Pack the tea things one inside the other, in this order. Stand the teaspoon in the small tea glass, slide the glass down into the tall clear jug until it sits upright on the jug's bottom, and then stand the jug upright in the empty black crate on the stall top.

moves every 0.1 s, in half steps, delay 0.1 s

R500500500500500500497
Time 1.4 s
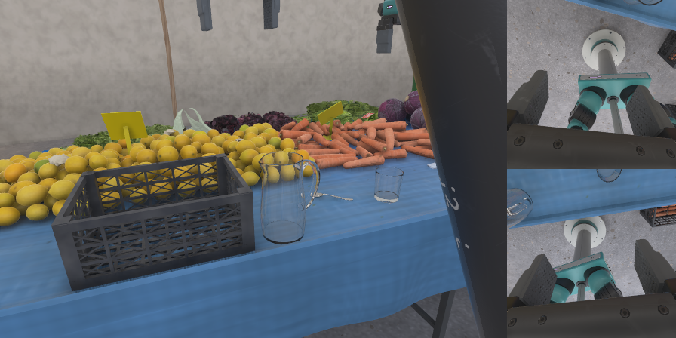C521 R590506450500600500595500532094 L494493383500600500595500532094

R499506501500504500500 L501504501500498500500
R496518504500512500493 L504510504500492500496
R493532507500522500500 L508518509500486500500
R490544509500530500493 L512526513500480500496
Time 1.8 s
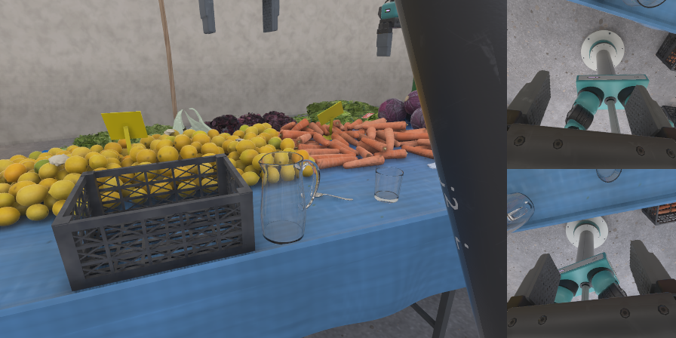C521 R589510450500600500597500524084 L495495384500600500593500538090

R489550512500536500500 L513532518501476499500
R488554514500538500493 L513536518501474499497
R488554514500538500500 L513536518500472500500
R488552511500536500493 L515536519500472500497
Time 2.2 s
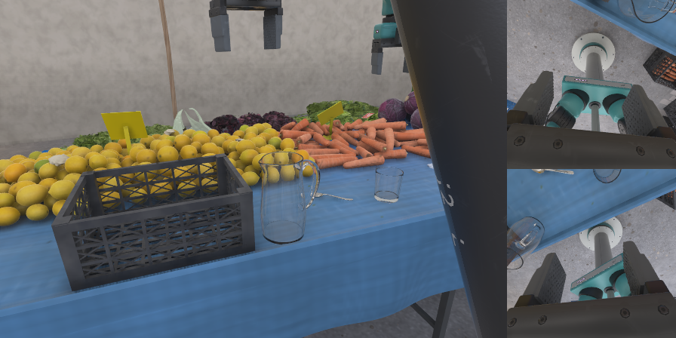C521 R586521453500600500600500496070 L498502388500600501583499555083

R488552511501536499500 L516536518503474500500
R488554514501538499493 L515536516503474500496
R488554514500538500500 L515536516501472499500
R488554514500536500493 L515536519500472500497
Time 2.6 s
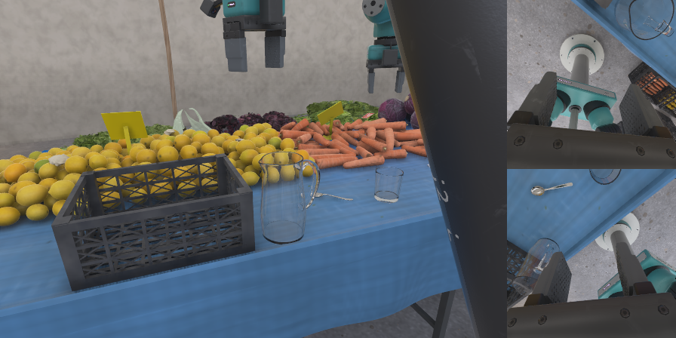C521 R584531455501600500596499471056 L501509391500600502572499569076

R487554512500536500500 L515536519500472500500
R489552512501536501493 L515536519501474499497
R489552512503538500500 L513536518501474499500
R487554512501538499493 L513538518500472500496
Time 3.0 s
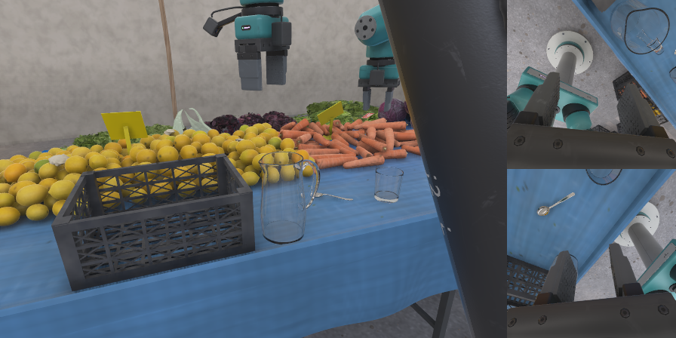C521 R581545458501600500582499442041 L504519396500600502554498584070

R487552512500536500500 L515536516501472501500
R489554512500536500496 L516536518503472500497
R489552512500536500500 L515534516501474499500
R487554512500536500500 L513536518501474499496
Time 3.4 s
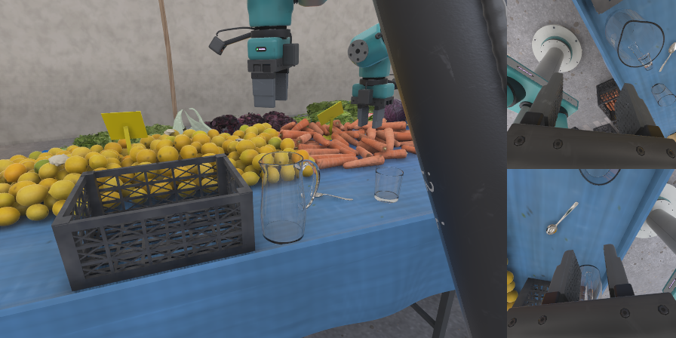C521 R578557461501600500562499422030 L507527400500600503535497594063

R487552512500538500500 L515536519501472499500
R487552512500538500500 L515536519500472500497
R489554512503538500500 L516538518500472500500
R489554512503536500500 L515536516501472499497
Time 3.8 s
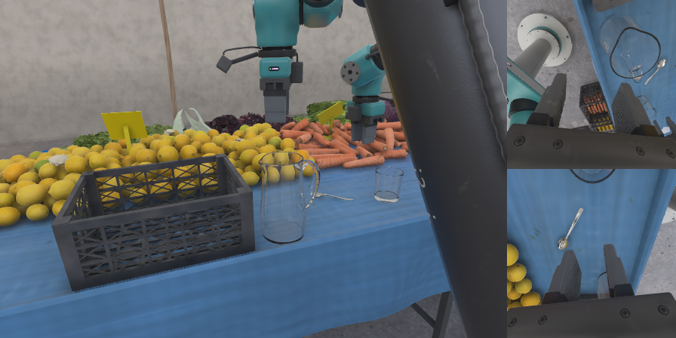C521 R576567463501600499541499409030 L510534403499600503517497599056

R488554514500536500500 L513536518501474499500
R487552512500536500500 L515536519501474501496
R487554512500538500500 L516536518501472501500
R488552511500538500500 L515536516501472499497
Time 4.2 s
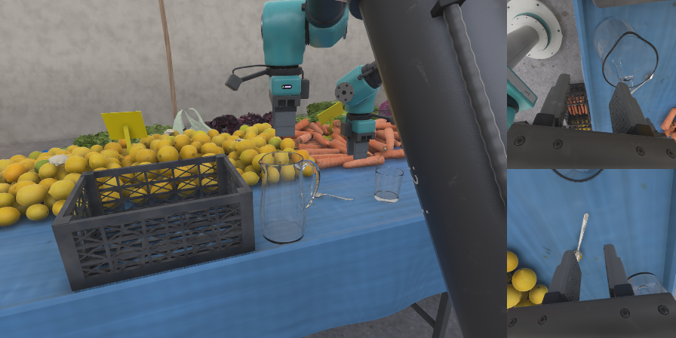C521 R573580466502600499510499400030 L514543408498600504493496600049

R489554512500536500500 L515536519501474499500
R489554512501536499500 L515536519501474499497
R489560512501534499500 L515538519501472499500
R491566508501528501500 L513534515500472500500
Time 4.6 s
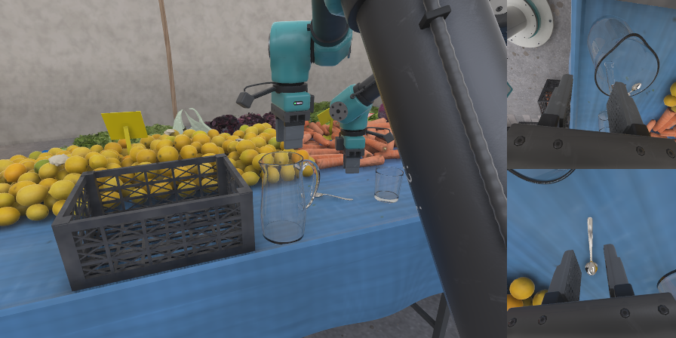C521 R570593469502600499482500402030 L517551412499600504472495596043

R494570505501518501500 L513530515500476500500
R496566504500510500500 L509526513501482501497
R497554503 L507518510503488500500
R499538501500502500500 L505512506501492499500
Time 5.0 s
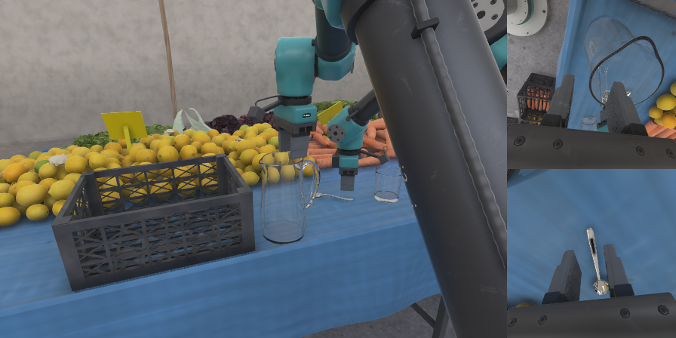C521 R569606470502600499473500404030 L519556415497600505459495591040

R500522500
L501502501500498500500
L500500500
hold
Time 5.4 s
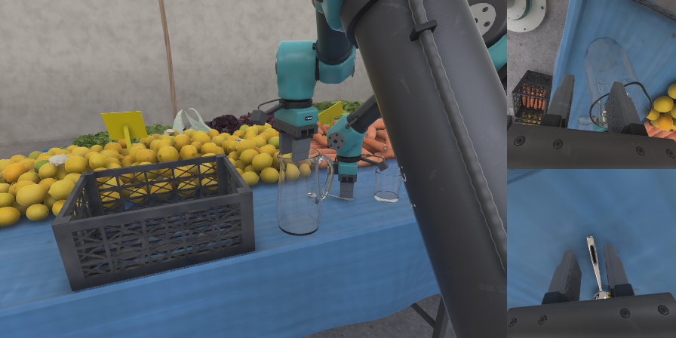C521 R569610470502600499472500404030 L520557415498600505456495590040

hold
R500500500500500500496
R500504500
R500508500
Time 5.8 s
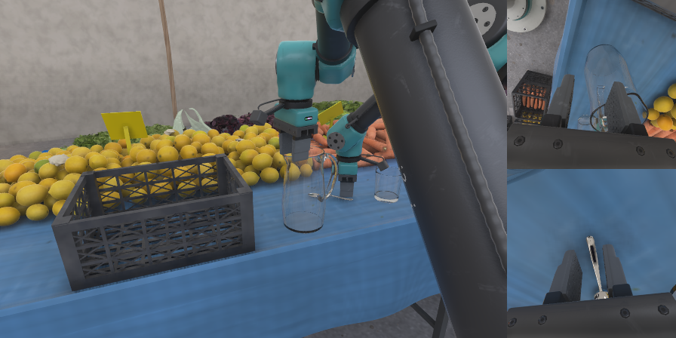C521 R569610470502600499472500404026 L519557415498600505456495590040

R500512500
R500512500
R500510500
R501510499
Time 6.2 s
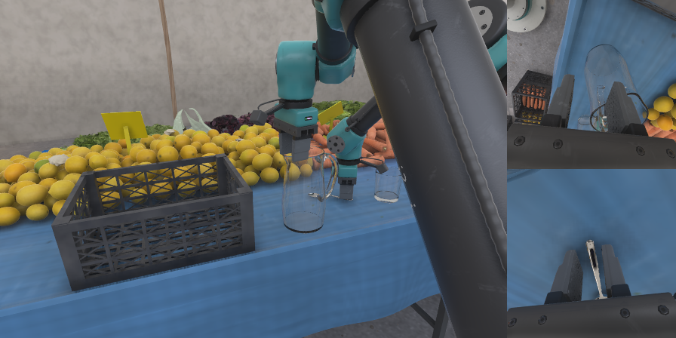C521 R569612470502600499472500404026 L519557415498600505456495590040

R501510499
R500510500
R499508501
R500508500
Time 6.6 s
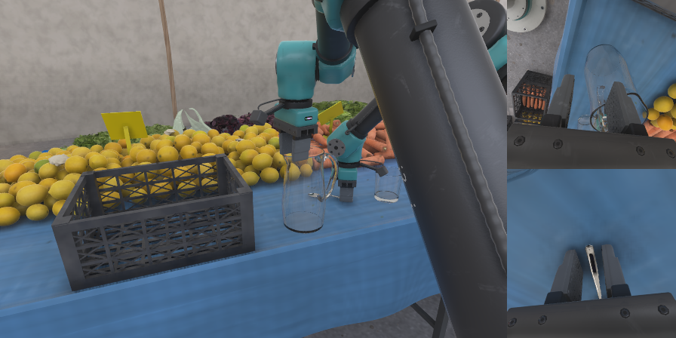C521 R569614470502600499472500404026 L519557415498600505456495590040

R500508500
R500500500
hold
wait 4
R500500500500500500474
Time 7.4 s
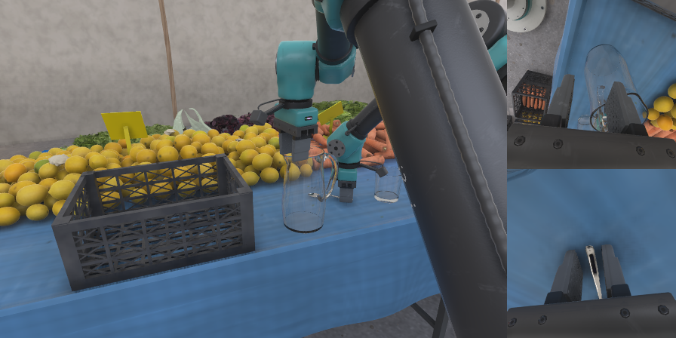C521 R569614470502600499472500404026 L519557415498600505456495590040

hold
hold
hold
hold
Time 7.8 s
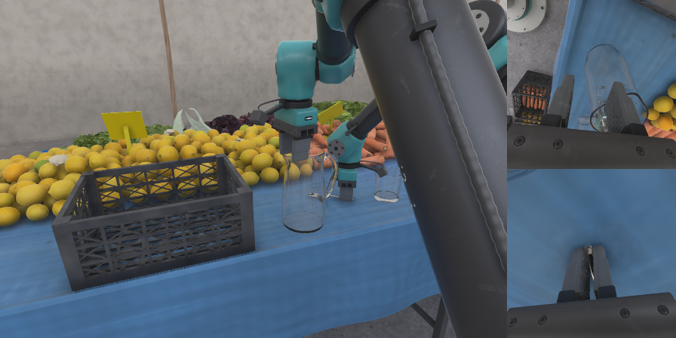C521 R569614470502600499472500404008 L519557415498600505456495590040

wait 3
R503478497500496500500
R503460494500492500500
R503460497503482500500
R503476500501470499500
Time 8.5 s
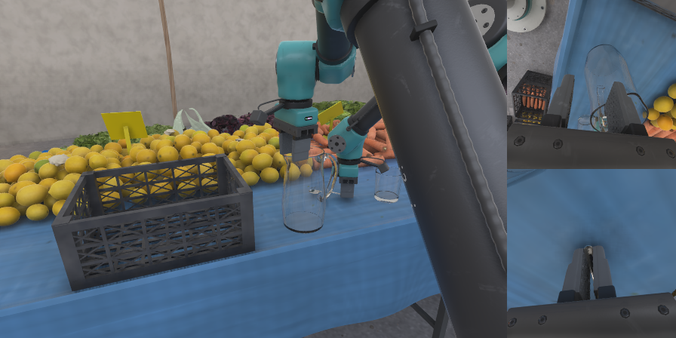C521 R570609469502600500477500403008 L519557415498600505456495590040

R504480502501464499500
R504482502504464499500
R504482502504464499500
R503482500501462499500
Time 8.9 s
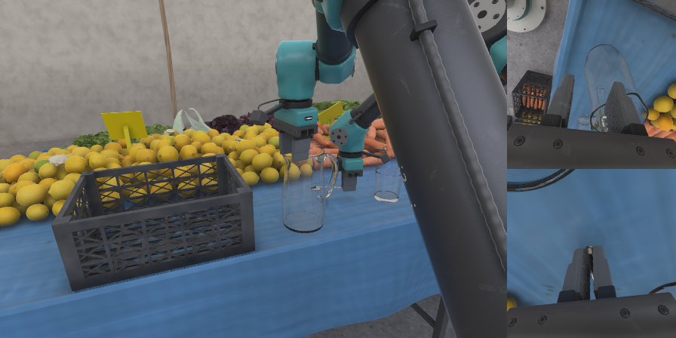C521 R570605469502600502500502400008 L519557415498600505456495590040

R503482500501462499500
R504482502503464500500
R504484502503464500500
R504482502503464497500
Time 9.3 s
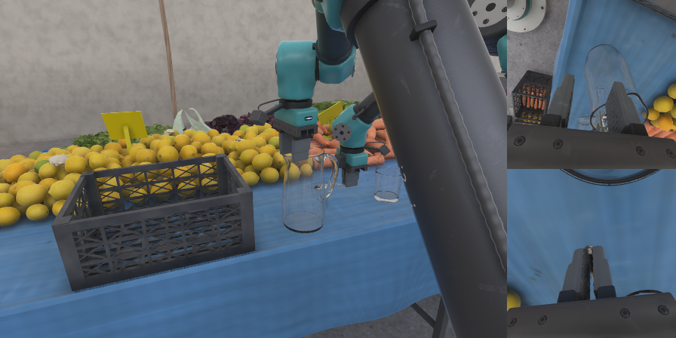C521 R571601470502600505532504405008 L519557415498600505456495590040

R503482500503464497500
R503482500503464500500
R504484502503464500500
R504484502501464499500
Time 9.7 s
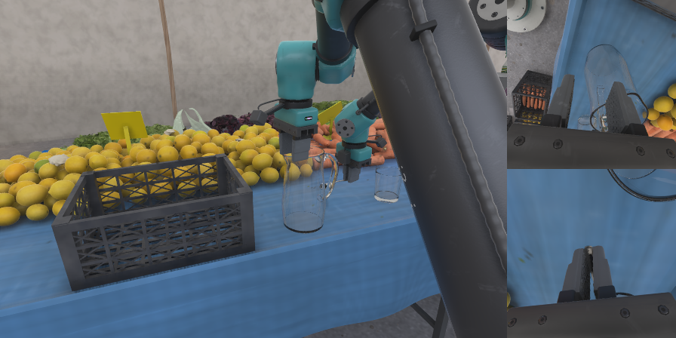C521 R572597470501600508557506418008 L519557415498600505456495590040

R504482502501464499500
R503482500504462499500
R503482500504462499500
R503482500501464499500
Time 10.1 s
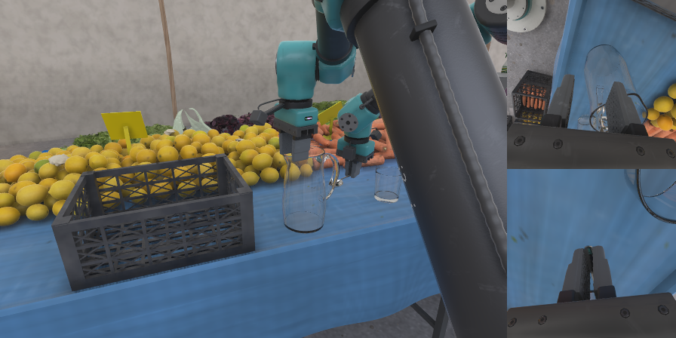C521 R573594470499600510575507434008 L519557415498600505456495590040

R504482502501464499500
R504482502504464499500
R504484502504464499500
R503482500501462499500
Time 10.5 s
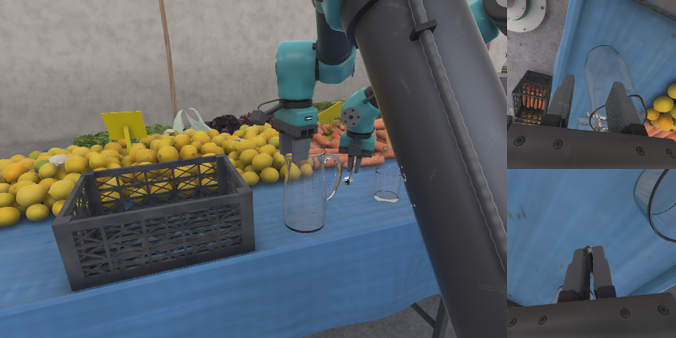C521 R574589470497599512592507461008 L519557415498600505456495590040

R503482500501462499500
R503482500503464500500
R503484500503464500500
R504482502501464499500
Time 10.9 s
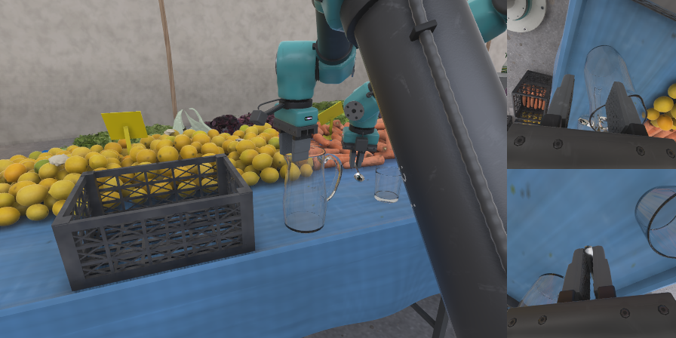C521 R574585470494599513599507489008 L519557415498600505456495590040

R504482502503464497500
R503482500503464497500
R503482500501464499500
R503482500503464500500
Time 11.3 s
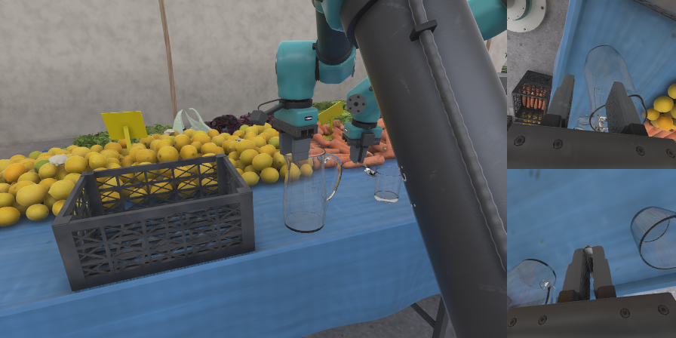C521 R575582470492599513599506513008 L519557415498600505456495590040

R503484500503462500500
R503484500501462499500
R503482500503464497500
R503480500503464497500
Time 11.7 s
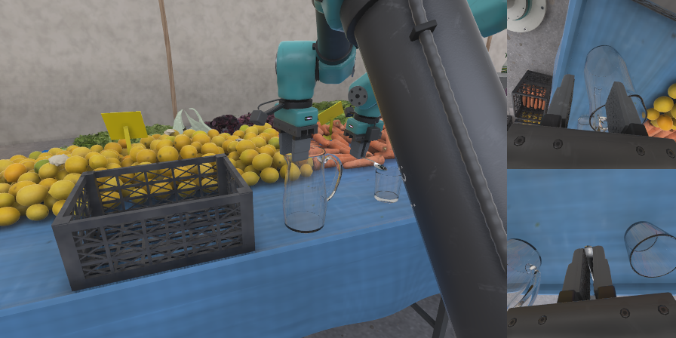C521 R576578471489599512590505544008 L519557415498600505456495590040

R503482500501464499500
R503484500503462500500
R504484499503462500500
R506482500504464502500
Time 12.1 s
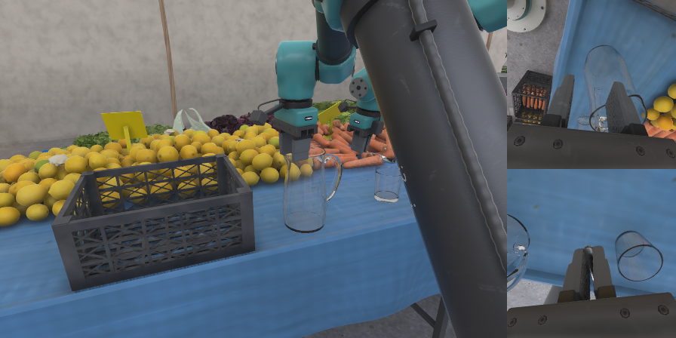C521 R576574471486598511574503568008 L519557415498600505456495590040

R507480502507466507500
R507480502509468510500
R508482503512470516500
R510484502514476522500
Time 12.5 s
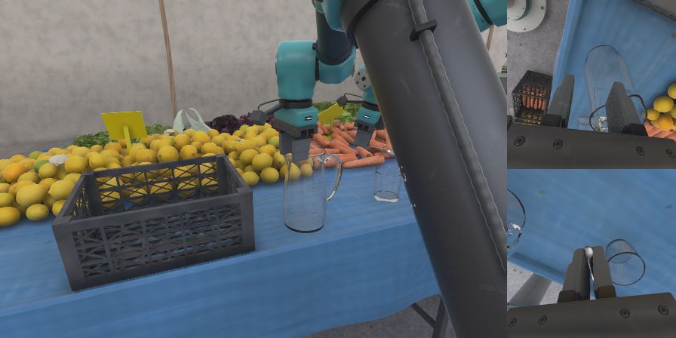C521 R578570471478597512554502584008 L519557415498600505456495590040

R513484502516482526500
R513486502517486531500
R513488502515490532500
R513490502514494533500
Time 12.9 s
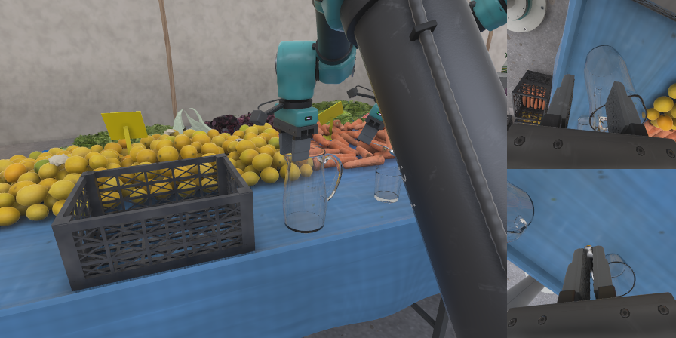C521 R580567471456588519542502591008 L519557415498600505456495590040

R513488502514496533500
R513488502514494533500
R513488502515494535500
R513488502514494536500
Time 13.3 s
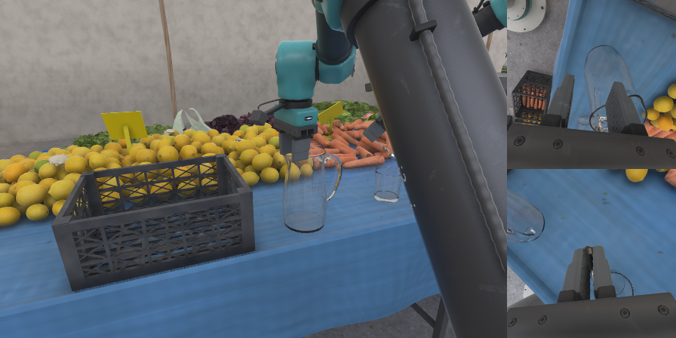C521 R583564472435571525538502592008 L519557415498600505456495590040

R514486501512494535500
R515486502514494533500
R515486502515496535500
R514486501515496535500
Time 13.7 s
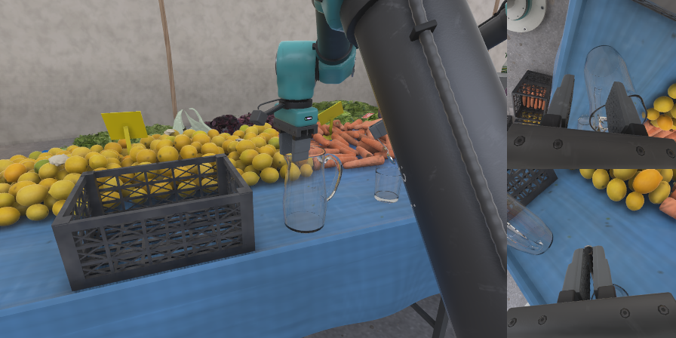C521 R586562472420552529535502594008 L519557415498600505456495590040

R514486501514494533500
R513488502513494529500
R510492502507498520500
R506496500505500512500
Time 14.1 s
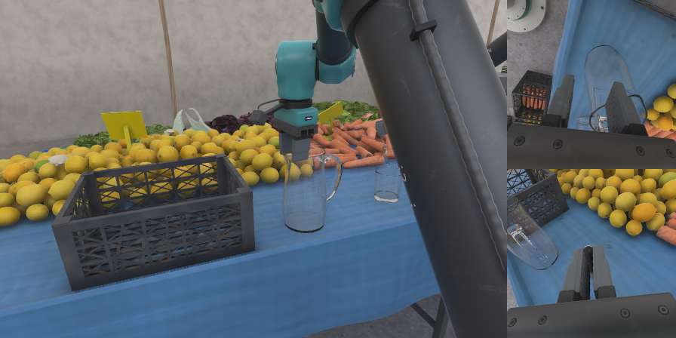C521 R589559473408526530532500595008 L519557415498600505456495590040

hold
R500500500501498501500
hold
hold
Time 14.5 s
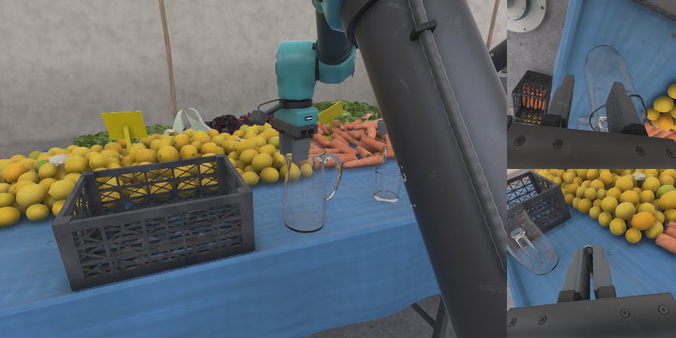C521 R590558473407522530531500595008 L519557415498600505456495590040

R499518499 L504500504499500501500
R499540499 L511500509498500504500
R500558500 L515500514497500506500
R501566499 L518500516497500506503
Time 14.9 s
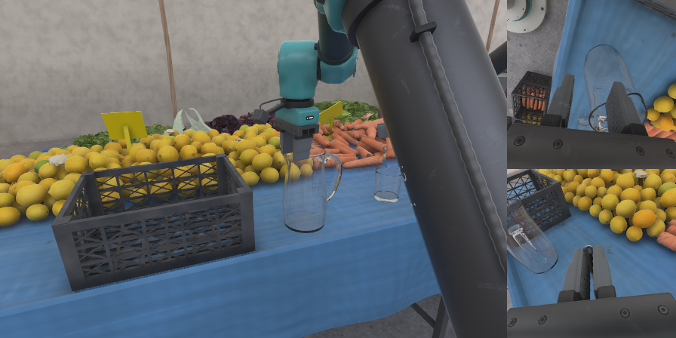C521 R590564473407522530531500595008 L521557416496600504456495590040

R501568501 L523502522495500507500
R500564500 L526500525495500510500
R500550500 L530502530494500511500
R500536500 L532502530494498511503
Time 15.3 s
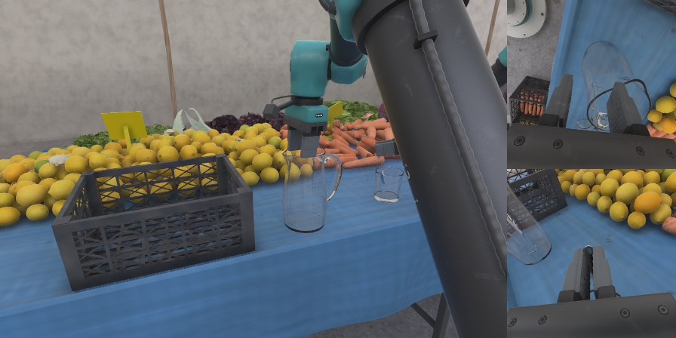C521 R590578473407522530531500595008 L526557422490599500457495590043

R500526500 L534502531492500512500
R500518500500500500540 L532500530492500512500
R501508501500500500540 L532500533494500511500
R500502500500500500540 L532500533494500511503
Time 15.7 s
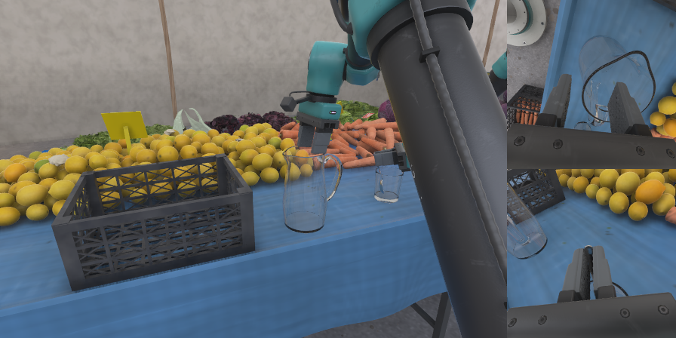C521 R590583473407522530531500595015 L533557429481598494457497590046

R500500500500500500540 L532502530494500511500
R500500500499500499540 L532500530494500511500
R501500499497500494540 L532500530494500511500
R504500499495500488540 L534500531492498512504
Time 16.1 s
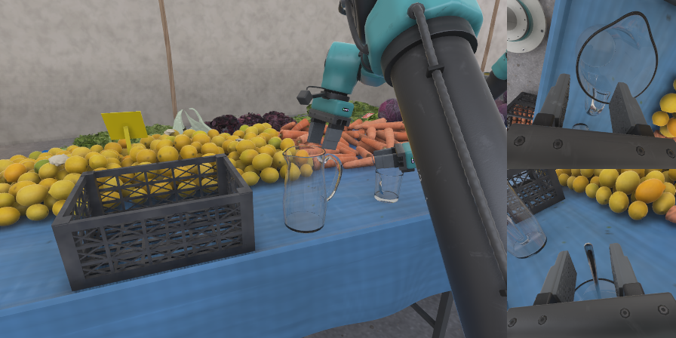C521 R590583473408523530531500595051 L540557436473596490457498590049

R509502498493500480538 L534500531492498512500
R510504496491500473500 L532502533494500511500
R512506495490500468500 L530500530495500510500
R514506495489500467500 L530500527495500510500
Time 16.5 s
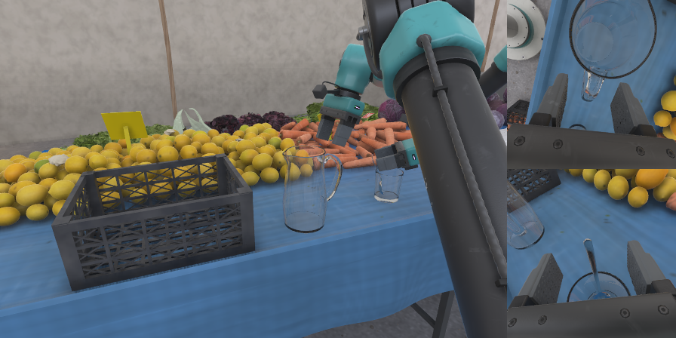C521 R591584472412537529531500595083 L546557442466593485456499590053

R514506495489500467500 L523500522495500510500
R514506495490500468500 L520500519495500507503
R513506496490500471500 L515500516497500506500
R511504498491502475500 L514502512497500506500
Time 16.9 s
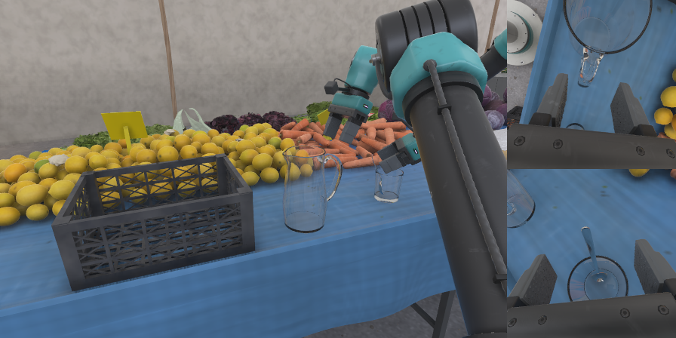C521 R595585471425561524531500595094 L552557448460590481456500590056

R506502497495502483500 L510500508
R504502499496500490500 L504500504
R501502499 L500500503
hold
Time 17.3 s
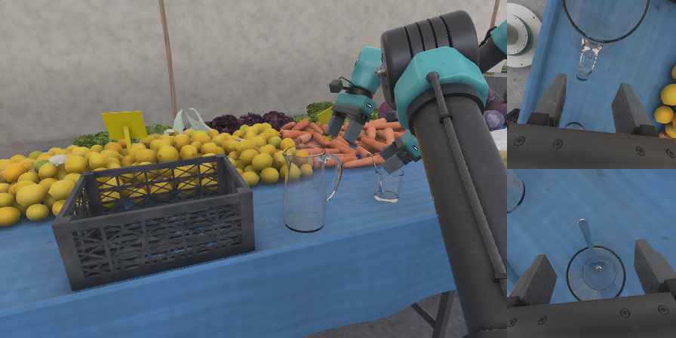C521 R596586471432570522531500595094 L554557449458589480456500590056

hold
hold
R500508500 L503500494499506501500
R500516500 L505502490499514501500
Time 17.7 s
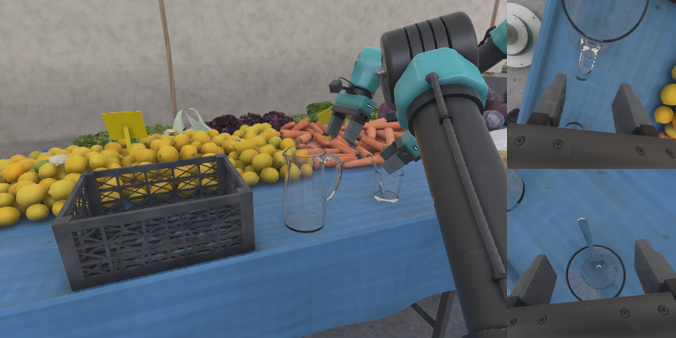C521 R597586471432570522531500595094 L554558449458588480458500591056

R500520500 L499518487500518500500
R499520499 L491540484501516499500
R500520500 L484558485
R500520500 L478564490500502500492
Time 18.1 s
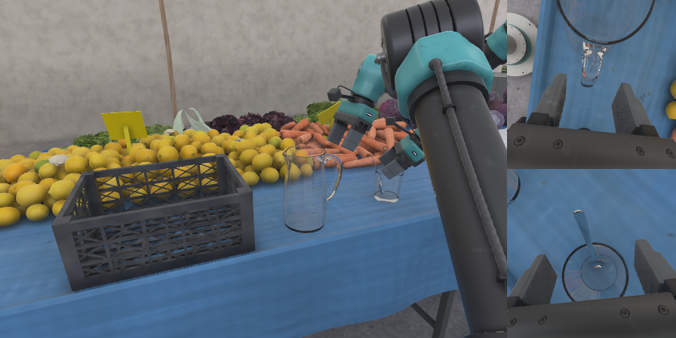C521 R597591471432570522531500595094 L553565446456588485467500594056

R500520500 L478558493
R500518500 L482544495500500500492
R500514500 L486530496
R500510500 L490522495
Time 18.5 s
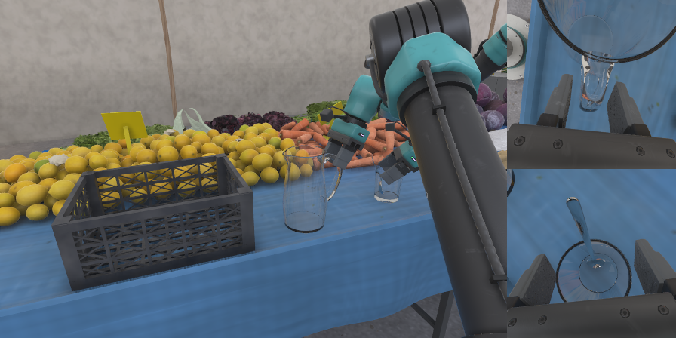C521 R596595471432570522531500595094 L548576445456588485467500595044

L494510497
hold
hold
hold
R500500500500500500460 L500500500500500500460
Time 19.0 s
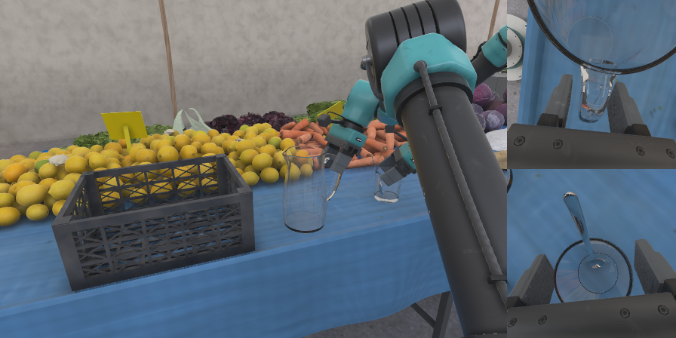C521 R597595471432570522531500595094 L548577444456588485467500595044

R500500500500500500460 L500500500500500500460
R500500500500500500460 L500500500500500500460
R500500500500500500460 L500500500500500500467
R500500500500500500490
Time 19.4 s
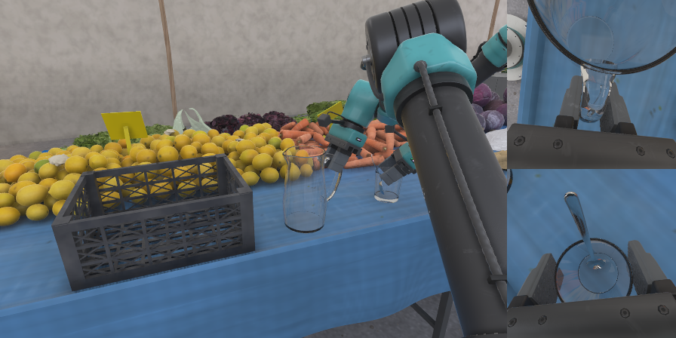C521 R597595471432570522531500595079 L548577444456588485467500595021

R500500500500500500490
R500500500500500500490
hold
hold
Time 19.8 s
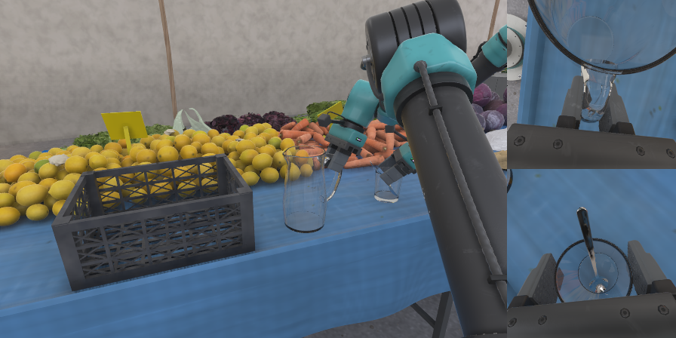C521 R597595471432570522531500595079 L548577444456588485467500594021

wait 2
R500492500 L496494493502506496500
R499484501 L491488484503514489500
R496474501497500500500 L482480474504520483500
R493470504496502501500 L475476469503524479500
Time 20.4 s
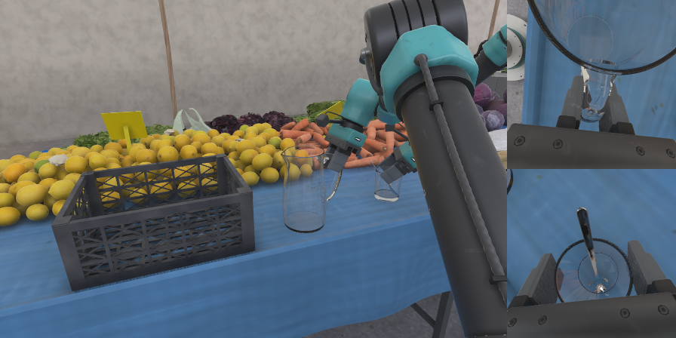C521 R596593471432570522531501595079 L546576442460591490474500597021

R484472506491504502500 L471476467503528476500
R477482510487504504500 L469476471503528476500
R475490511484504506500 L469478474500528479500
R474494513484504506500 L467480476498530480500
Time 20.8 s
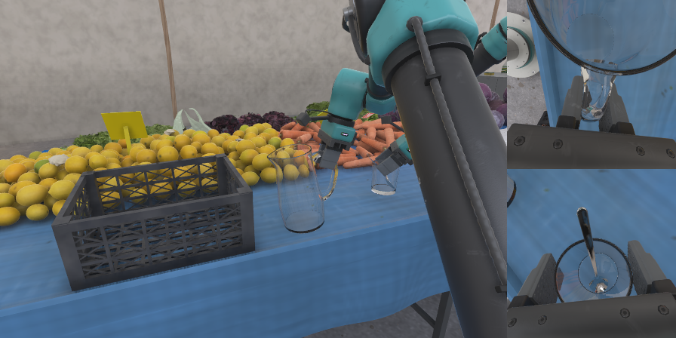C521 R592589472432571518533509594079 L540571435475597499495499600021

R471494513484504506500 L470484479498532483500
R473496511484504506500 L470486481498532483500
R474496513484506506500 L471488486497532484500
R472494514484506506500 L474490489496534487500
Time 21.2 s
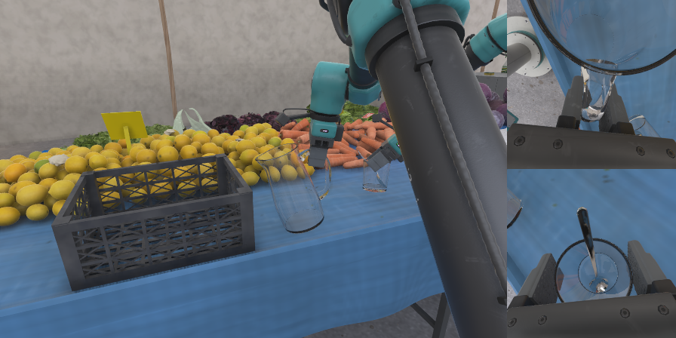C521 R587588475429569512535521591079 L534568431488599503517499599021

R471494513484504509500 L475490490495534488500
R473494511484504509500 L475492493495534491500
R474494513483504508500 L475492496495534491500
R474494513484504506500 L475492499493534490500
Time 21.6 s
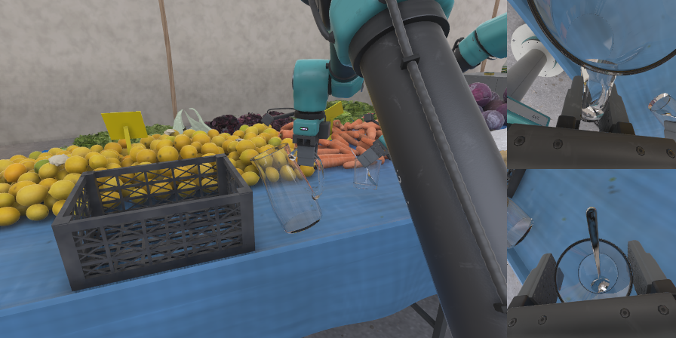C521 R580587478425566505537535586079 L528566429499600501545500589021

R474494513485506508500 L476494503492536491500
R473494511484506509500 L477494504493536493500
R475492511484506509500 L480494507493534493500
R475490511485506508500 L480496510492534491500
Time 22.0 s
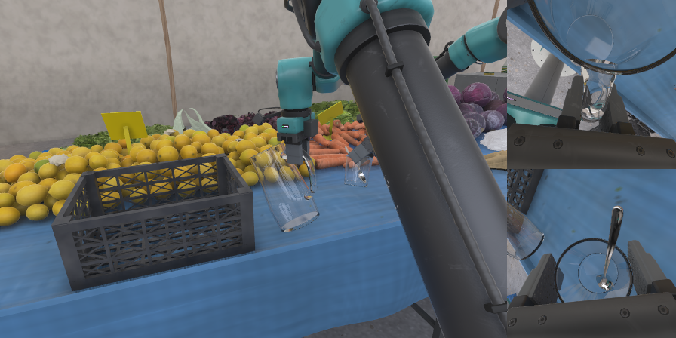C521 R575586480422563501538546580079 L524566429505600495565500576021

R475490509484504506500 L482496513490534492500
R475486509484504509500 L484496515492534494500
R478486509484506509500 L485498516492536494500
R478486509484506509500 L486498518490536495500
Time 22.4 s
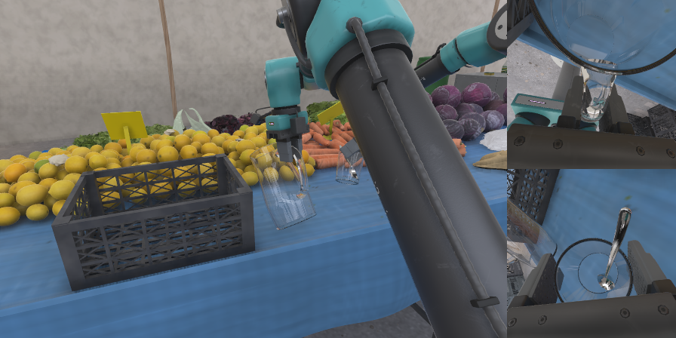C521 R569584482419558497538557572079 L519565431509599486583500556021

R478484506484506509500 L492498518489534497500
R480480505485506511500 L493498519489534497500
R481480506487506509500 L496500520489534497500
R481480506484506509500 L499500523489536497500
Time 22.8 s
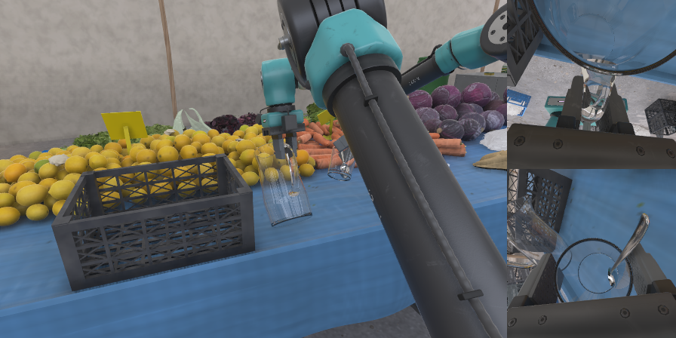C521 R564580484414551495537569562079 L517565436507596475596500529021

R481478503484506509500 L503502521487536498500
R484476503485508511500 L506502522489534499500
R483476502485508511500 L507502520489534499500
R484478503485506511500 L510504520489534499500
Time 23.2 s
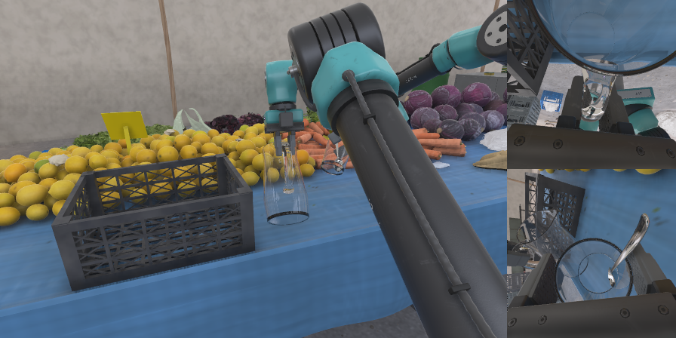C521 R560575485411544494535578551079 L518565441500594465600500502021

R484478503487506509500 L512504519487534501500
R486478502488506511500 L516506518489536502500
R486478499490506509500 L519506515489536502500
R489486499491504508500 L521508514487534504500
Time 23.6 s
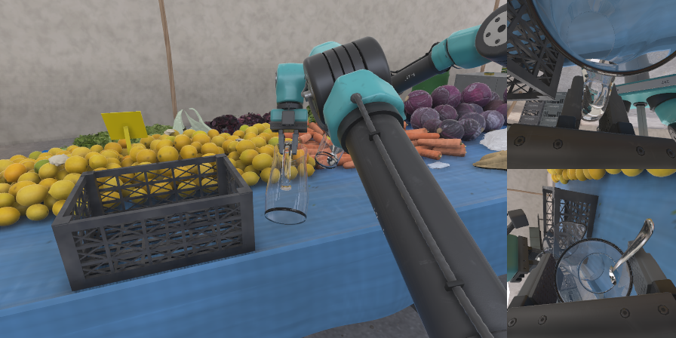C521 R556570485407537494531585542079 L520566445489590458597500474021

R488492495494502505500 L524508511487534504500
R488498492496502504500 L525510510488534505500
R488500489496502501500 L524510505491532505500
R489504488496500501500 L521508503491528505500
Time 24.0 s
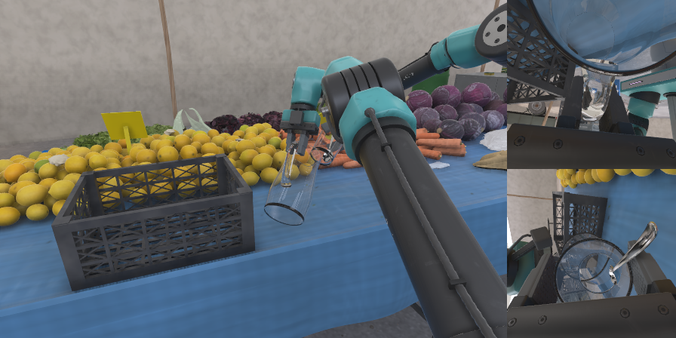C521 R554569484406534495530588538079 L525567448474585455587500450021

R489506488 L517506501493520504500
R491508490 L508506500496512501500
R492506488
R493506490 L501502499
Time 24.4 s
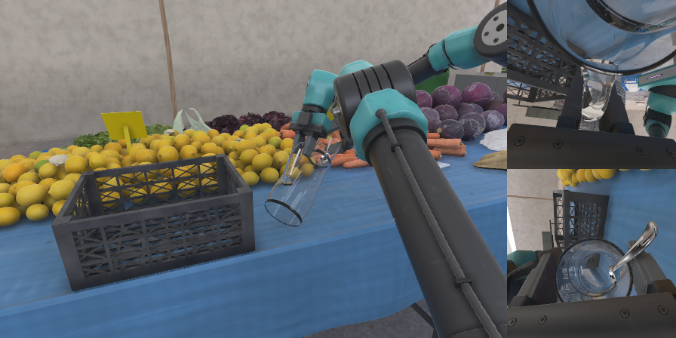C521 R551571481406533494529588537079 L528568448465583456579500439021

R493504493
R495504494
hold
hold
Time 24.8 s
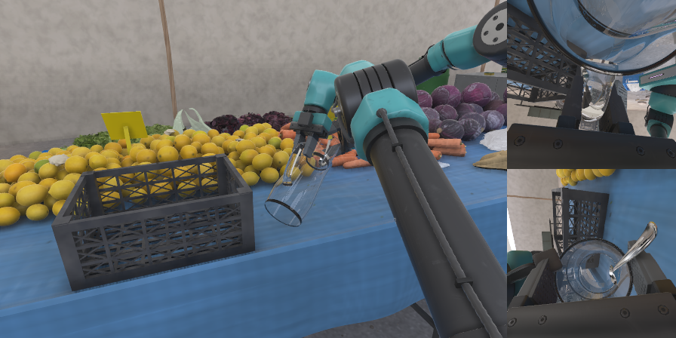C521 R550572480406534494529588537079 L529568448465583456579501439021

hold
R491506487
R480516475
R476518470
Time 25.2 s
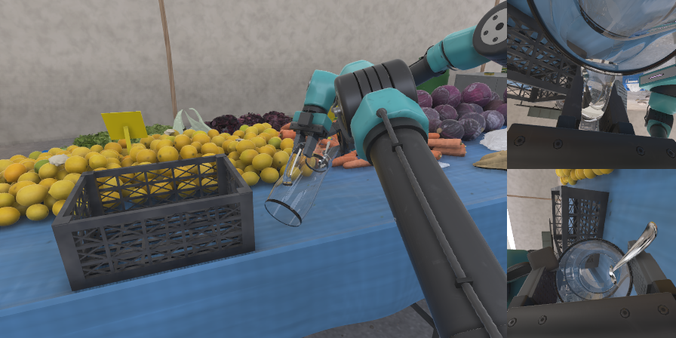C521 R548574477406534494529588537079 L529568448465583456579501439021

R479518473
R484512479
R489510485
R495504491
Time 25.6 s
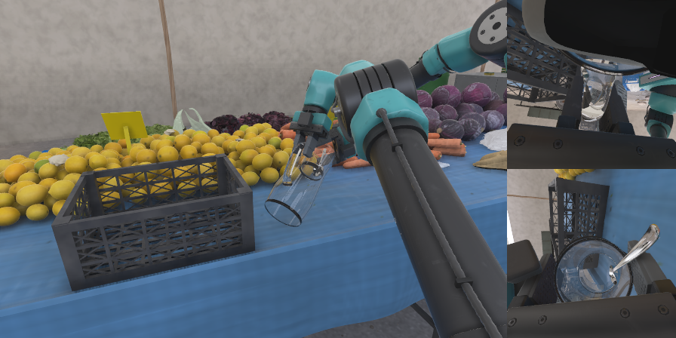C521 R544577472406534494529588537079 L529568448465583456579501439021

hold
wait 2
R501500501
R501504501
R503506503
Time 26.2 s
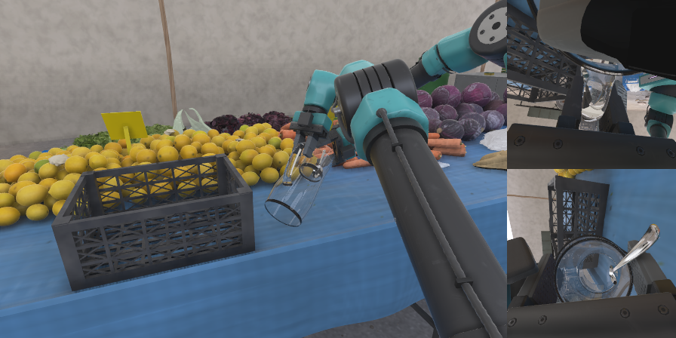C521 R544577472406534494529588537079 L529568448465583456579501439021

R500498500 L500498500500500500500
hold
hold
hold
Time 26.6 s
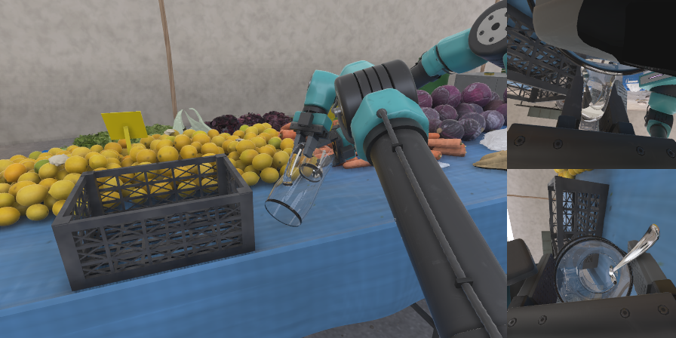C521 R544578472406534494529588537079 L529568448465583456579500439021

hold
hold
R500500500500500500515
hold
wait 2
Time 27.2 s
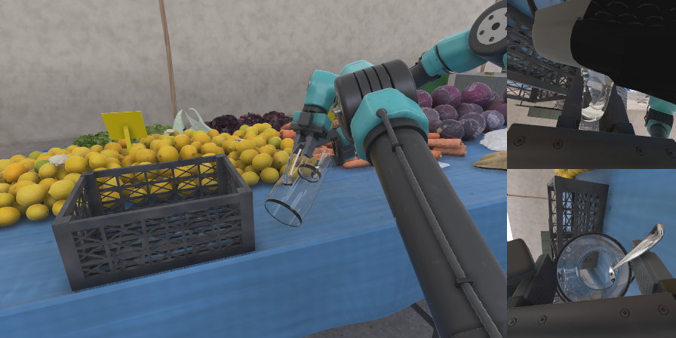C521 R544578472406534494529588537094 L529568448465583456579501439021

hold
hold
R514492509
R529482520 L500496500
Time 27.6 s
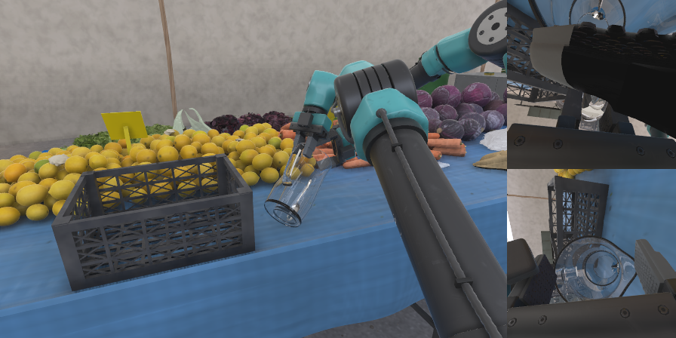C521 R544577472406534494529588537094 L529568448465583456579501439021

R542468532 L496494496504500496500
R552458539 L491490490507500493500
R557450540 L489490485510500493500
R559446538 L491490487510500493500
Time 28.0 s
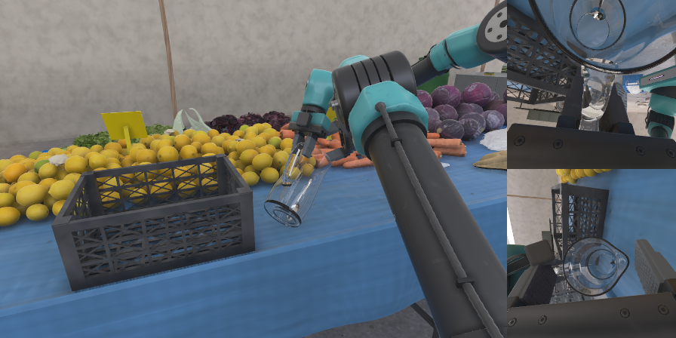C521 R554570480406534494529588537094 L527567446467585459579501439021

R552446531 L488490487509500492500
R543456526 L488490487509500492500
R527468518 L489490485509500492500
R518482511 L489490485509498492500
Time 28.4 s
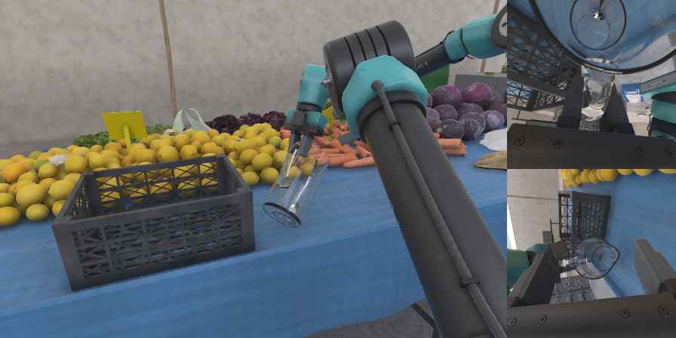C521 R565559487406534494529588537094 L525566443472589466579501438021

L489490485509498492500
R501498501 L489490485509500492500
L489488485509502492500
R500500500 L489482485509502492500
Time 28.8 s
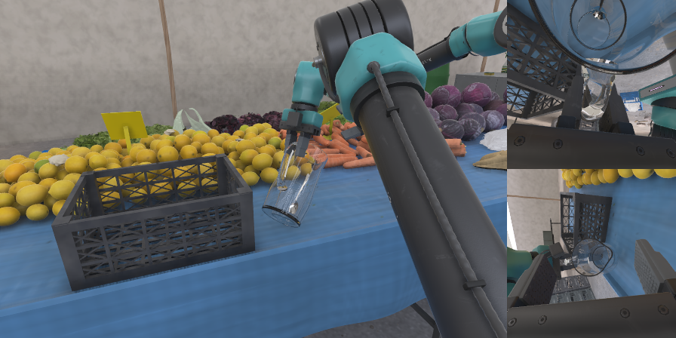C521 R566557488406534494529588537094 L522565440476593471579501439021

L487462485510504491500
L485442484510506491500
L480420481512510489500
L474406477515512487500
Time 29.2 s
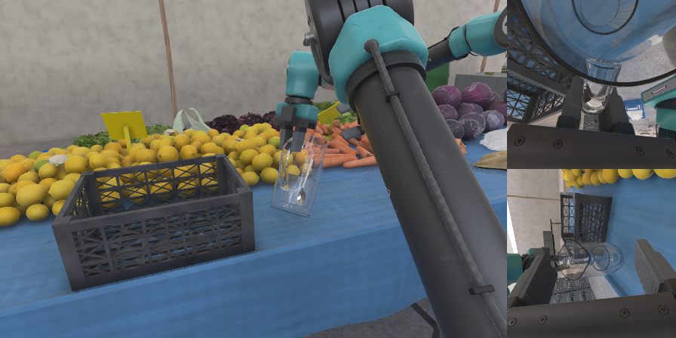C521 R566558488406534494529588537094 L519557436482596479577501436021

L470398476516514485500
L469402477514514485500
L467402478514514485500
L461404481515514484500
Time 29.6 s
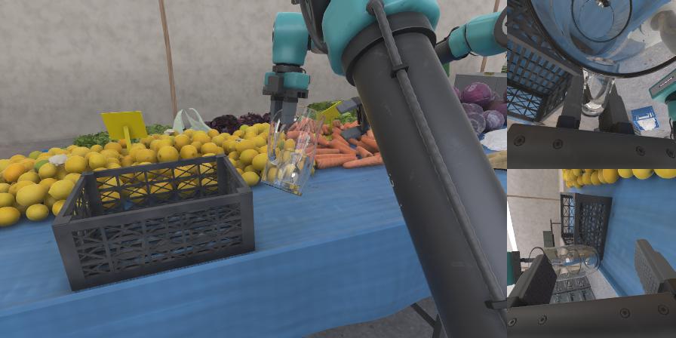C521 R566558488406534494529588537094 L512537431490599490569500428021

L447416483514514485500
L430432485511514488500
L413456490506512495500
L403474491503510497500
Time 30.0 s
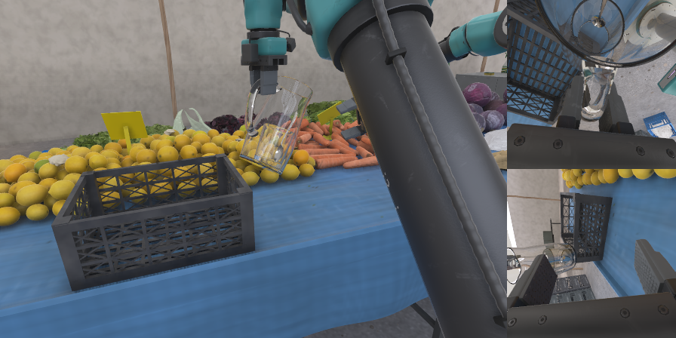C521 R566557488406534494529588537094 L499521427499600499561500421021

L397488493501510499500
L400492493501510499500
L400494496501508499500
L400494493501508499500
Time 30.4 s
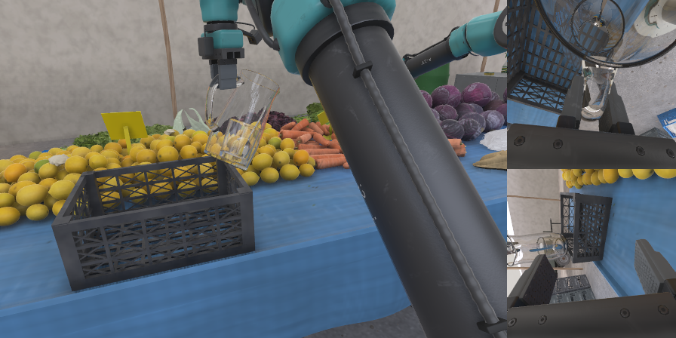C521 R566558488406534494529588537094 L477520425499600500554500416021

L398494495501510499500
L403494494501508499500
L415496496501506499500
L429494496501506499500
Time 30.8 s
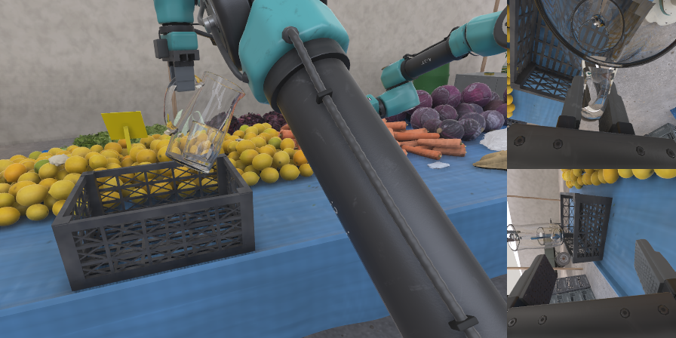C521 R566558488406534494529588537094 L455520423500600500549500413021

L453494499
L472494499501502499500
L487494498
hold
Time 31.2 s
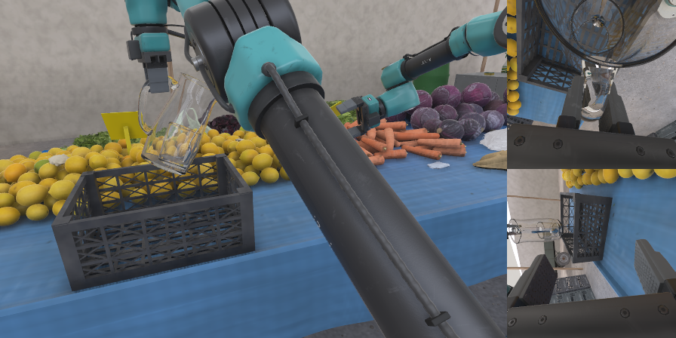C521 R566558488406534494529588537094 L445520422500600500546500411021

hold
hold
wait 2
L504494499
hold
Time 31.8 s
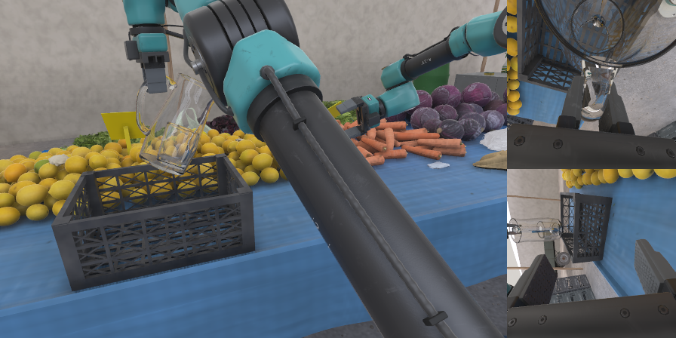C521 R566558488406534494529588537094 L445520422500600500546500411021

hold
hold
L501512499
L503532500
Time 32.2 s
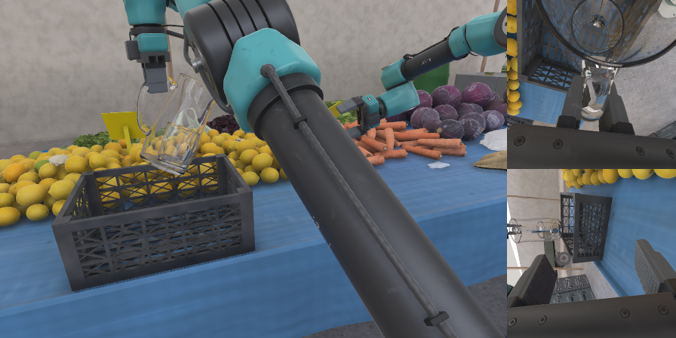C521 R566558488406534494529588537094 L446520423500600500546500411021

L504554499
L507570499
L506584500
L506590500
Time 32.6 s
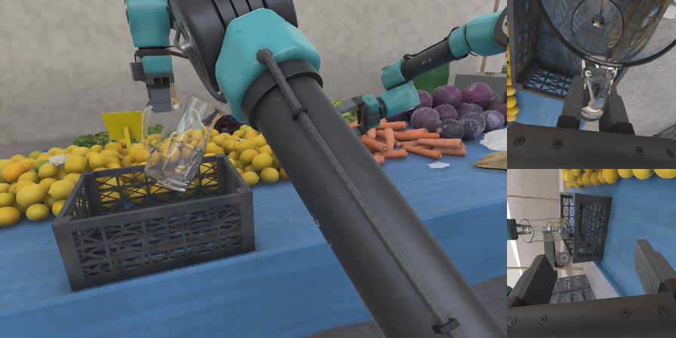C521 R566557488406534494529588537094 L447535423499600500546501411021

L506590500
L506580500
L506562500500502497500
L504546499
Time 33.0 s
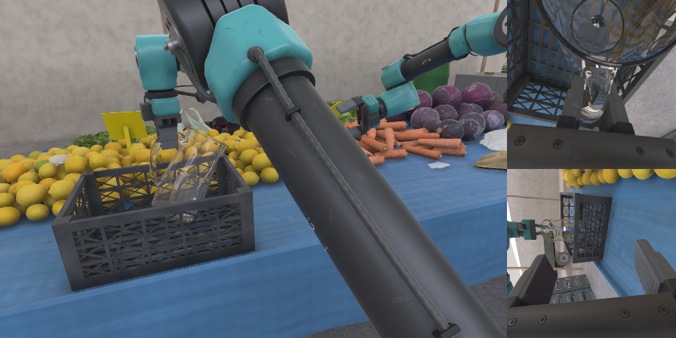C521 R566557488406534494529588537094 L448555423500600500546501411021

L501530499
L499520499
L494512497503500494500
L486508494505500490500
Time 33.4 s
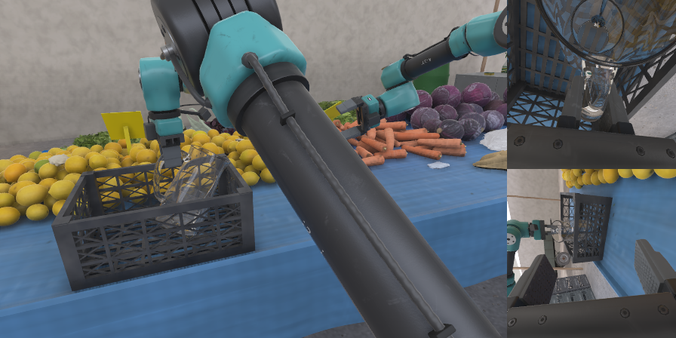C521 R566558488406534494529588537094 L448563423500600500545500411021

L475504487507500483500
L467508484509500481500
L464512481510500478500
L465518483510498478500
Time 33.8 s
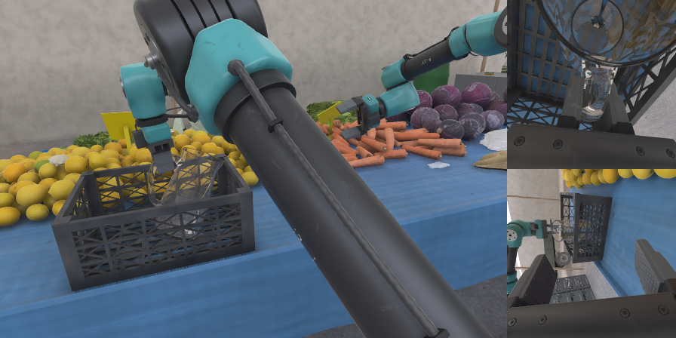C521 R566557488406534494529588537094 L442565420513599507545500411021

L465520483510498478500
L467522484510500478500
L468524486511500479500
L470524484511500479500
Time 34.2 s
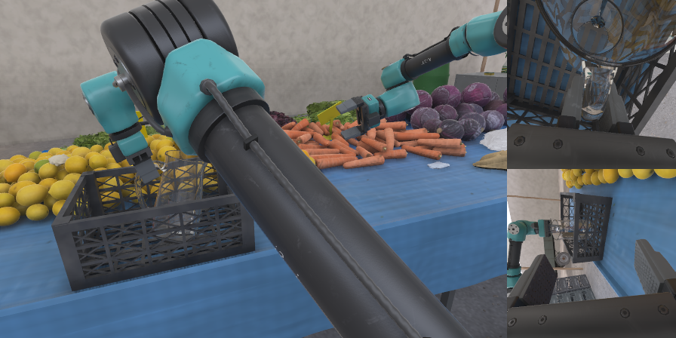C521 R566557488406534494529588537094 L434569416530594515546500411021

L475524487508500482500
L482520492506500486500
L486518494506500489500
L486516494505500490500
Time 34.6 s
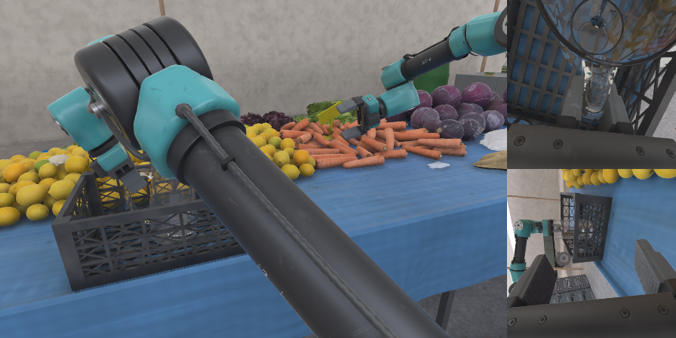C521 R566557488406534494529588537094 L429572414541589521546500411021

L486510494505500490500
L489508494503500492500
hold
L497502500
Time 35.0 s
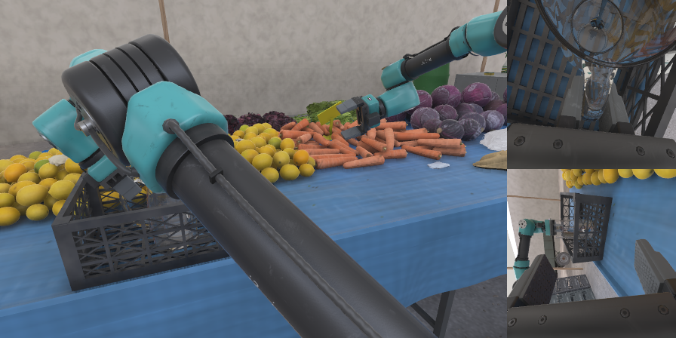C521 R566557488406534494529588537094 L427575412547585524545500411021

hold
hold
L500498500501500499500
hold
hold
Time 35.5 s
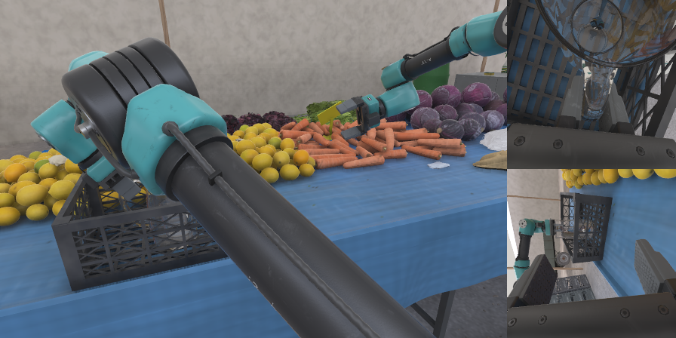C521 R566557488406534494529588537094 L427575412548584524545501411021

hold
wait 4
L500498500501500499521
L500500500500500500500
hold
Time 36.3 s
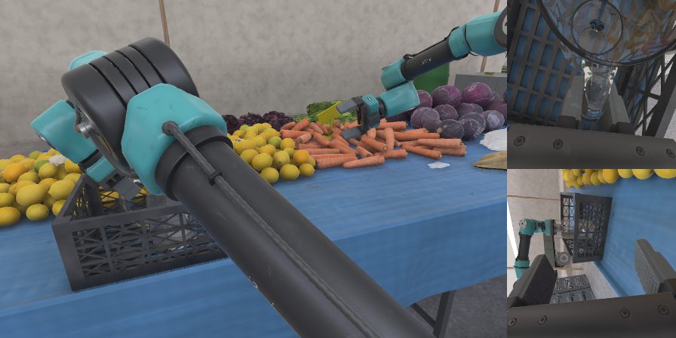C521 R566557488406534494529588537094 L426575412548584525545501411030

hold
L500500500500500500506
L499488499499498501500
L494466497497498500506
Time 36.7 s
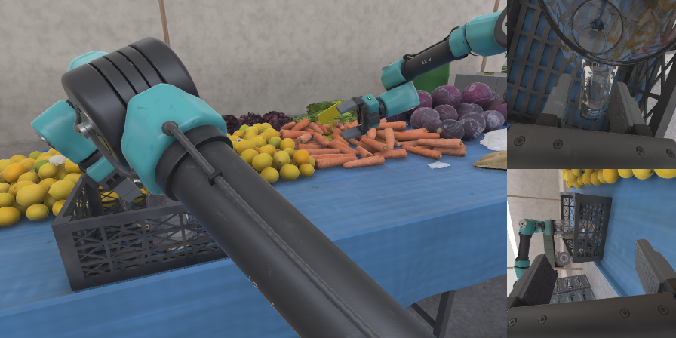C521 R566557488406534494529588537094 L426575412547585525545501411048

L490444495
L489432494500500500516
L498424483
L506424468500500500525
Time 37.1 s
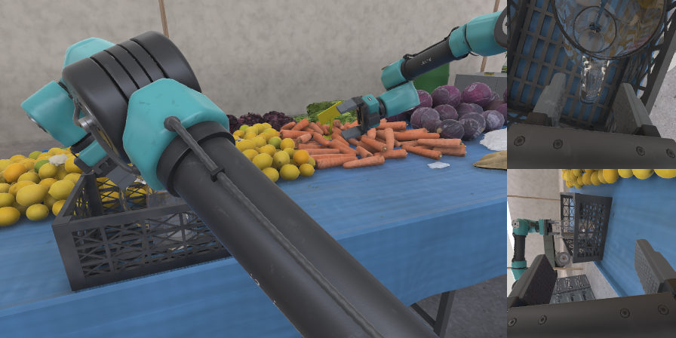C521 R566558488406534494529588537094 L425562411547585524546500411067

L514426453
L518432446500500500515
L518446451
L510466467
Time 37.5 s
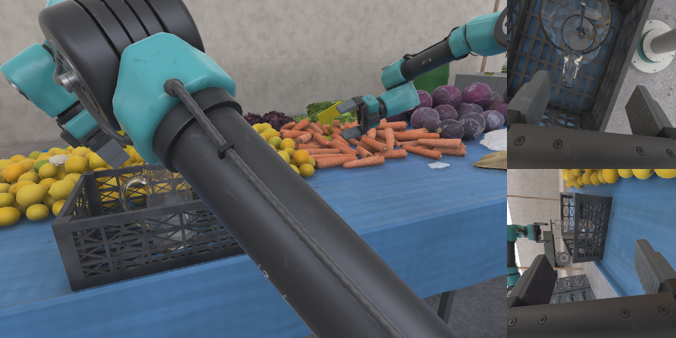C521 R566557488406534494529588537094 L428546401547585525546500411094

L505482482
hold
hold
hold
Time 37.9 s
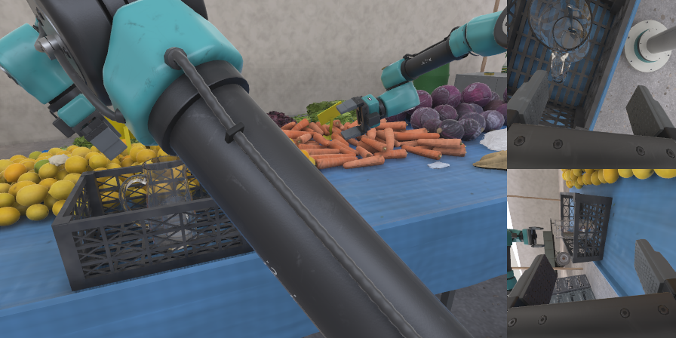C521 R566557488406534494529588537094 L429543397547585524546500411094

hold
hold
hold
L499500501
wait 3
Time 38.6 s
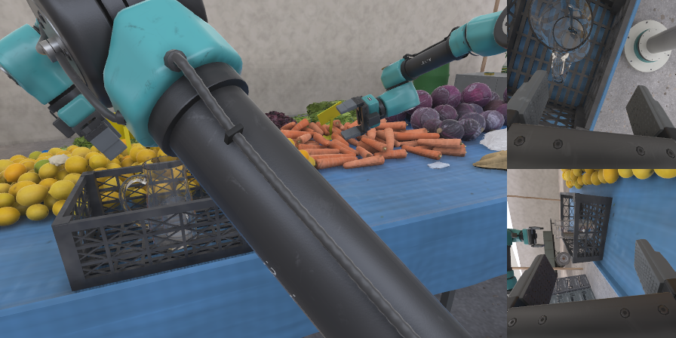C521 R566557488406534494529588537094 L429543397547585524546500411094

hold
hold
hold
hold
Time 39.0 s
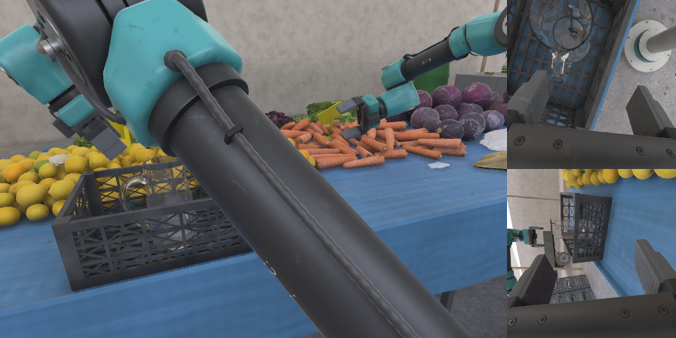C521 R566557488406534494529588537094 L429543397547585524546500411094

hold
hold
hold
hold
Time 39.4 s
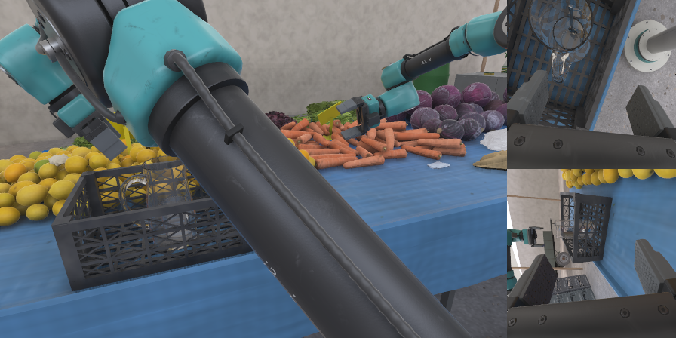C521 R566557488406534494529588537094 L429543397547585524546500411094

done
